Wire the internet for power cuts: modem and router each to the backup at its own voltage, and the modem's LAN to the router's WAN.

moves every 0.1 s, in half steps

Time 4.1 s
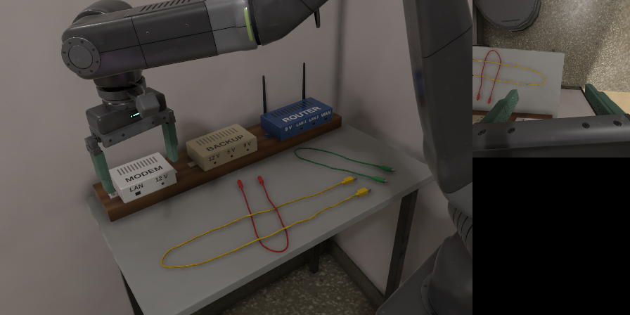C533 R451598394500600500423500436110e537515369

R503498499
B504500494
B515499479
B528497462
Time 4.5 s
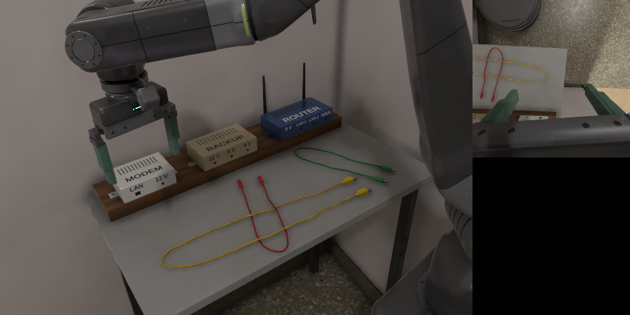C533 R451597403500600500420500439110e536515373

R499502509 B535496453
B533496455
B523498467
B510499486
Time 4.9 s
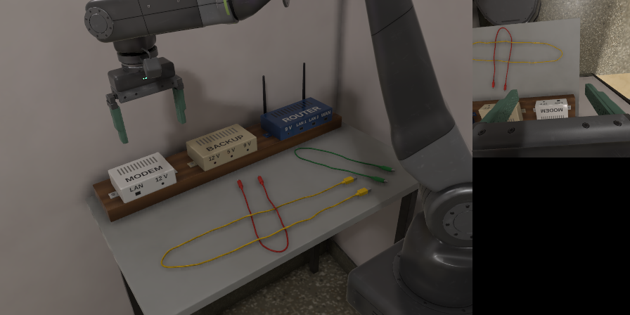C533 R451598432500600499414500449110e532515392

hold
hold
hold
hold
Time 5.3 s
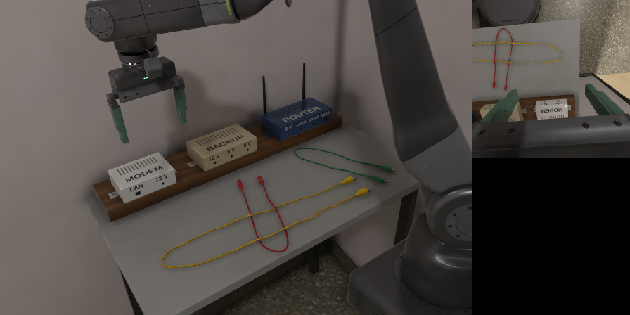C533 R451598430500600500414500449110e532515393

hold
hold
hold
R514512513500502500460
R523530531500504500460
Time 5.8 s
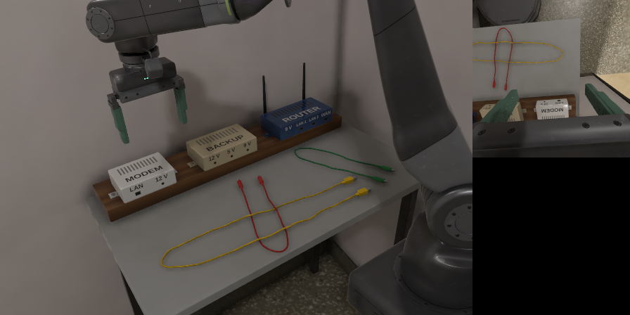C533 R452599432500600500414500450110e532515393

R537552553500506500460
R548570568500510500500
R555578576500512500460
R555578576502514501460
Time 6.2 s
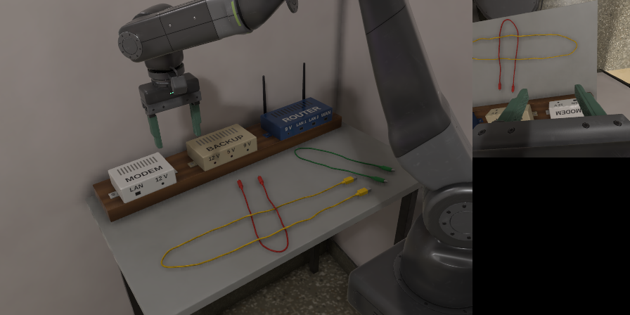C533 R461614446501600499410500456069e531516400

R555578576502514501460
R555578576502516501500
R555578576500516500500
R556576574500516500500
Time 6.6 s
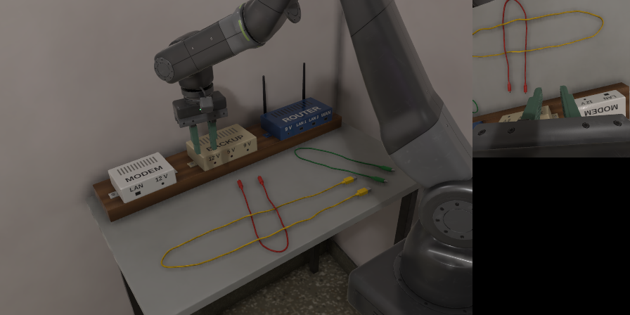C533 R473632463500600499406500467029e528521411

R553578575502514501500
R553578575502514501500
R553572571502512501500
R547564564502508501500
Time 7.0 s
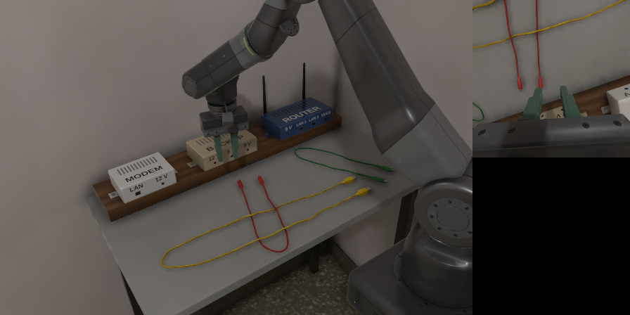C533 R483647479500600500403500476029e526528425

R534548545500506500500
R520528527
R510510511
hold
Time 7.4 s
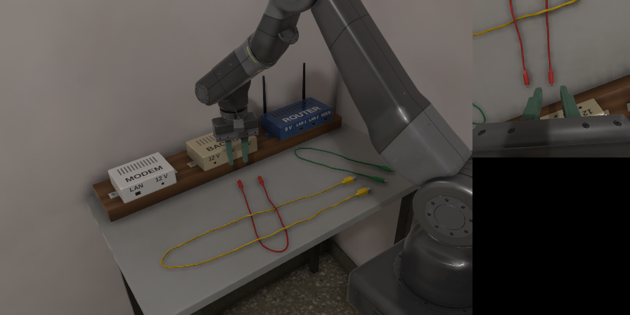C533 R489657488500600499402500480029e525533432

R501498498
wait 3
R503498499
R503496497
hold
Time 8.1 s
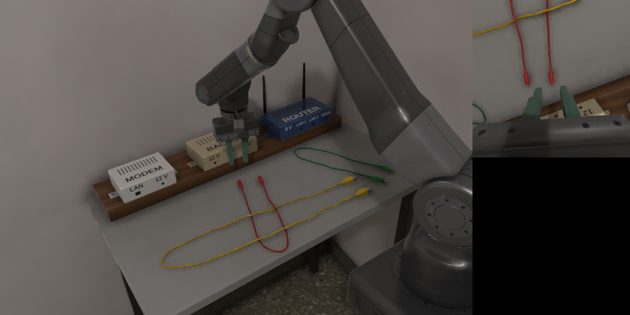C533 R489657488500600500402500480029e525533432

R501498498
hold
hold
R503522499
R503550499
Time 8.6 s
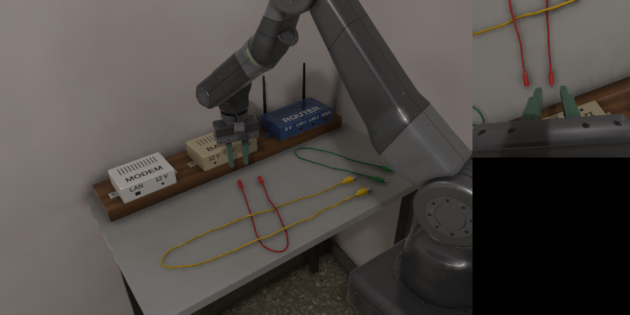C533 R489660487500600500402500480029e524534432

R501572498500502500500
R501578498
R502562496
R501536498
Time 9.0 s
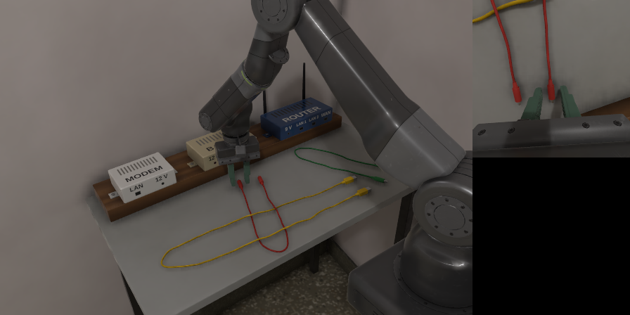C533 R489675487500600500402500480029e518543438

R503516499
hold
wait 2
R501498498500500500471
hold
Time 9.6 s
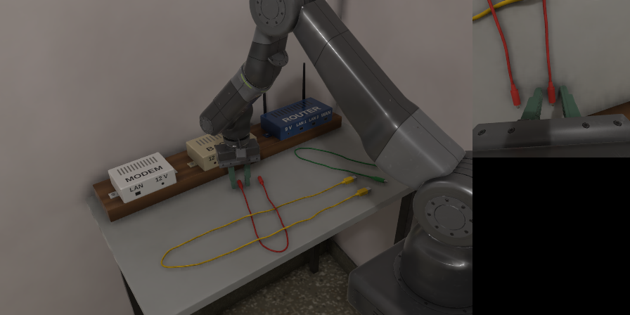C533 R489676487500600500402500480029e518544439

hold
hold
hold
hold
R503486499
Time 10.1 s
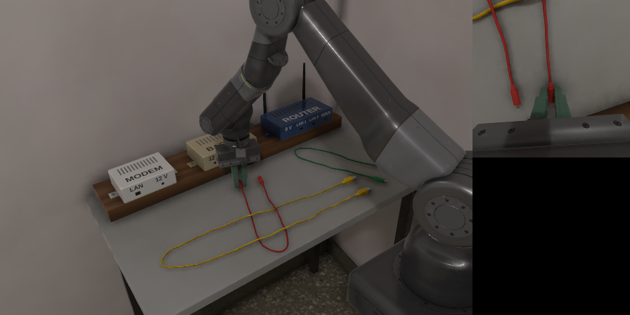C533 R489676487500600500402500480010e517544439

R504462497
R496438489500496500500
R483420479500490500500
R458428467500484500500
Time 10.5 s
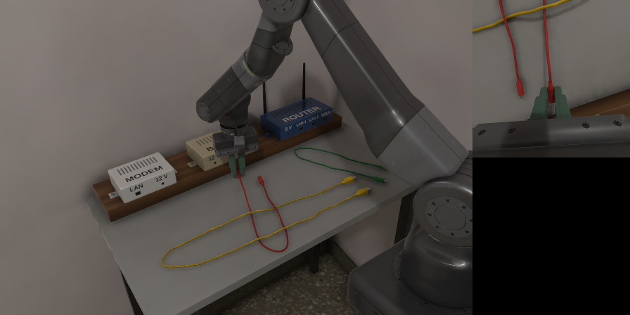C533 R488664485500600500403500477010e521536433

R427458453500482500500
R404484442500480500500
R394496438500476500500
R396502439500476500500
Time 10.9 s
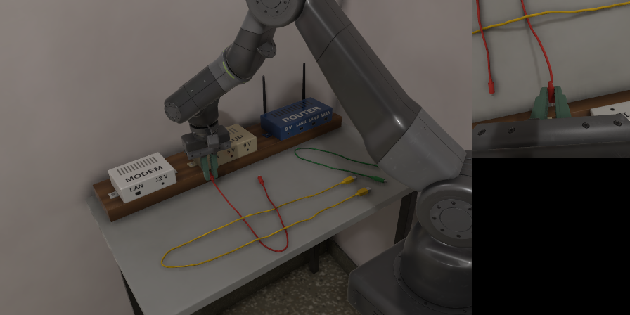C533 R471659475500600500407500464010e514536423

R400510440499480502500
R409516462499484502500
R424520498499488502500
R445518523
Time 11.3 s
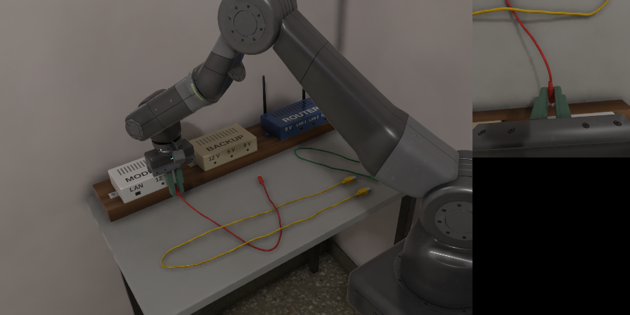C533 R447662465500600500414500450010e503545419

R469510530
R487504523
R498500510
hold
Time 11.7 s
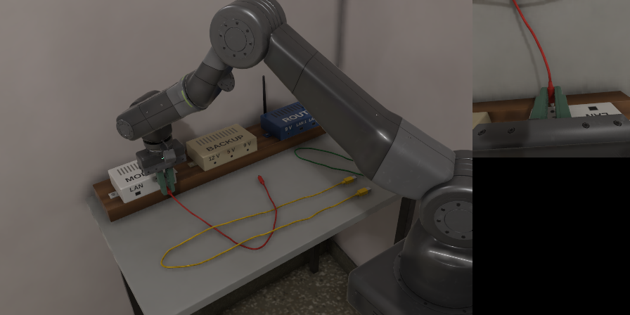C533 R443664470500600500414499449010e500550422

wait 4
R504498502
hold
hold
hold
R502496501
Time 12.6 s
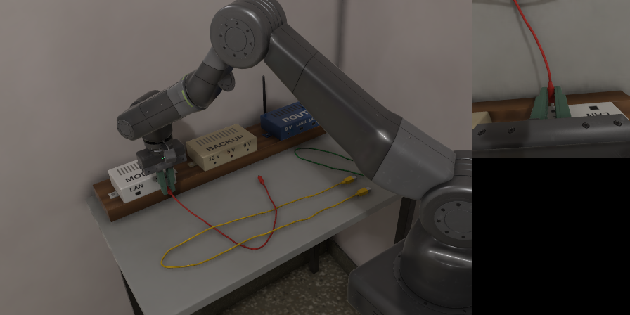C533 R443664470500600500414500449010e500550422

R500496504
R497496507
R496498509
R498498510
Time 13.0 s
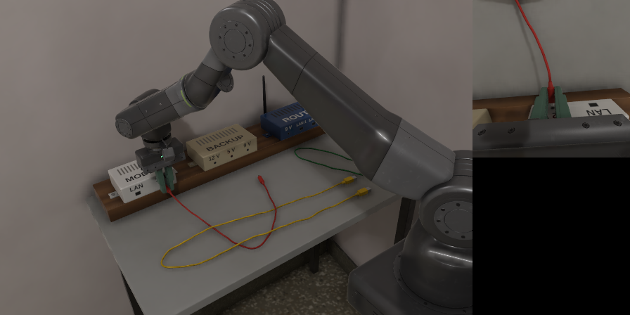C533 R442664472500600500414500449010e500551423

R498498510
R496498509
R495498511
R494498513502498501500
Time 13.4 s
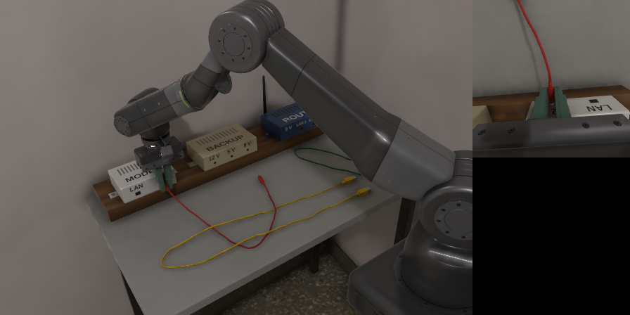C533 R441664473500600499414500450010e499553424

R493498515
R492498518
R491498520
R488498521
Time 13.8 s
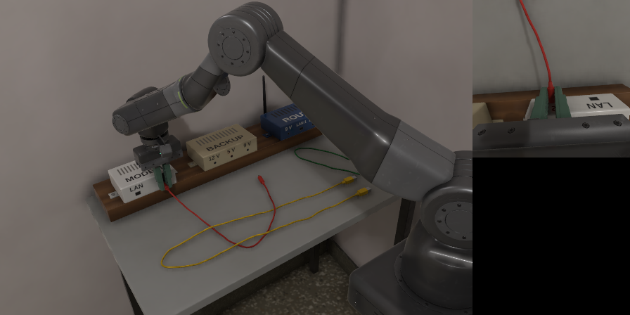C533 R440664474501600498414500449010e498554425

R502500501500500500500
R502498501503500504500
hold
R501498503502500501500
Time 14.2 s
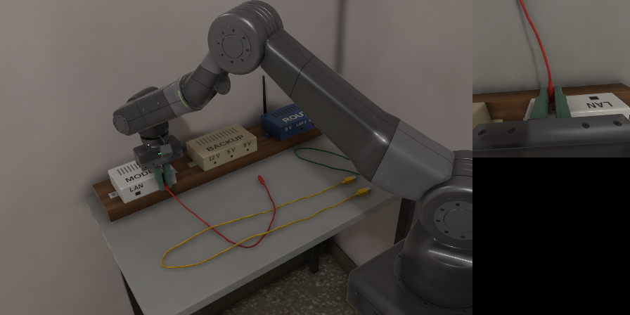C533 R440664474500600499414499449010e499554425

hold
hold
hold
R502498501504500502500
R503498499
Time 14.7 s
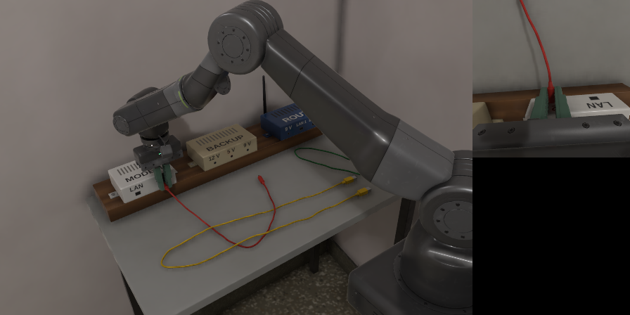C533 R440664474500600500414500449010e499553424

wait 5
R503498497
hold
hold
R503498497500500500519
hold
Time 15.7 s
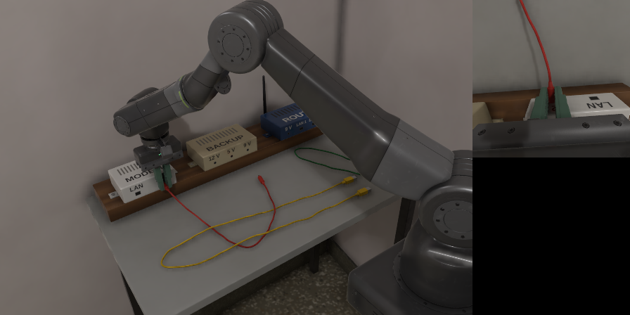C533 R440664474500600500414500449010e499553424

hold
hold
hold
hold
R504488497
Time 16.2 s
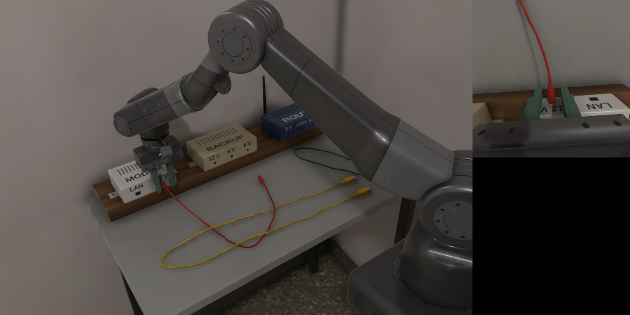C533 R440664474500600500414500449029e499553424

R505468494
R516460481
R529464461500502500500
R551476462500506500500
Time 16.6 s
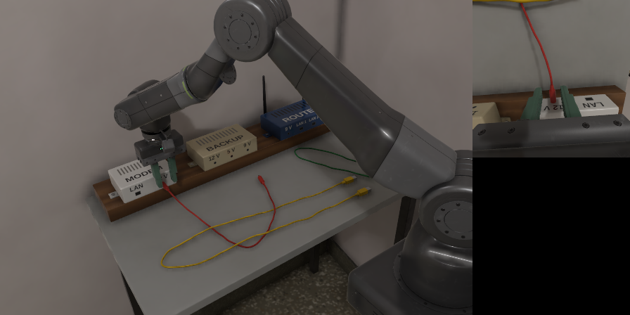C533 R444657470500600500414500449029e503546420

R576488484500508500500
R595496513500512500500
R603498535498518499500
R605498544498520499500
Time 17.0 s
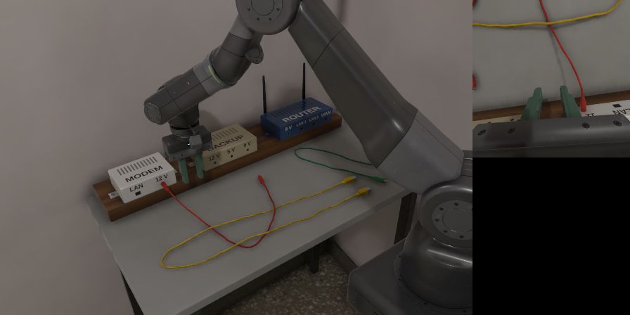C533 R463656471500600500409500458029e513536421

R606498547500520500500
R607498545500520500500
R607500545500520500500
R602500545500518500500
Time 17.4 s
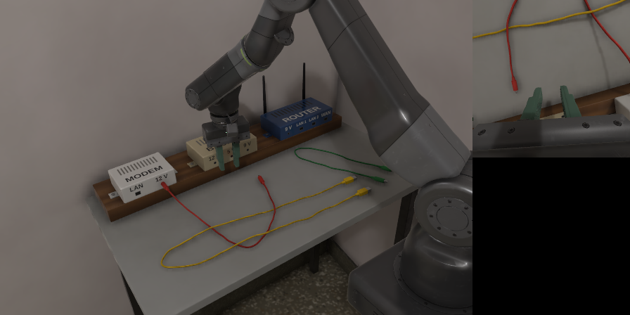C533 R486656482499600500404499473029e524531428

R595502542501514498500
R575502533501510498500
R552502522
R528500511500502500500
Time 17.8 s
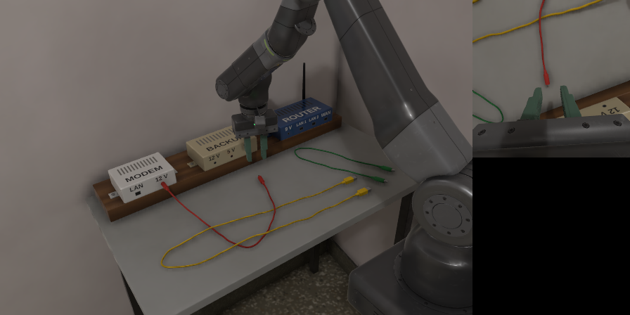C533 R503656490500600500402500480029e532530434

R512498503
hold
hold
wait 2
R499500497
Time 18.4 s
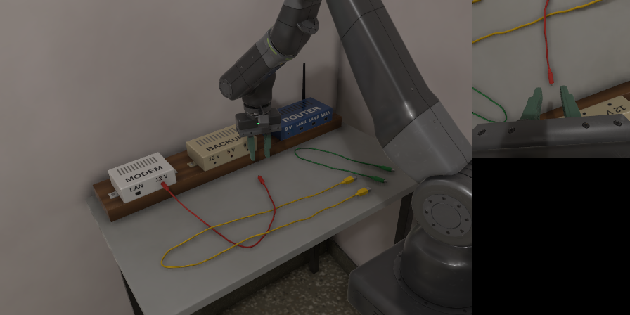C533 R504656490500600500402500481029e532530434

R498500499
hold
hold
hold
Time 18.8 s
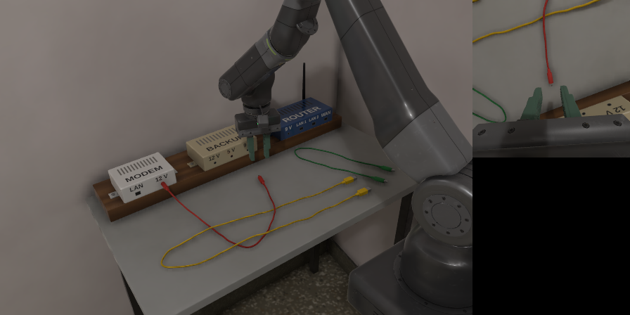C533 R504657491500600500402500481029e532530434

R501524498500496500500
R503550499500492500500
R503570499500490500500
R505578498502490501500
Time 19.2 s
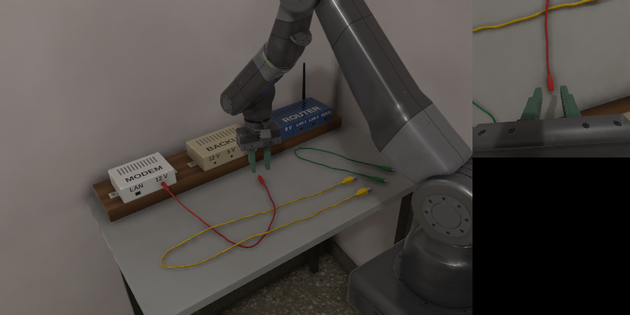C533 R504666491500600499403500476029e528535438

R504562497
R503538499500498500500
R503518499
hold
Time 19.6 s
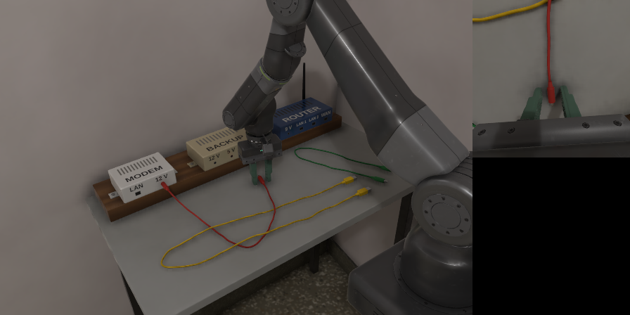C533 R504677491500600500404500473029e525541443

hold
hold
R501498498500500500471
hold
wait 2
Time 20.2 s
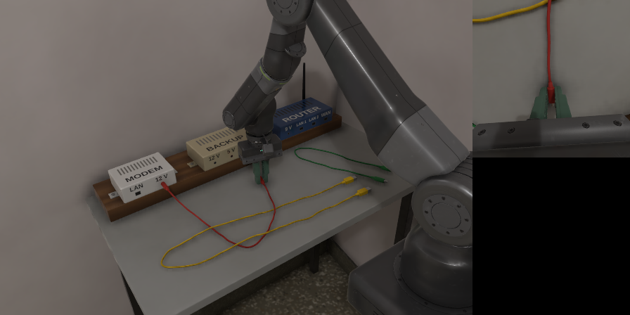C533 R504677490500600500404500473011e525541442

hold
hold
R500488500
R500470500
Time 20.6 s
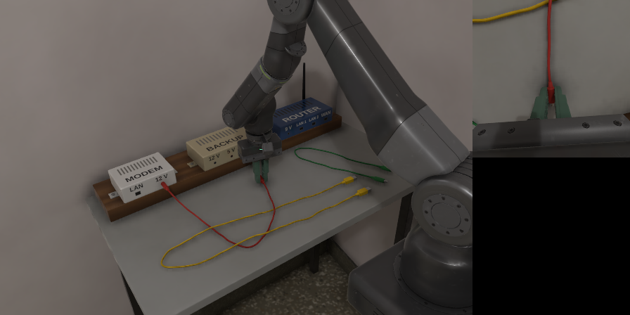C533 R504676491500600500404500473010e525541442

R497450496500496500500
R492432494500490500500
R476434489500484500500
R455454479500482500500
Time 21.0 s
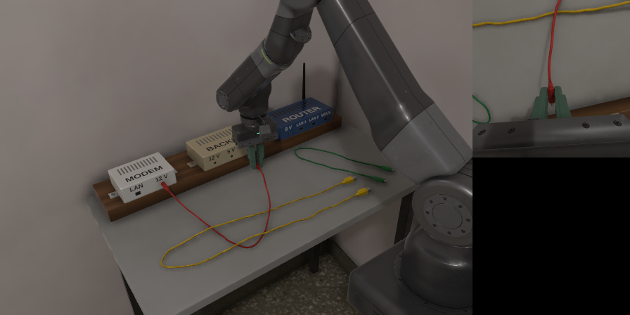C533 R500662489500600500407500465010e528533436

R432480475500480500500
R417500475500478500500
R417512488500480500500
R432516513500486500500
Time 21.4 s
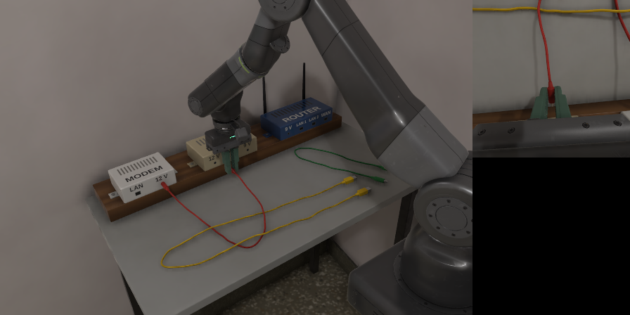C533 R484662485501600500412501452010e520536432

R453512529
R476508528501498503500
R490504517
hold
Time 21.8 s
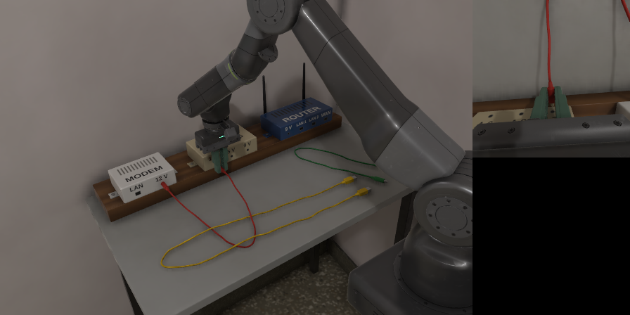C533 R477664490500600500414500449010e516542435

hold
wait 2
R502498501
R500496504
R498496508
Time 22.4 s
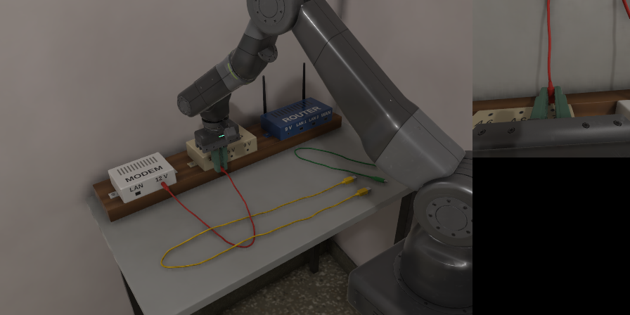C533 R477664491500600500414500449010e516542435

R497498507
R496498509
R496498509500500500500
R496498509
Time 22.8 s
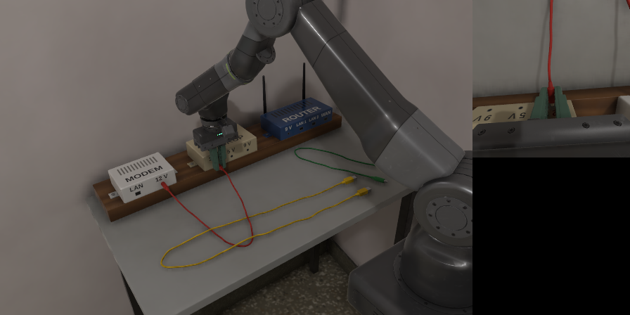C533 R476664493500600500414500449010e516543436

R496500509
R492500512
R491500514
R491500515
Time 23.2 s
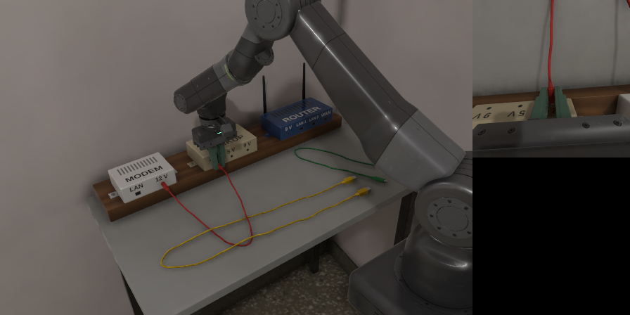C533 R475664494501600499414500449010e515545437

R489500519
R500500500500500500500
R503500495502500501500
hold
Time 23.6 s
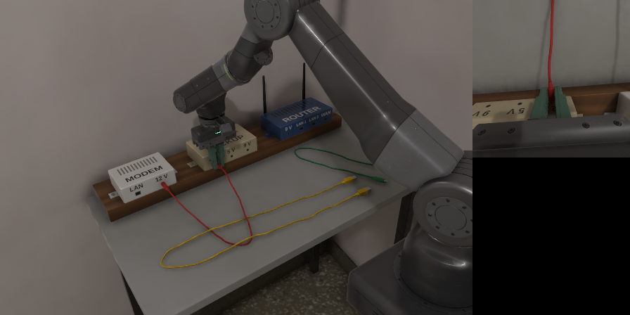C533 R475664495501600500414500449010e515545437

hold
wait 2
R503500493502500501500
hold
R504498491
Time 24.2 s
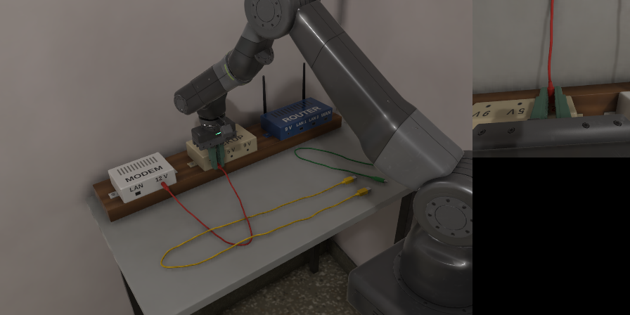C533 R475664495500600501414500449010e515544437

hold
hold
R503498499500500500500
hold
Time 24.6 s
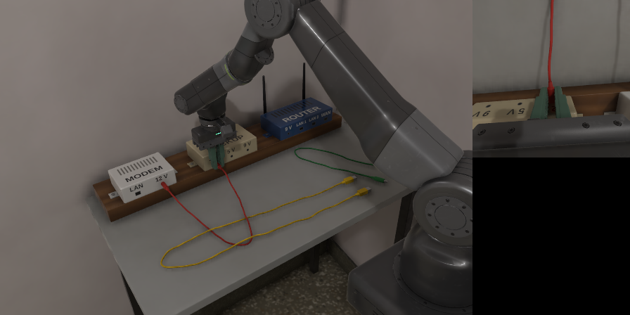C533 R475664495500600501414501449010e515544436

hold
R502498496
R503498499
hold
hold
hold
R503498499500500500521
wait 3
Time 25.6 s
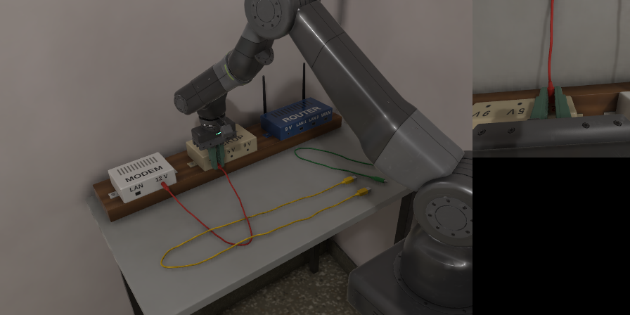C533 R475664495500600501414500449016e515544437

hold
hold
R502494496
R505478489498500499500
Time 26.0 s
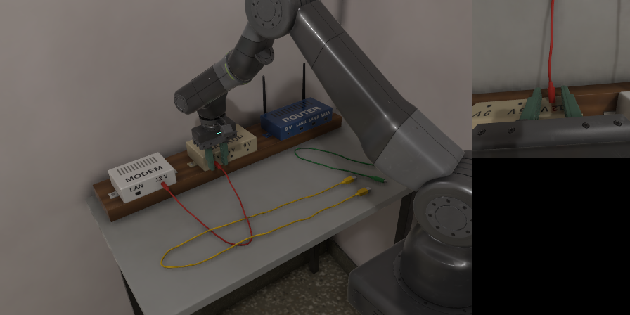C533 R475663494500600501414501449031e515544436

R512464479
R524462463499504502500
R541472449499510502500
R567484456500524500500
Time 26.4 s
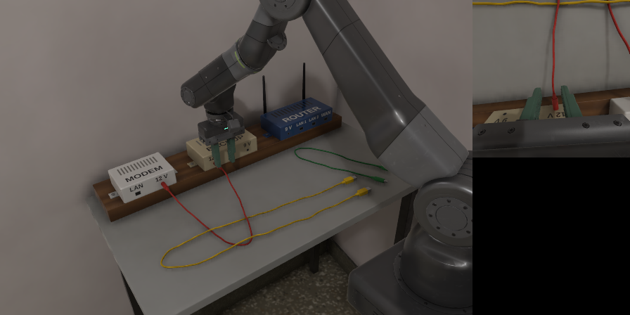C533 R482656486500600500411500455031e520536431

R586494472500538500500
R593498486500546500500
R594498493498550499500
R592498496498554499500
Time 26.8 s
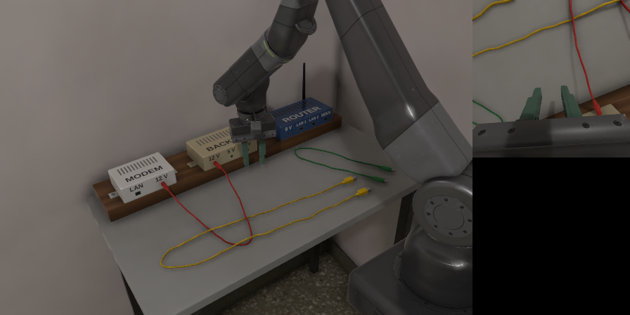C533 R502656483500600500401500490031e530528429

R588498497500558500500
R585500498500558500500
R585498498500558500500
R585498498501558498500
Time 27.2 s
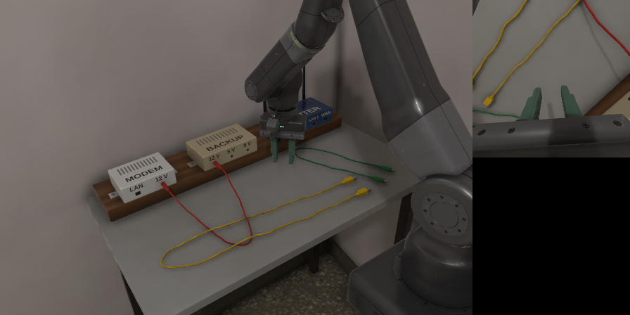C533 R521656483499600500406499535031e540524430

R585498498501558498500
R587500498500558500500
R589500497500556500500
R592500496500554500500
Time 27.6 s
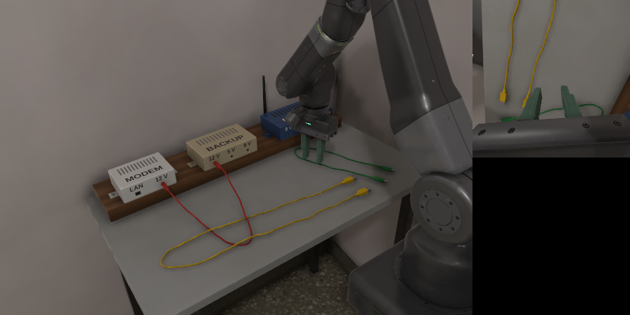C533 R541656483499600500430500571031e549521432

R592500496500550500500
R588500497501544498500
R579502497499534497500
R558502498500520500500
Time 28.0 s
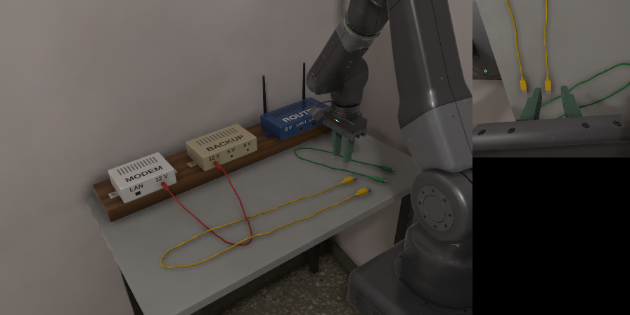C533 R559657483500600500455500589031e559519434

R537500497500510500500
R517498497
hold
hold
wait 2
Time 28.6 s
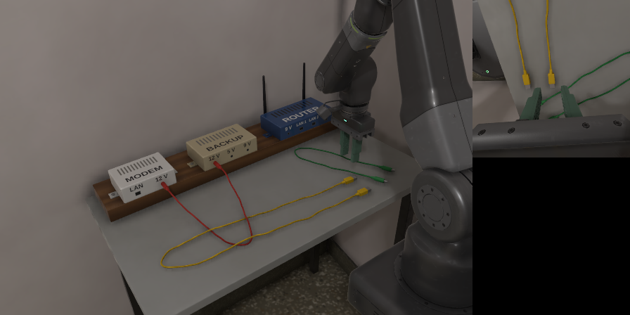C533 R563657483500600500457500590031e561519434

R501524498
R500552500
R500572500
R501578498
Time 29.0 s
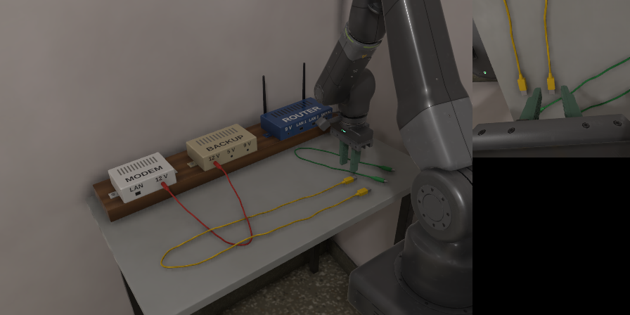C533 R563667483500600500457500590031e559525442

R501562498
R501538498
R501516498
R501504498
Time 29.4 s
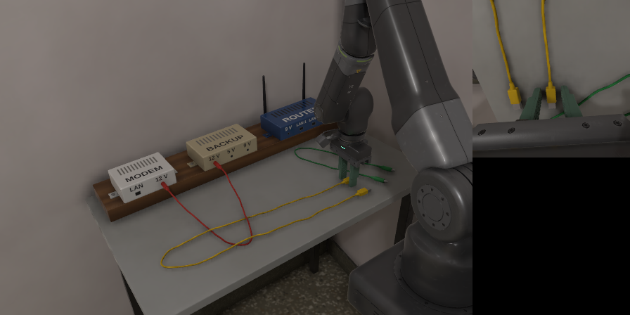C533 R563677483500600500457500590031e556532450

hold
R501498498500502500500
hold
hold
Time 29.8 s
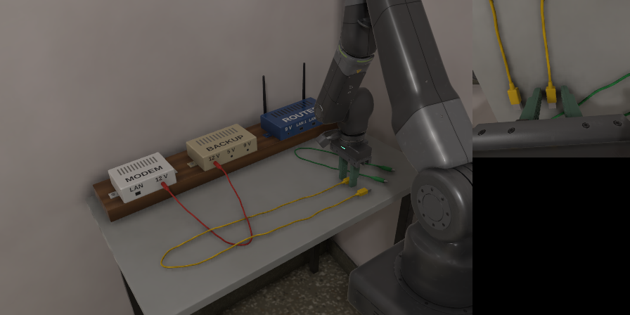C533 R563677483500600500458500591031e557532450

R499500497500500500469
hold
hold
R501498498
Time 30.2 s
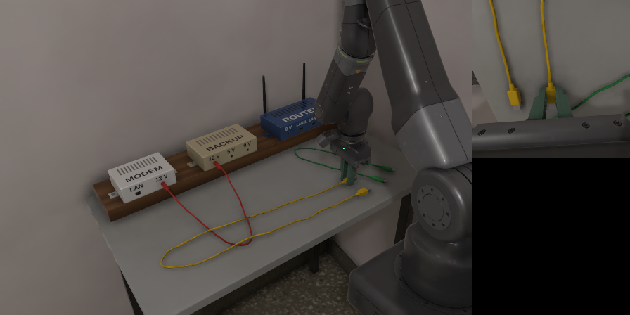C533 R563677483500600500458500591014e556532450

R501494498
R501478498
R499456497500498500500
R496430498500494500500
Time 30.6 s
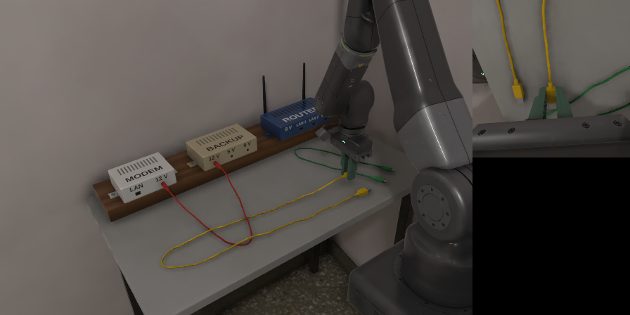C533 R563670483500600500457500590014e558528446

R489418495500492500500
R463436489500486500500
R431466483500480500500
R406488479500474500500
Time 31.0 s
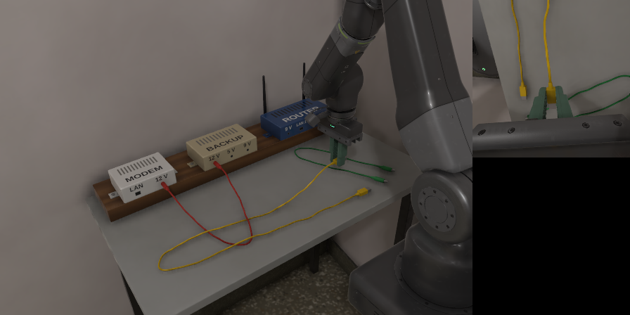C533 R552658480500600500446500584014e556520434

R395496475500468500500
R394498473500464500500
R394500473499462502500
R395500473499462502500
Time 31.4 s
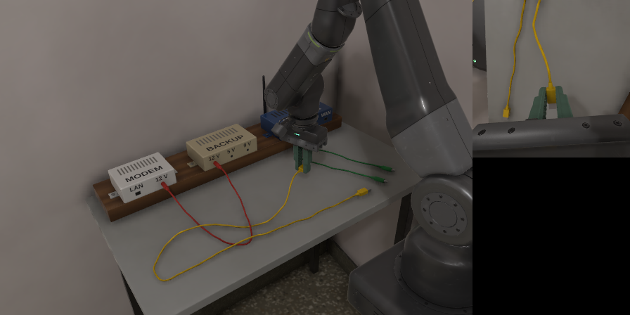C533 R531658475501600500427501568014e544521429

R397498474501460503500
R397498474501458503500
R397500474500458500500
R399500475500458500500
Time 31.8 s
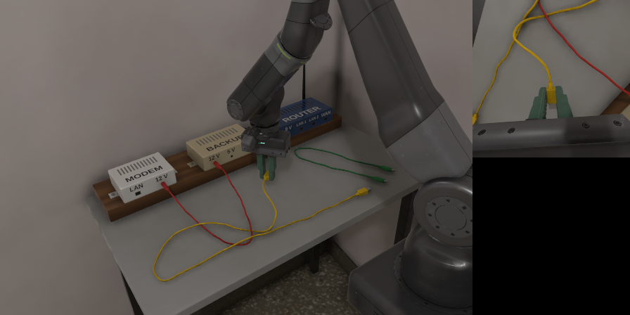C533 R504659469501600500408501538014e533523423

R401498476499456502500
R401498476499456502500
R399500475500458500500
R397498474500458500500
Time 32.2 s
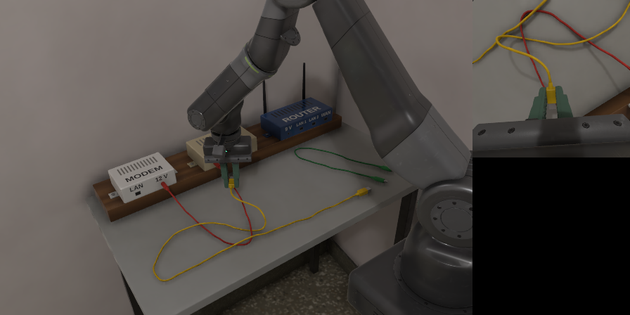C533 R481659463501600500400501505014e522528419

R399498475499458502500
R399498475499460502500
R397498474499462502500
R395500475499462502500
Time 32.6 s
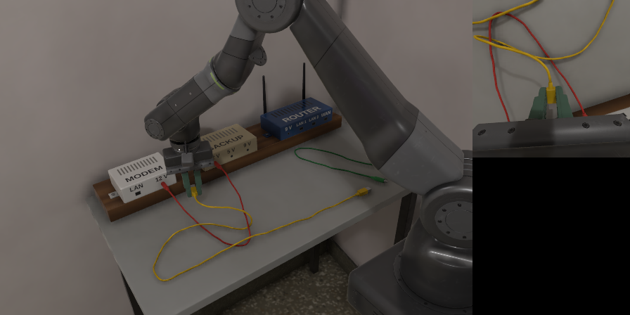C533 R458658457501600500403500474014e511535415

R395502475499464502500
R396510476502470501500
R402516483502474501500
R421518509499480502500
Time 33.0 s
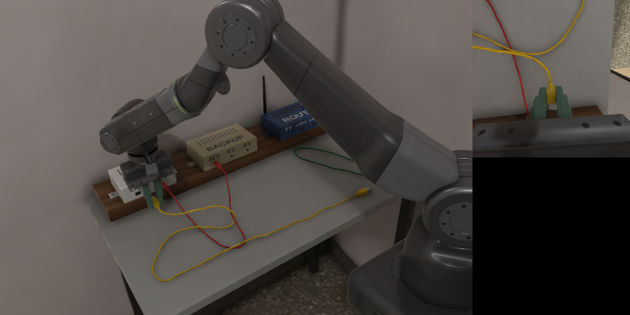C533 R435661453501600500412501453014e499546412

R442516535499486502500
R464512539
R483506527
R494500513
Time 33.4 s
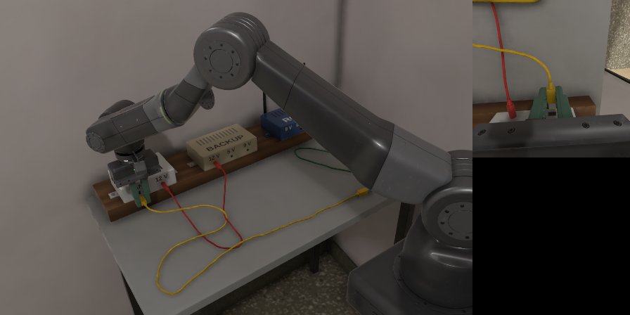C533 R428664460500600500414500449014e493556416

hold
hold
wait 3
R504496500
hold
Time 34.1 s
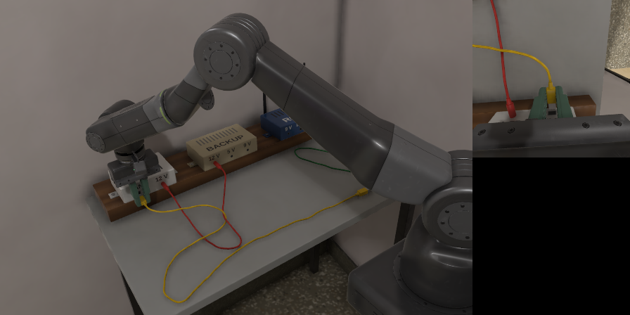C533 R428664460500600500414500449014e493556416

R504498502
hold
hold
hold
R501498503
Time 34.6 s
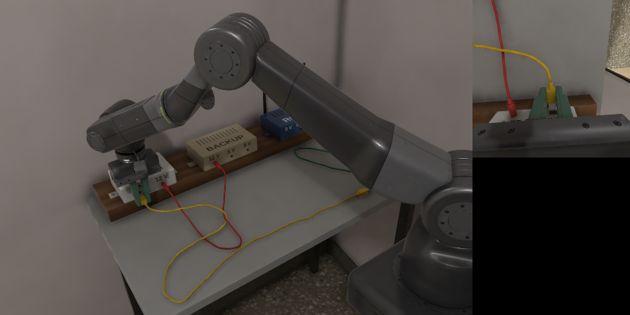C533 R428664461500600500414500449014e493556416

R499498506
R498498510
R498498510
R498498508
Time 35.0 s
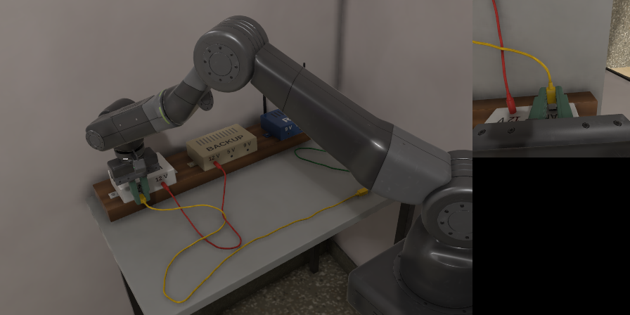C533 R427664462500600500414500449014e493558417

R498496510
R496496509
R497496512
R496496514
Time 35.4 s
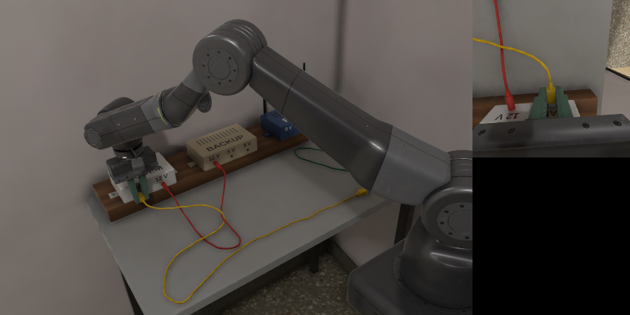C533 R426664464501600500414500449014e492560418

R494496513
R493496515
R492496518
R491496520
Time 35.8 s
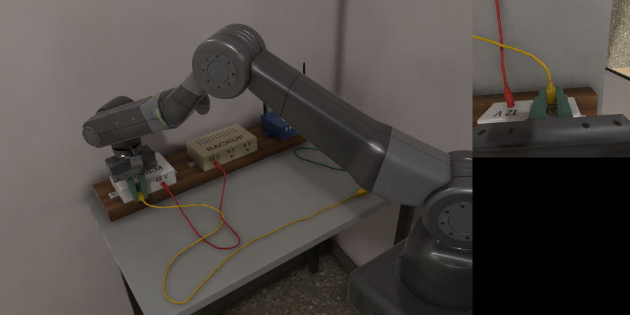C533 R425664465501600499414500449014e491562419

R491496520
R502498501501500503500
R502498501503500504500
hold
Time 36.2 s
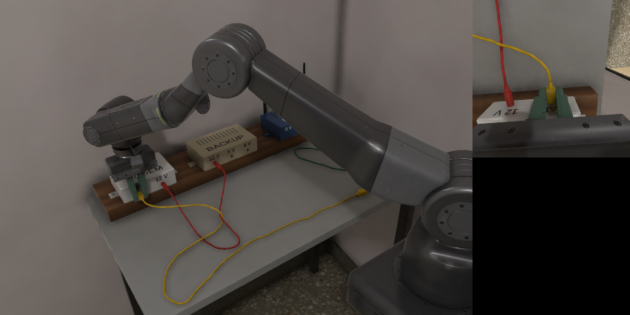C533 R425664466501600499414500449014e491561419

hold
hold
hold
R504496502504500502500
R504496500
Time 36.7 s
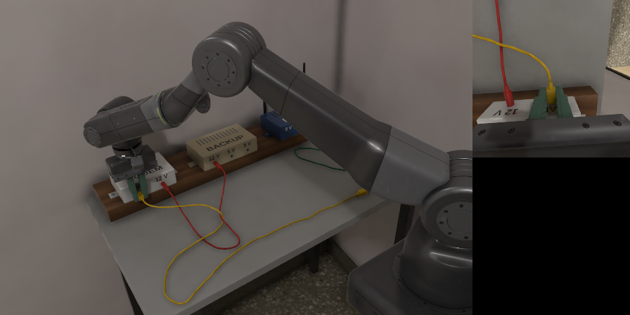C533 R425664466500600500414500449014e492560419

hold
hold
R503496499500502500515
hold
hold
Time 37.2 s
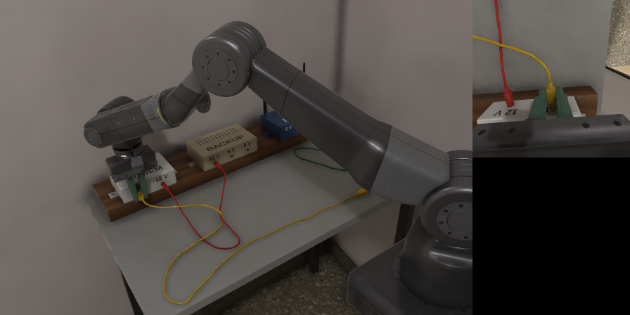C533 R425664466500600500414500449014e492560419

hold
hold
hold
R504488495
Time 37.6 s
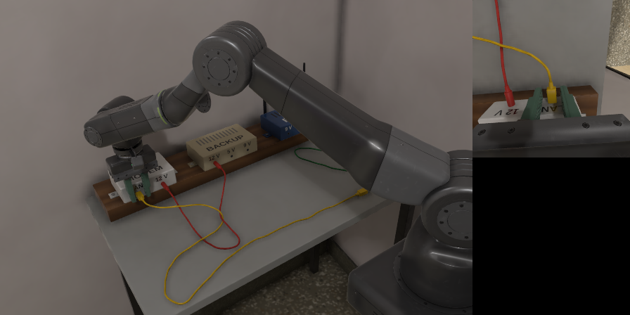C533 R425664466500600500414500450029e492560419

R506468492
R517460477
R534466456500504500500
R556476455500514500500
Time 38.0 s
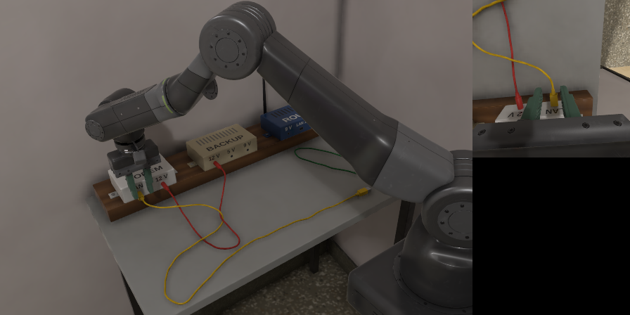C533 R429657460500600500413500451029e496552415

R582488474500526500500
R601496496500534500500
R605498511500540500500
R603498515500544500500
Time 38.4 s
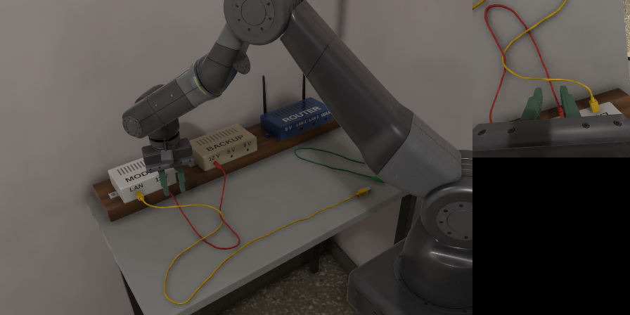C533 R452656459500600500403500478029e506539414

R601498516500548500500
R599498515498550499500
R598498517498552499500
R596498516500552500500
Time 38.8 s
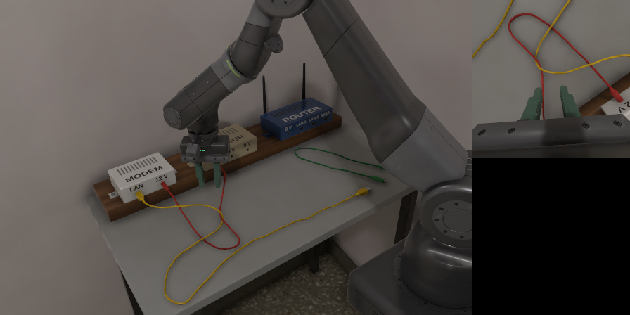C533 R474656463499600500401499517029e517530417

R594498515501554498500
R593498514501556498500
R593498514500556500500
R592498516500556500500
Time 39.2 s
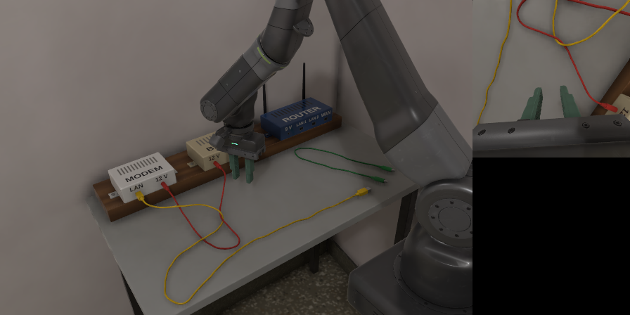C533 R492656466500600500415500552029e527525420

R590500515500556500500
R591500514501556498500
R591498514501556498500
R591498514500556500500
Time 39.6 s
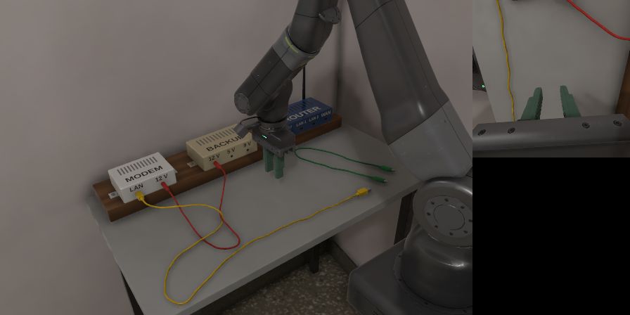C533 R514656470500600500450500587029e536521423

R593498514500556500500
R593498514500556500500
R593498514501554498500
R593500514501554498500
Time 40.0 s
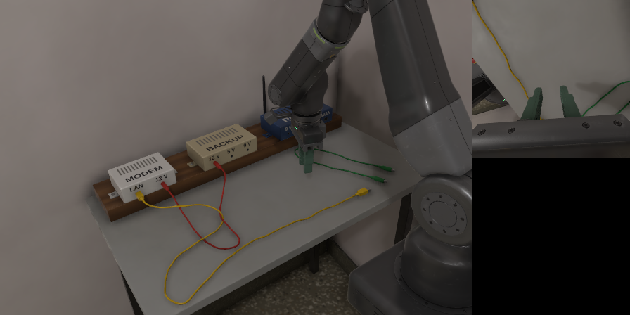C533 R535656474500600500491500600029e546519426

R593500514500552500500
R596498516500550500500
R599498515501550498500
R599500515501548498500
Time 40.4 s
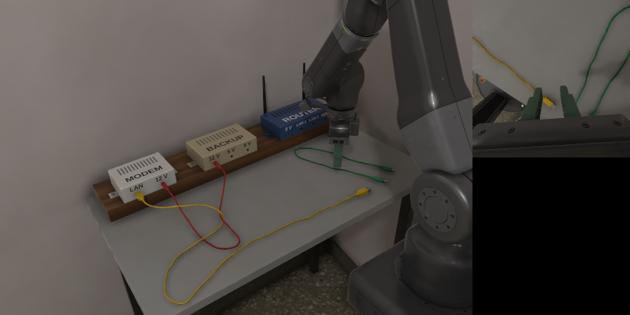C533 R556656478500600500530500595029e557518430

R601500516501544498500
R601500516500540500500
R594502515500534500500
R578502512501524498500
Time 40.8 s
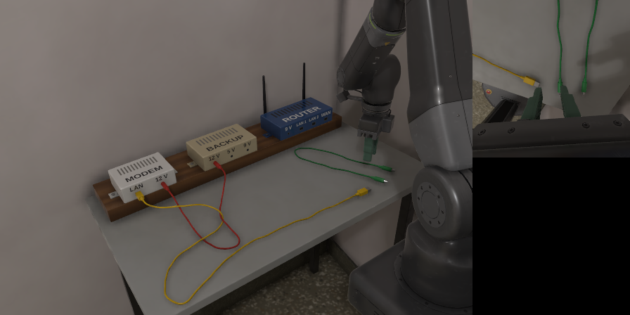C533 R578656482499600500556501583029e569518434

R554500507501512498500
R530500503501504498500
hold
hold
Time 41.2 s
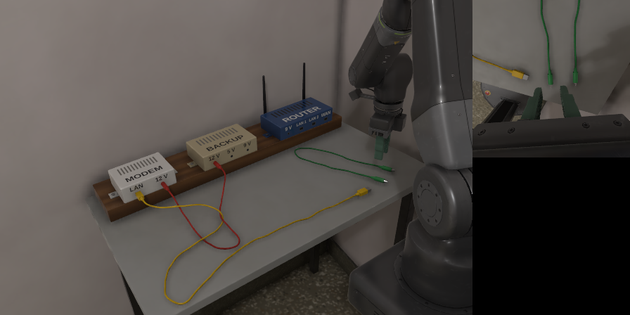C533 R583657483500600500559500581029e573519436

hold
hold
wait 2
R496500498
hold
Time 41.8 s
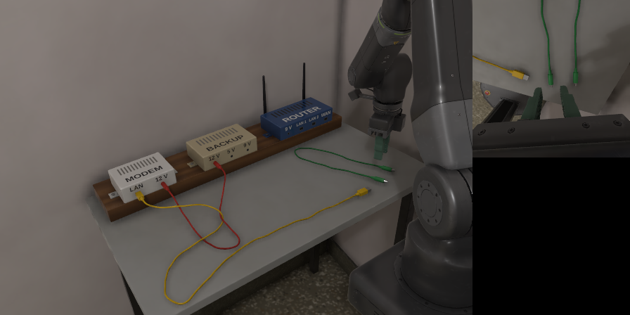C533 R583657483500600500559500581029e572519436

hold
hold
R502522496500502500500
R503550495
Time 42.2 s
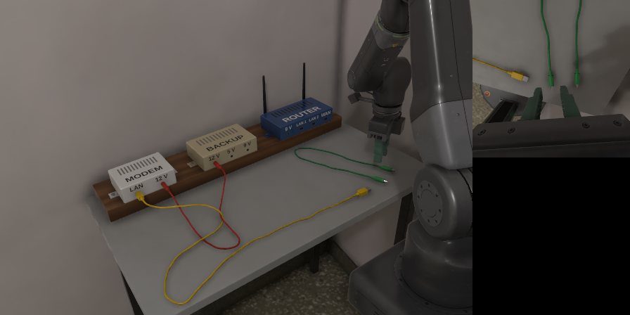C533 R583660482500600500560500580029e572520438

R503570495
R503578495
R500562496
R499538497
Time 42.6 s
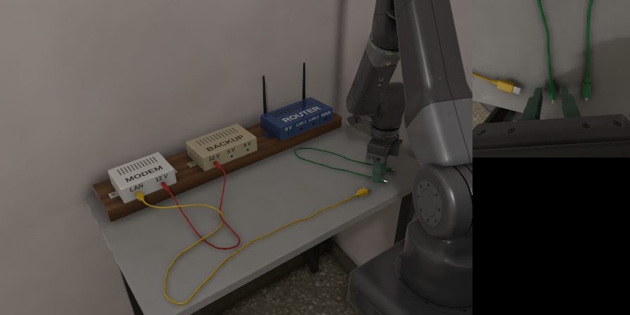C533 R583674482500600500560500580029e571529450

R499516497
R501504498
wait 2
R499498497500500500471
hold
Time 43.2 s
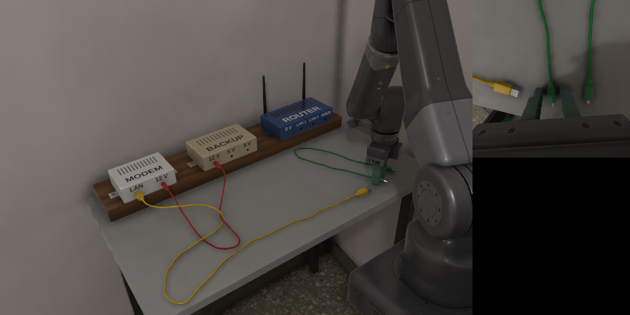C533 R583677482500600500560500580029e570531452

hold
hold
hold
hold
R501494498
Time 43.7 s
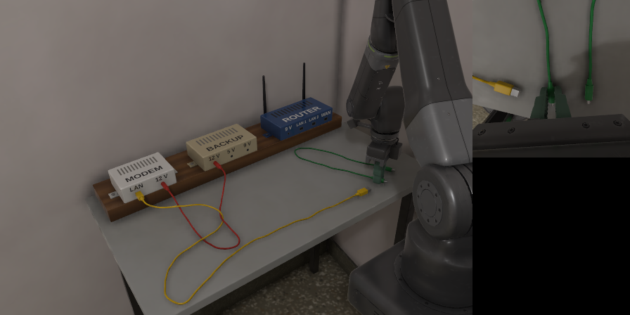C533 R583677482500600500560500580010e570531452

R501478498500498500500
R498458499500490500500
R495442502500470500500
R489434506500450500500
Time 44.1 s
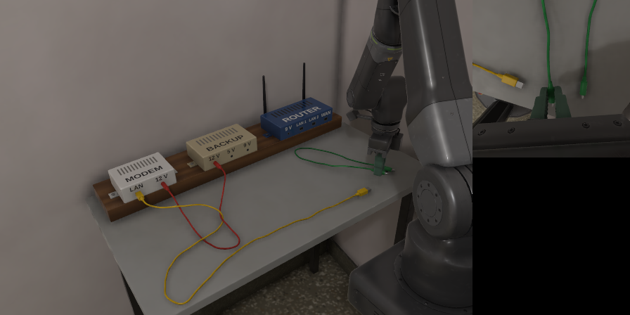C533 R583668482500600500551500586010e571525446

R479444512500444500500
R470462521500442500500
R461480528500436500500
R454492532500430500500
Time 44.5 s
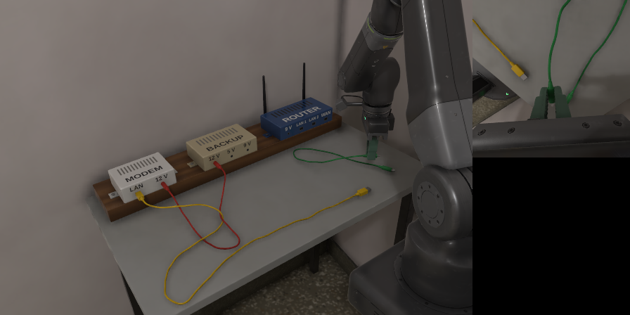C533 R576659487500600500506500600010e568521440

R452500533500424500500
R451502535500420500500
R453502535500420500500
R454502532500420500500
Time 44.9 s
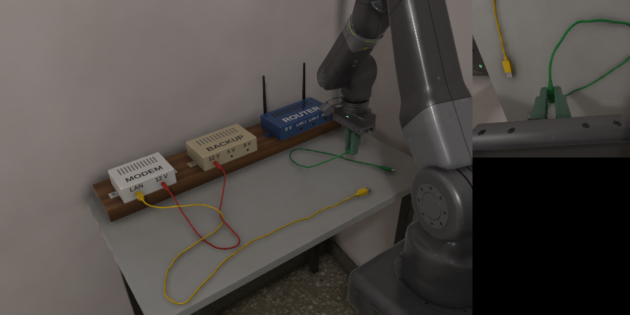C533 R566660495501600500448501586010e562525443

R454502532499420502500
R454502532499420502500
R454502534502420501500
R452502533502420501500
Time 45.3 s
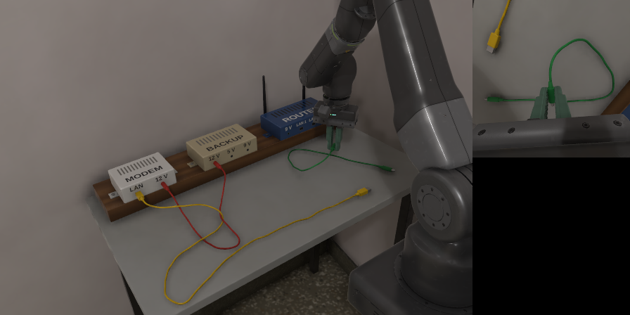C533 R555661502500600500408500540010e557528446

R451502535500422500500
R449502538500422500500
R447504542502424501500
R446506545502428501500
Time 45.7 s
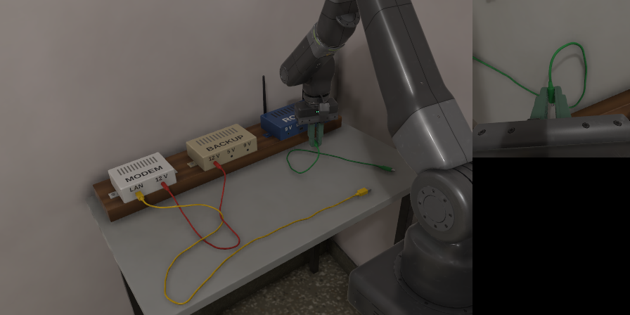C533 R545661510500600500401500488010e551533450

R451508548500442500500
R459508549500458500500
R470506541499478502500
R481504526
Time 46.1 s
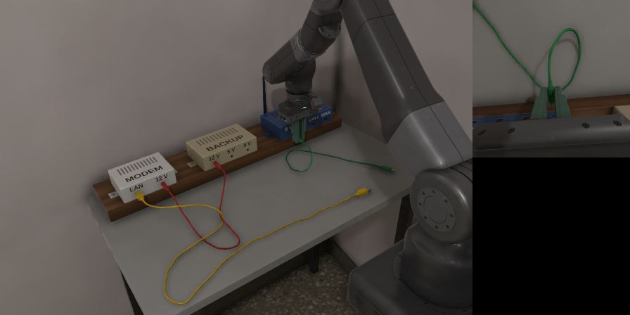C533 R535663521500600500413500450010e546541456

R492502512502500501500
R498500504
hold
hold
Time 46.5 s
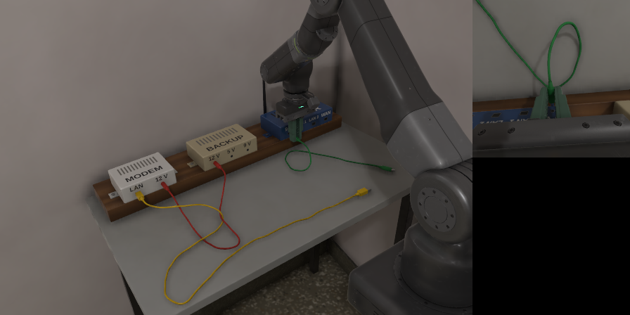C533 R533664524500600500414500449010e545542456

hold
hold
R500498500
R498498504
R497498507
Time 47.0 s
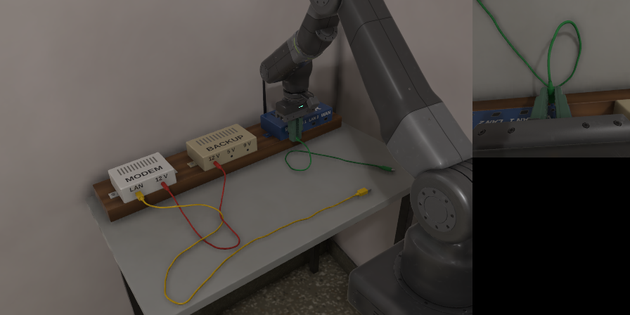C533 R533664524500600500414500450010e545543457

R494498508
R494498508
R494498508
R495498506
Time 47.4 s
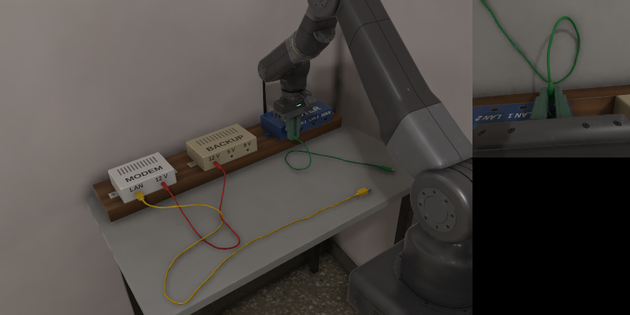C533 R532664526500600500414500450010e544544458

R494498508
R492498512
R491498514
R491498515
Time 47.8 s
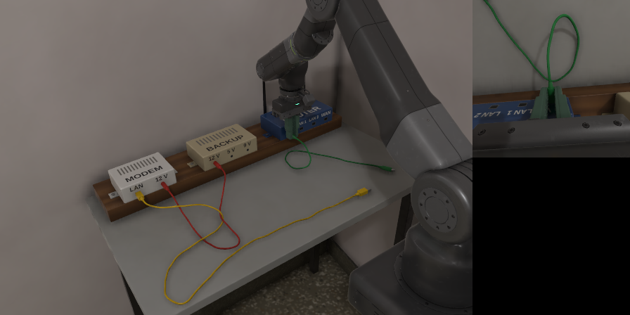C533 R531664528500600499414500450010e544545459

R491498515
R490498517
R500500500500500500500
R500500500504500502500
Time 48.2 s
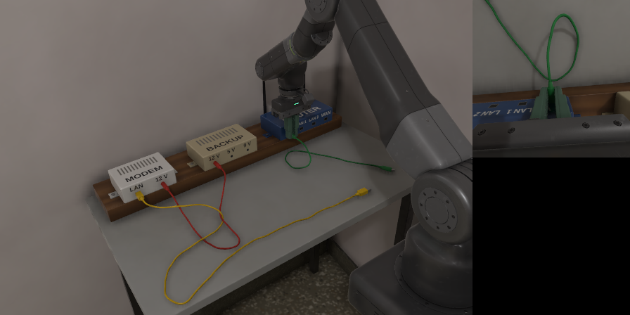C533 R531664528501600498414500449010e544546459

hold
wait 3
R498498499
R499498497
hold
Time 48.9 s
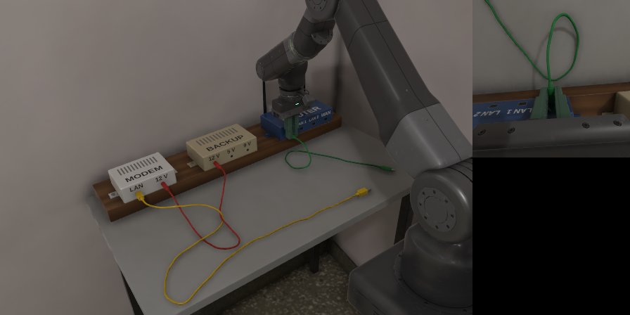C533 R531664528500600499414500450010e544545459

R500498496502498501500
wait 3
R500498496500500500519
hold
hold
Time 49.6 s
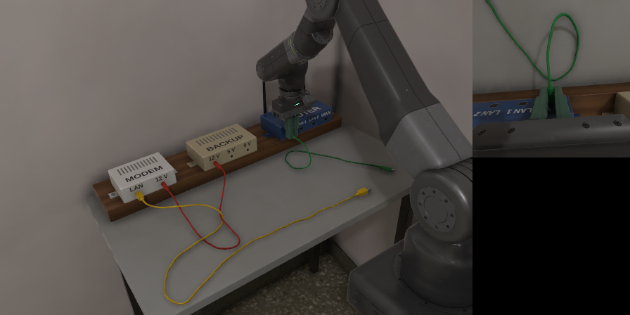C533 R531664528500600500414500449010e544545458

hold
hold
hold
R502490496
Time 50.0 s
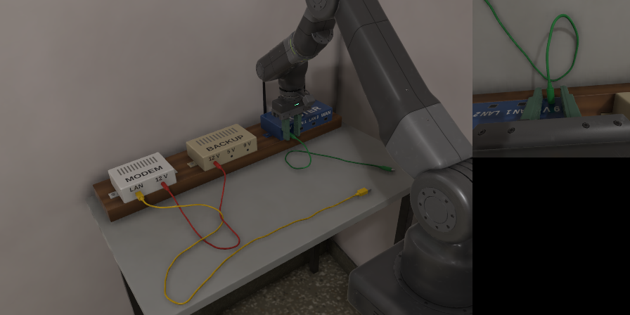C533 R531664527500600500414500449029e544545458

R505470494
R515460476500506500500
R528466454500514500500
R541478446500530500500
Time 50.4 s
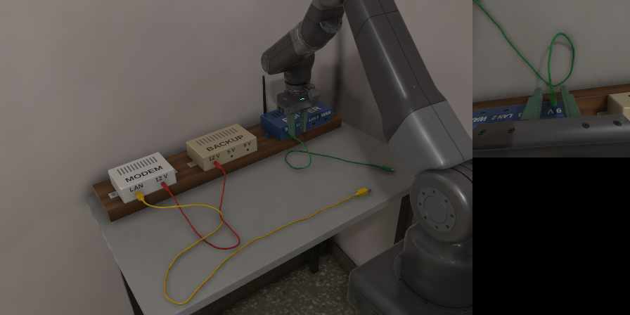C533 R534657522500600500411500453029e547538453

R551488451500552500500
R559496459500568500500
R557498467500574500500
R554498474500576500500
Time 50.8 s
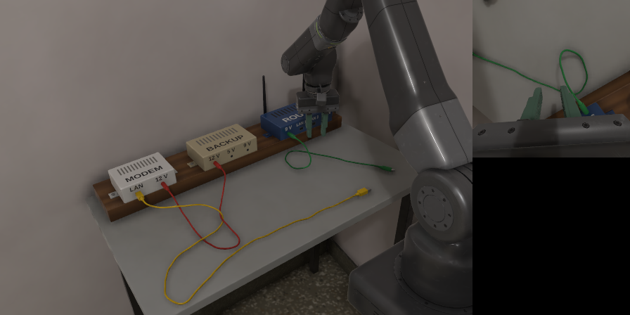C533 R546656513500600500400500500029e553531448

R551500475500578500500
R550498477500578500500
R549498476500578500500
R548498478500580500500
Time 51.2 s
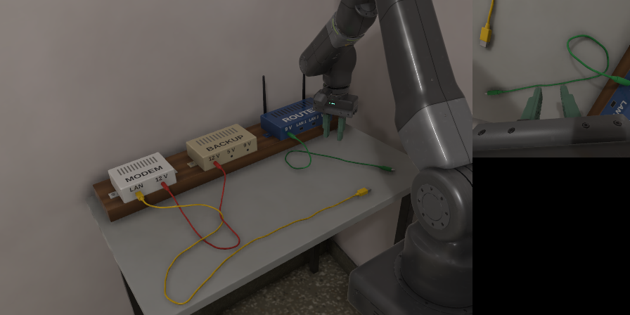C533 R559656508500600500422500563029e559528447

R548498478498580499500
R546500477498578499500
R548500478501578498500
R548498478501580498500
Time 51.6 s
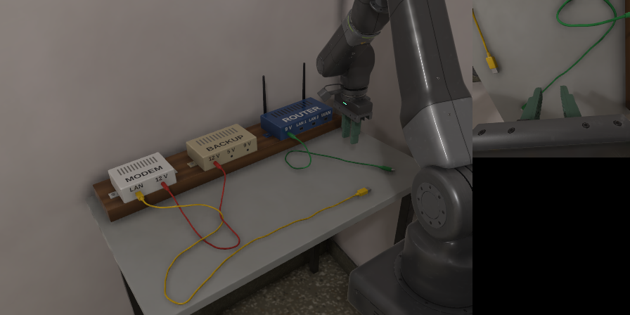C533 R570656504500600500473500596029e565526445

R549498474500580500500
R553500476500578500500
R556500475500576500500
R557500473500570500500
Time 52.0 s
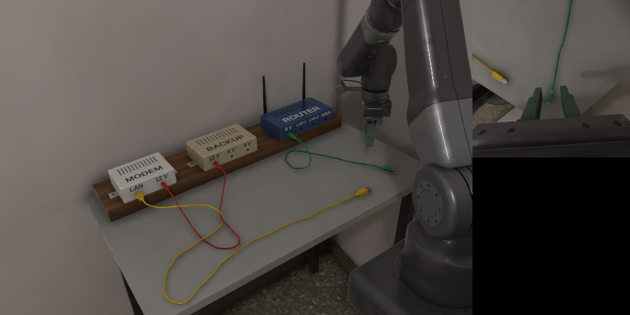C533 R580656499500600500525501597029e571524444

R557500472501564498500
R551500475501548498500
R537500482500528500500
R521500488500512500500
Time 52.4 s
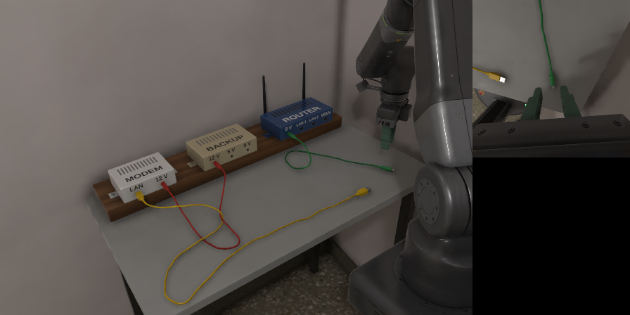C533 R592657494499600500559500580029e577523442

hold
R501498498
hold
hold
R499522497500498500500
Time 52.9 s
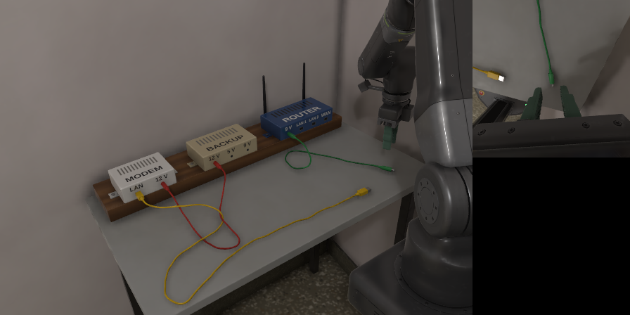C533 R592657494500600500559500580029e577522442

R499550497500496500500
R499572497500494500500
R499578497500494500500
R499562497500496500500
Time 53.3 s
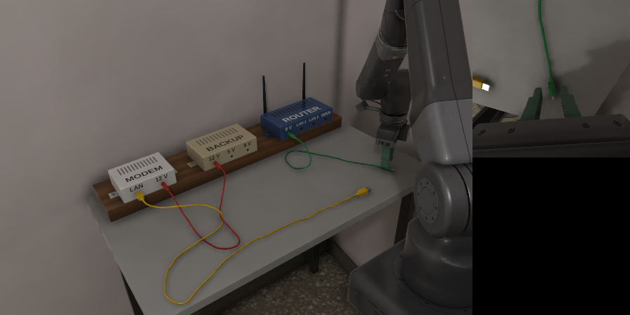C533 R592673494500600499556501583029e577531453

R501538498
R499516497
R499504497
hold
hold
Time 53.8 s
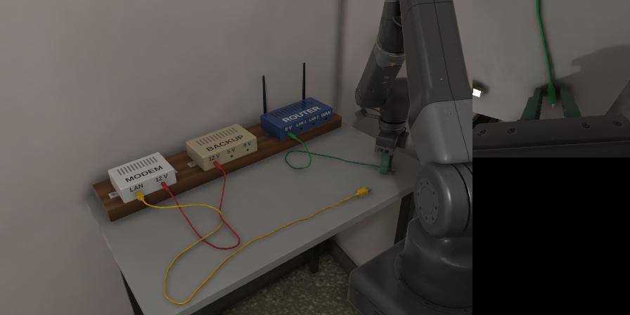C533 R592677494500600500556501583029e577535457

R501498498501500498471
hold
hold
R499498497
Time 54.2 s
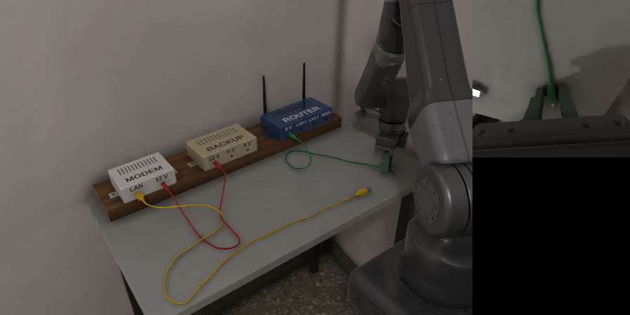C533 R592677494500600500556500583013e577535457

hold
hold
R499494497
R499476497500496500500
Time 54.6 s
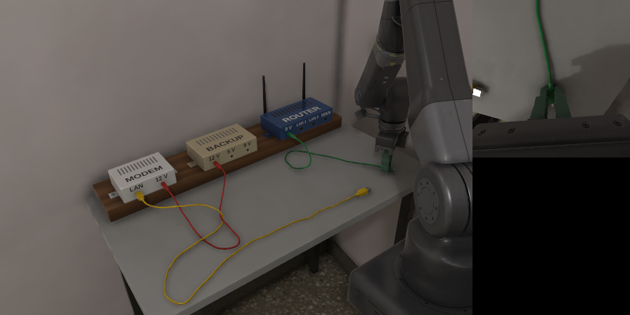C533 R592676494501600500556500583010e577534456

R499454497500490500500
R490434498500476500500
R477426498500462500500
R454440499500452500500
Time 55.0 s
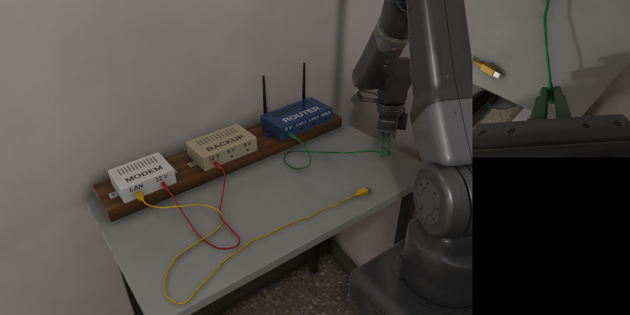C533 R589662494501600500536500593010e576526447

R435462498499444502500
R423482500499438502500
R418494501500434500500
R418500501500432500500
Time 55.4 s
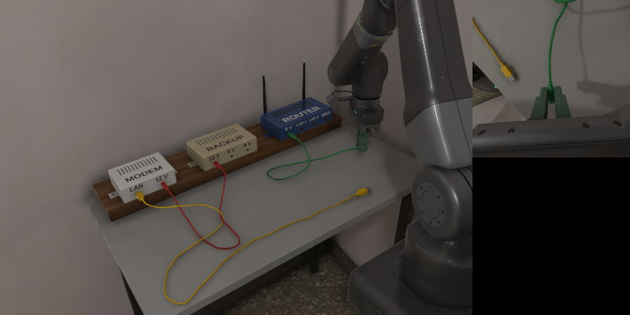C533 R571658494501600500487500599010e567523442

R420500500500430500500
R423500500499430502500
R423498500499428502500
R425498500500428500500
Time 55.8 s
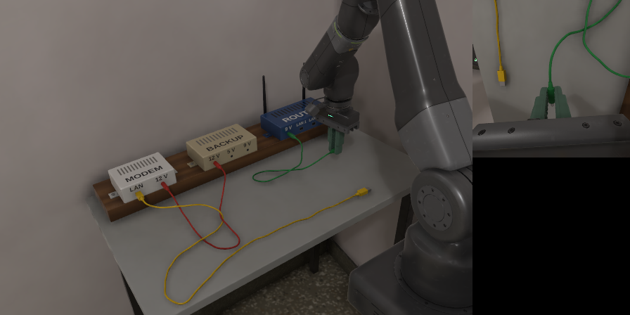C533 R556659494501600499442501582010e557524441

R425498500502428501500
R425498500499428502500
R426500499499428502500
R423500500500428500500
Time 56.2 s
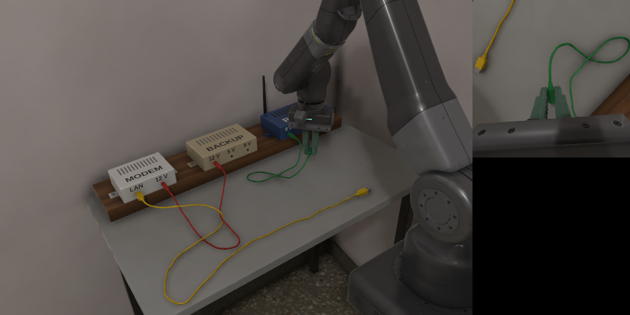C533 R539659495500600500408500538010e549526440

R420498500500430500500
R418500501499432502500
R416504501499434502500
R413510502500436500500
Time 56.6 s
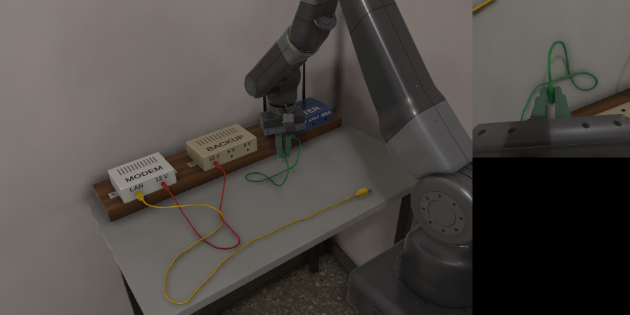C533 R521659495501600500401500486010e539529439

R414516509502440501500
R426518525501454503500
R442516539499468502500
R463512538500482500500
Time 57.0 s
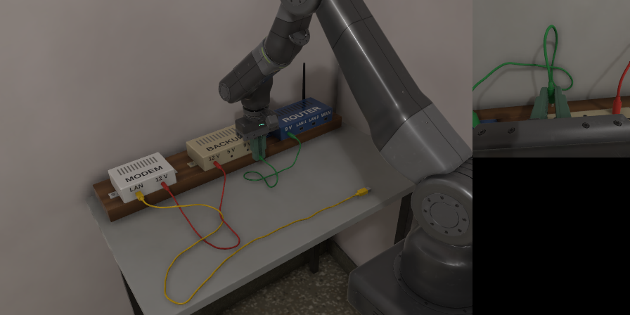C533 R503664501501600500413500450010e530537442

R480506528
R491502514
hold
hold
hold
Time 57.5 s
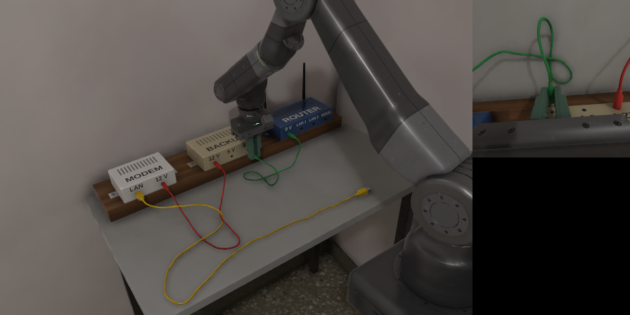C533 R501664504501600500414500449010e528540444

R503498499
hold
R504498500
R504498500
hold
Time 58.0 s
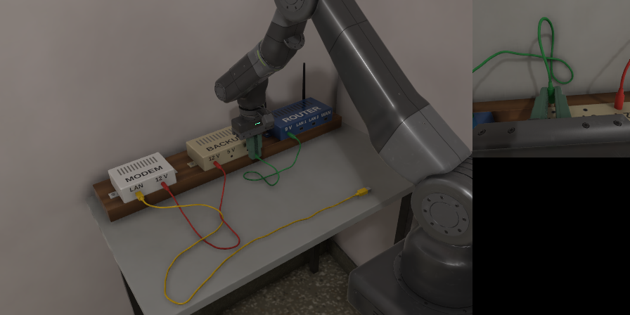C533 R501664504501600500414500449010e528540444

R503498499
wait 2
R499498502
R497498505
R496498509
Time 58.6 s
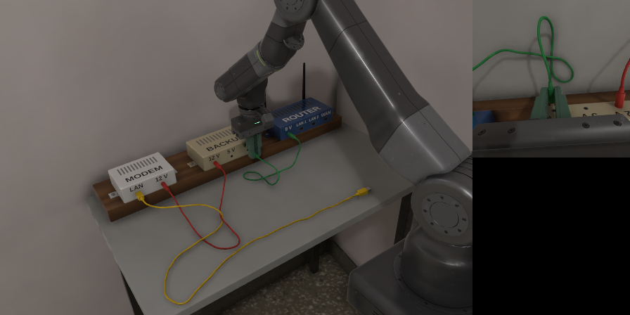C533 R501664505501600500414501449010e528541444

R494498508
R494498508
R497498507
R496498509
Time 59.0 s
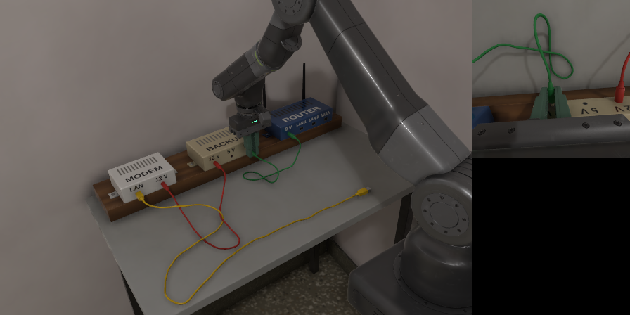C533 R499664507501600500414500449010e527542445

R497498512
R495498511
R493498515
R492498518
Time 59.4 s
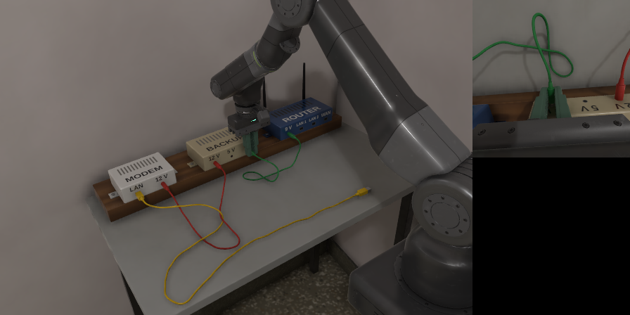C533 R499664508501600499414500449010e527543446

R491498520
R491498520
R500500500500500500500
R502500501504500502500
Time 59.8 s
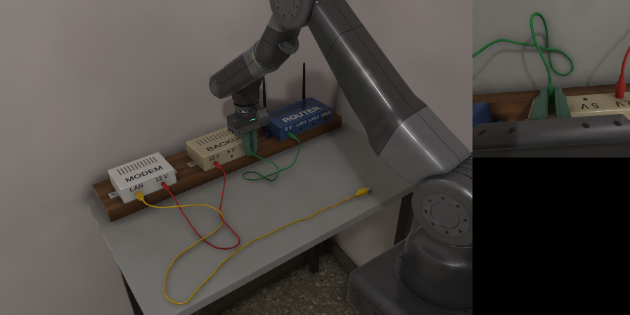C533 R498664509502600498414500449010e527544447

hold
hold
hold
hold
R502498501504500502500
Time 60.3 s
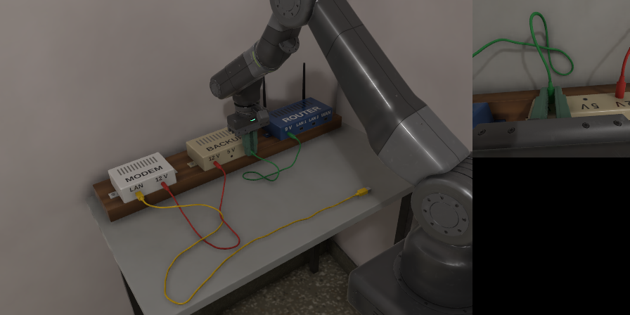C533 R498664509501600499414500449010e527543447

R503498499
hold
hold
R504498497500500500521
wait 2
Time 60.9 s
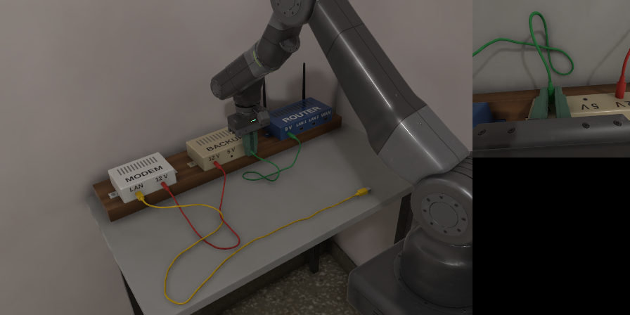C533 R498664509500600500414500449010e527543446

hold
hold
hold
R503488497
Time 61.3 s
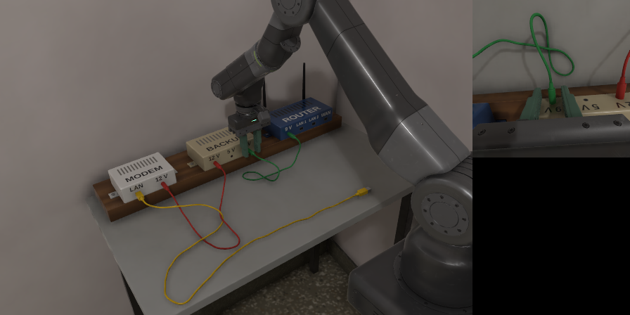C533 R499664509500600500414500449031e527543446

R505470494
R515460476500504500500
R532466451500510500500
R553478439500522500500
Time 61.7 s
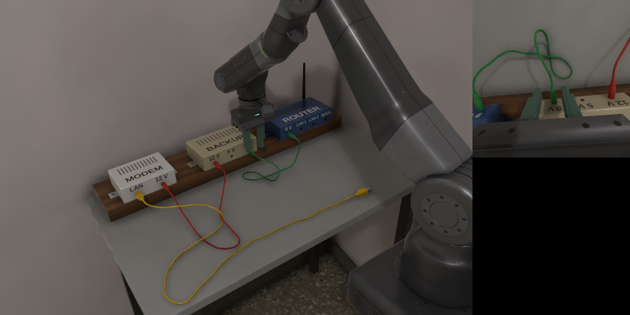C533 R502657503500600500412500452031e531535441

R572490441500538500500
R579496449500550500500
R580498456500556500500
R578498461500560500500
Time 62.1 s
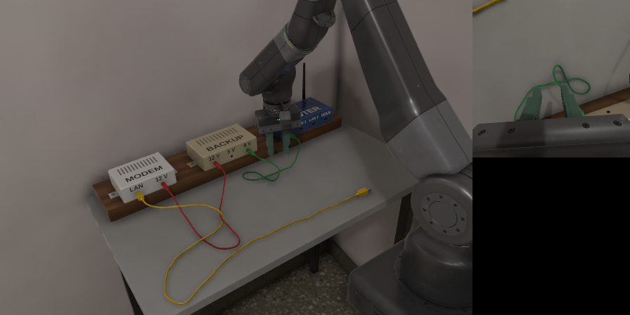C533 R519656492500600501401500486031e540527435

R577498463498562499500
R577498463498562499500
R574500464500564500500
R574500464500564500500
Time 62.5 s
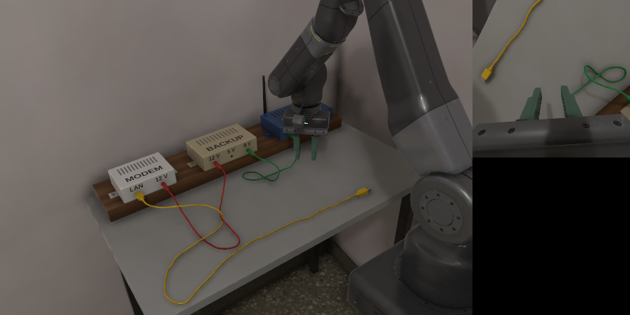C533 R536656484500600500406500534031e548521432

R574498464500562500500
R577498463500562500500
R580500460500560500500
R580500460501554498500
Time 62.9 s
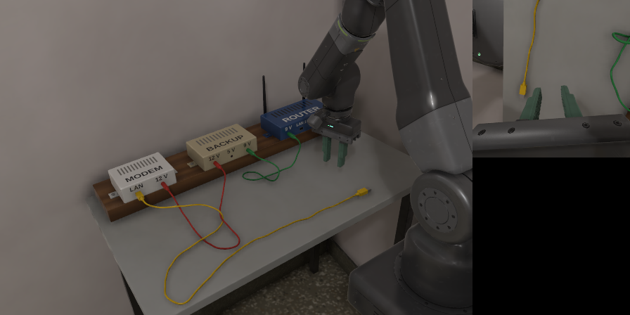C533 R551656477500600500429500570031e557517429

R578502461501546498500
R564502468500532500500
R544500476500518500500
R526500488
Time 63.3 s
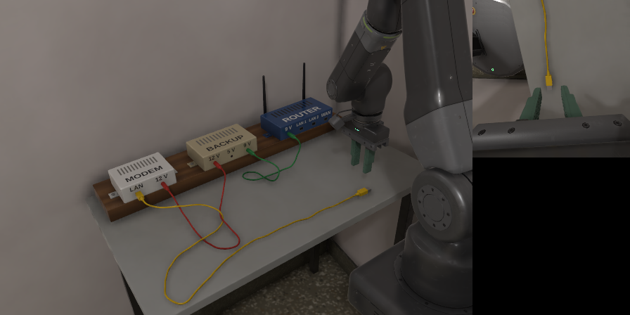C533 R567656469499600500454500589031e564515428

R510500493498502499500
R502500496
hold
hold
hold
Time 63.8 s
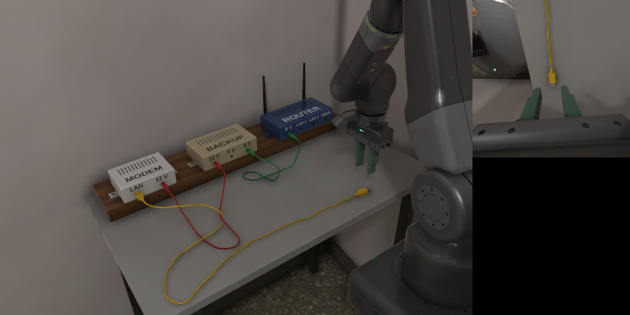C533 R569656469500600499455500589031e565515428

hold
R496500498
hold
hold
hold
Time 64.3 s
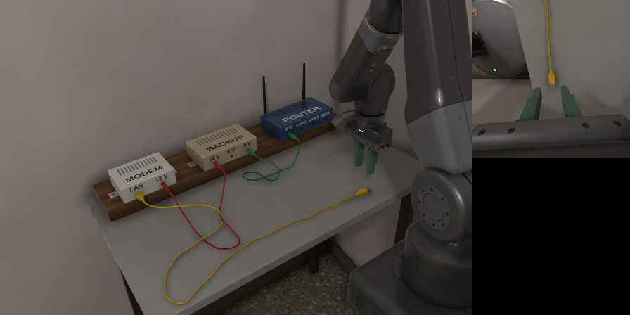C533 R568657469500600499455500589031e564515428

R501524498
R500550500
R500572500
R501578498503500499500
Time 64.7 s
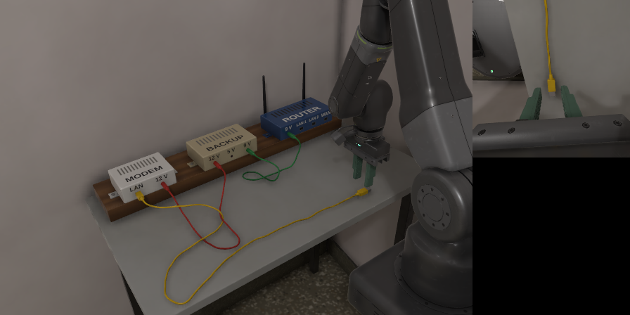C533 R568669469500600499455501589031e561521438

R501562498
R501538498
R500518500
hold
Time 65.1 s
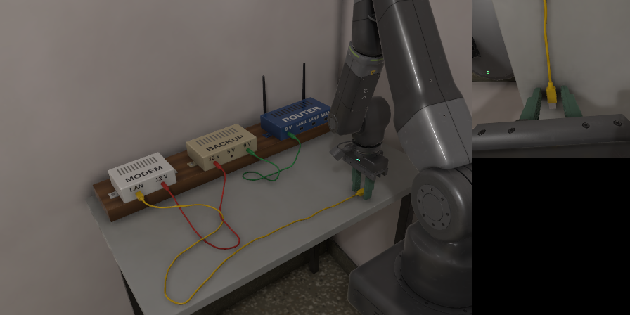C533 R568677469500600500455500589031e558529447

hold
hold
R501498498500500500469
hold
hold
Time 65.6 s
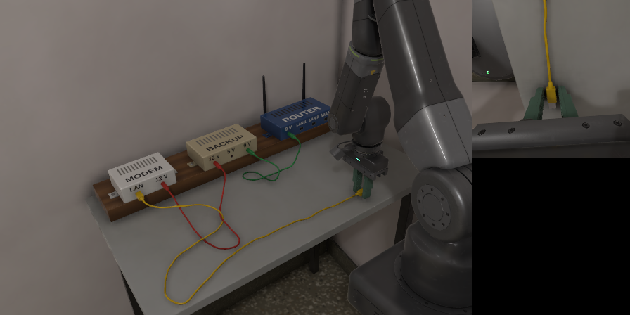C533 R568677469500600500455500589023e558529447

hold
hold
hold
R501488498
R501468498500496500500
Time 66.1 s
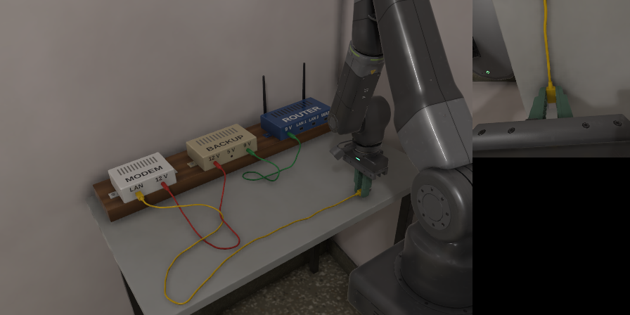C533 R569676469500600500455500589014e558528446

R501444503500486500500
R500424513500474500500
R503428532500462500500
R502452556500454500500
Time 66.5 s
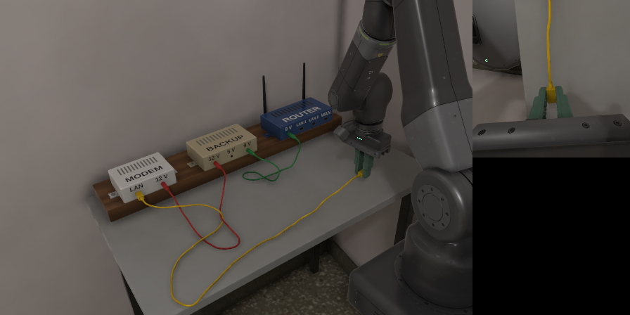C533 R569661473500600501438500579014e563519434

R505476575498448499500
R504490586498442499500
R503498588500440500500
R504500586502438501500
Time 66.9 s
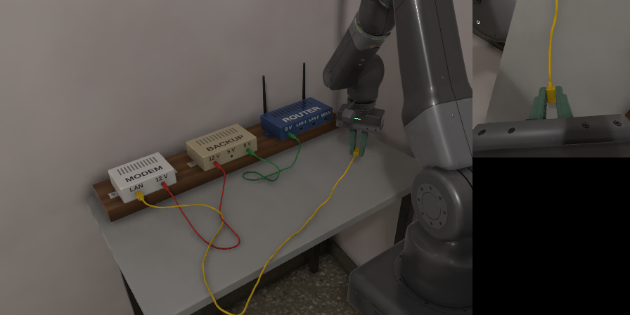C533 R569658491500600499411500546014e565522440

R505500584502436501500
R505498584500436500500
R504500586500436500500
R505502588502438501500
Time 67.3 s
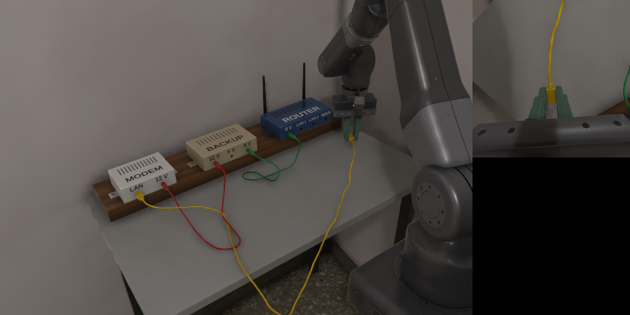C533 R570658511500600499400500498014e565530450

R504508590503442499500
R502514591503444499500
R493516587500452500500
R483516578500466500500
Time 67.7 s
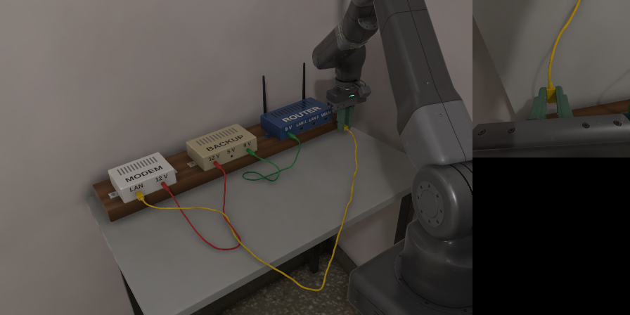C533 R570661529500600500408500461014e565542462

R478514561502480501500
R480508539
R486502520
hold
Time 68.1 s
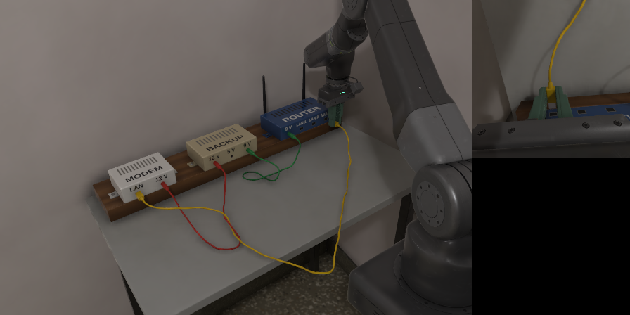C533 R566664542500600500414500449014e563549468

R498498499
hold
hold
R497498501
R496498505
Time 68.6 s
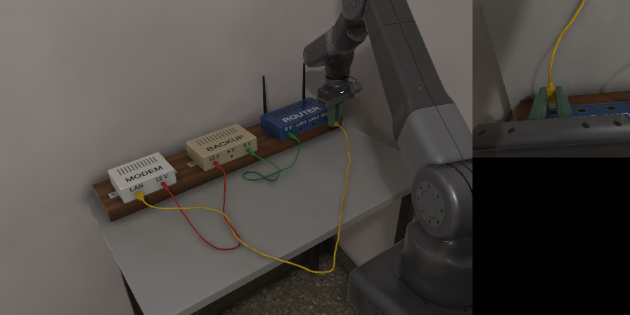C533 R566664542500600500414500450014e563549468

R495498506501498498500
R495498506
R494498508500500500500
R494498508
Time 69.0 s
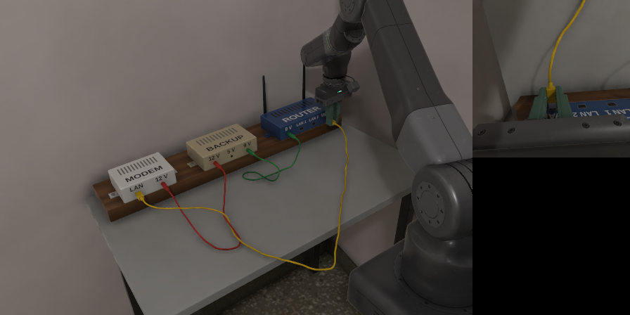C533 R565664544500600500414500449014e562551469

R494496508
R494498508
R493498510
R492498512
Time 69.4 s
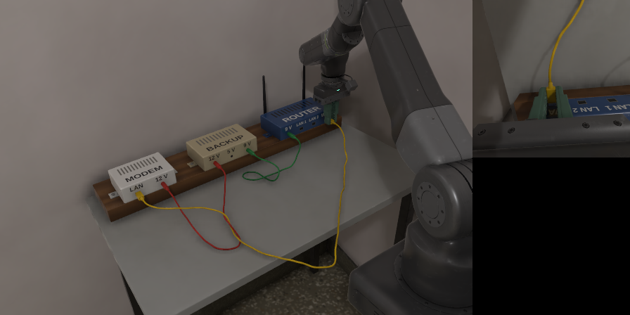C533 R564664546500600499414500449014e562553470

R491498514
R491498515
R490498517
R489498519
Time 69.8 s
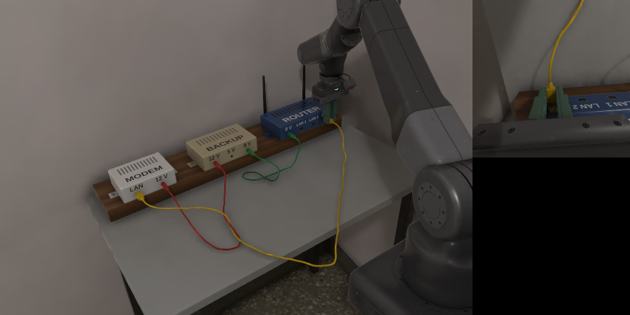C533 R563664547501600498414500449014e561554471

R488496521
R498498499502500501500
hold
hold
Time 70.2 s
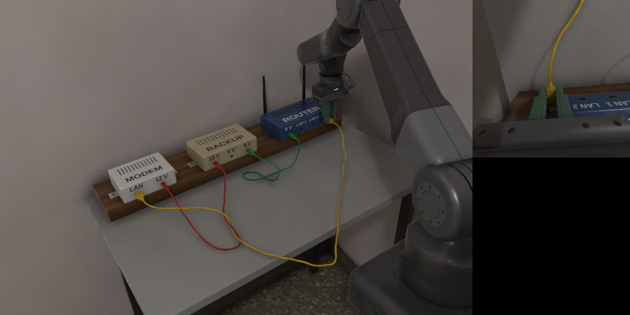C533 R563664547501600498414500449014e561554470

R497498501
hold
hold
R498498499504500502500
R499498497
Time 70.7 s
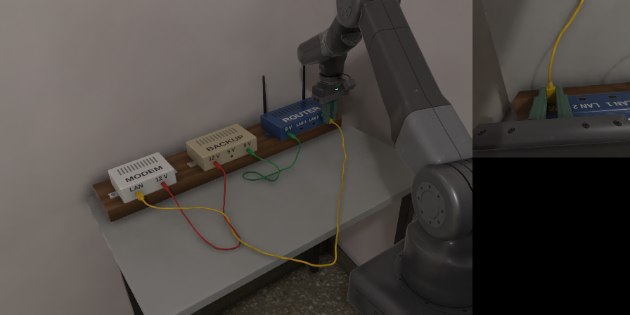C533 R563664547501600499414500449014e561554470

hold
hold
R499498497502500501531
hold
hold
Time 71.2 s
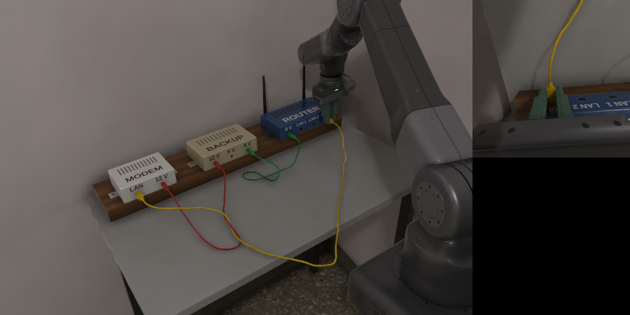C533 R563664547500600500414500449015e561553470

hold
hold
hold
R500486496
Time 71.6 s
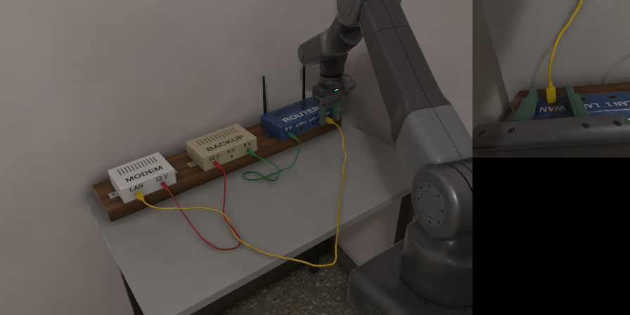C533 R563664547500600500414500449045e562553470

R502468492
R506448474
R510430445
R514428423
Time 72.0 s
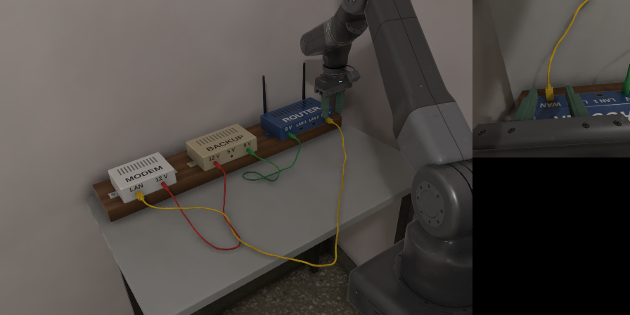C533 R564653541500600500414500449045e563543463

R515438416
R511454428
R508470451
R503484470
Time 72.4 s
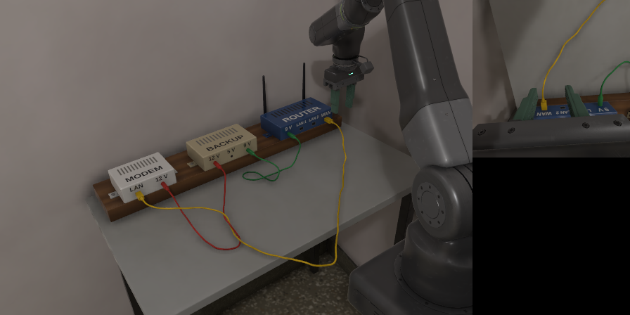C533 R567643526500600500414500449045e565530451

hold
hold
hold
hold
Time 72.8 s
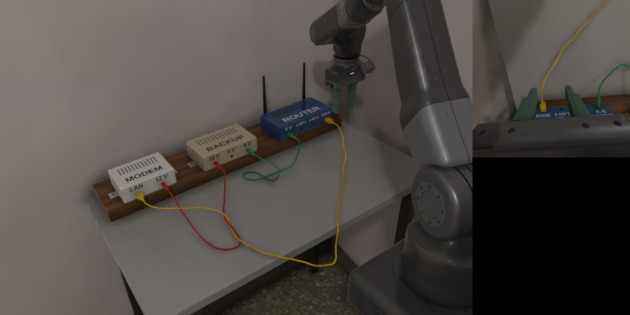C533 R567642525500600500414500449045e565529449

hold
hold
hold
hold
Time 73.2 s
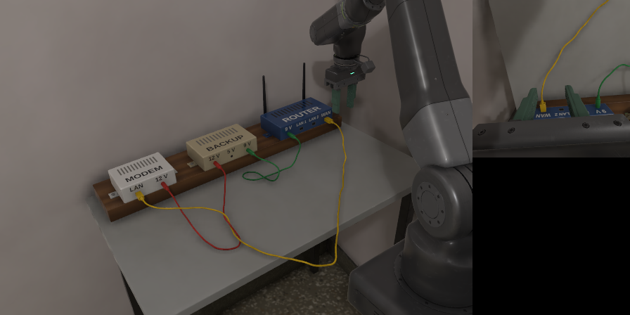C533 R567642525500600500414500449045e565529449

hold
hold
hold
hold
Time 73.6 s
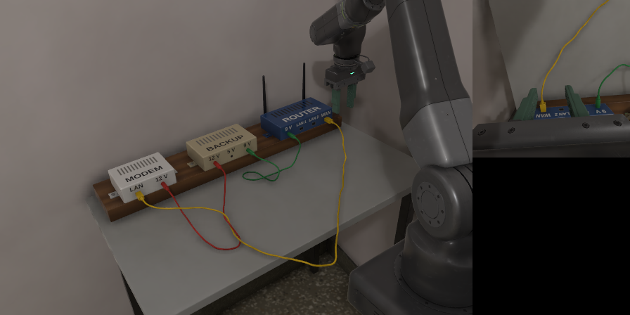C533 R567642525500600500414500449045e565529450

done
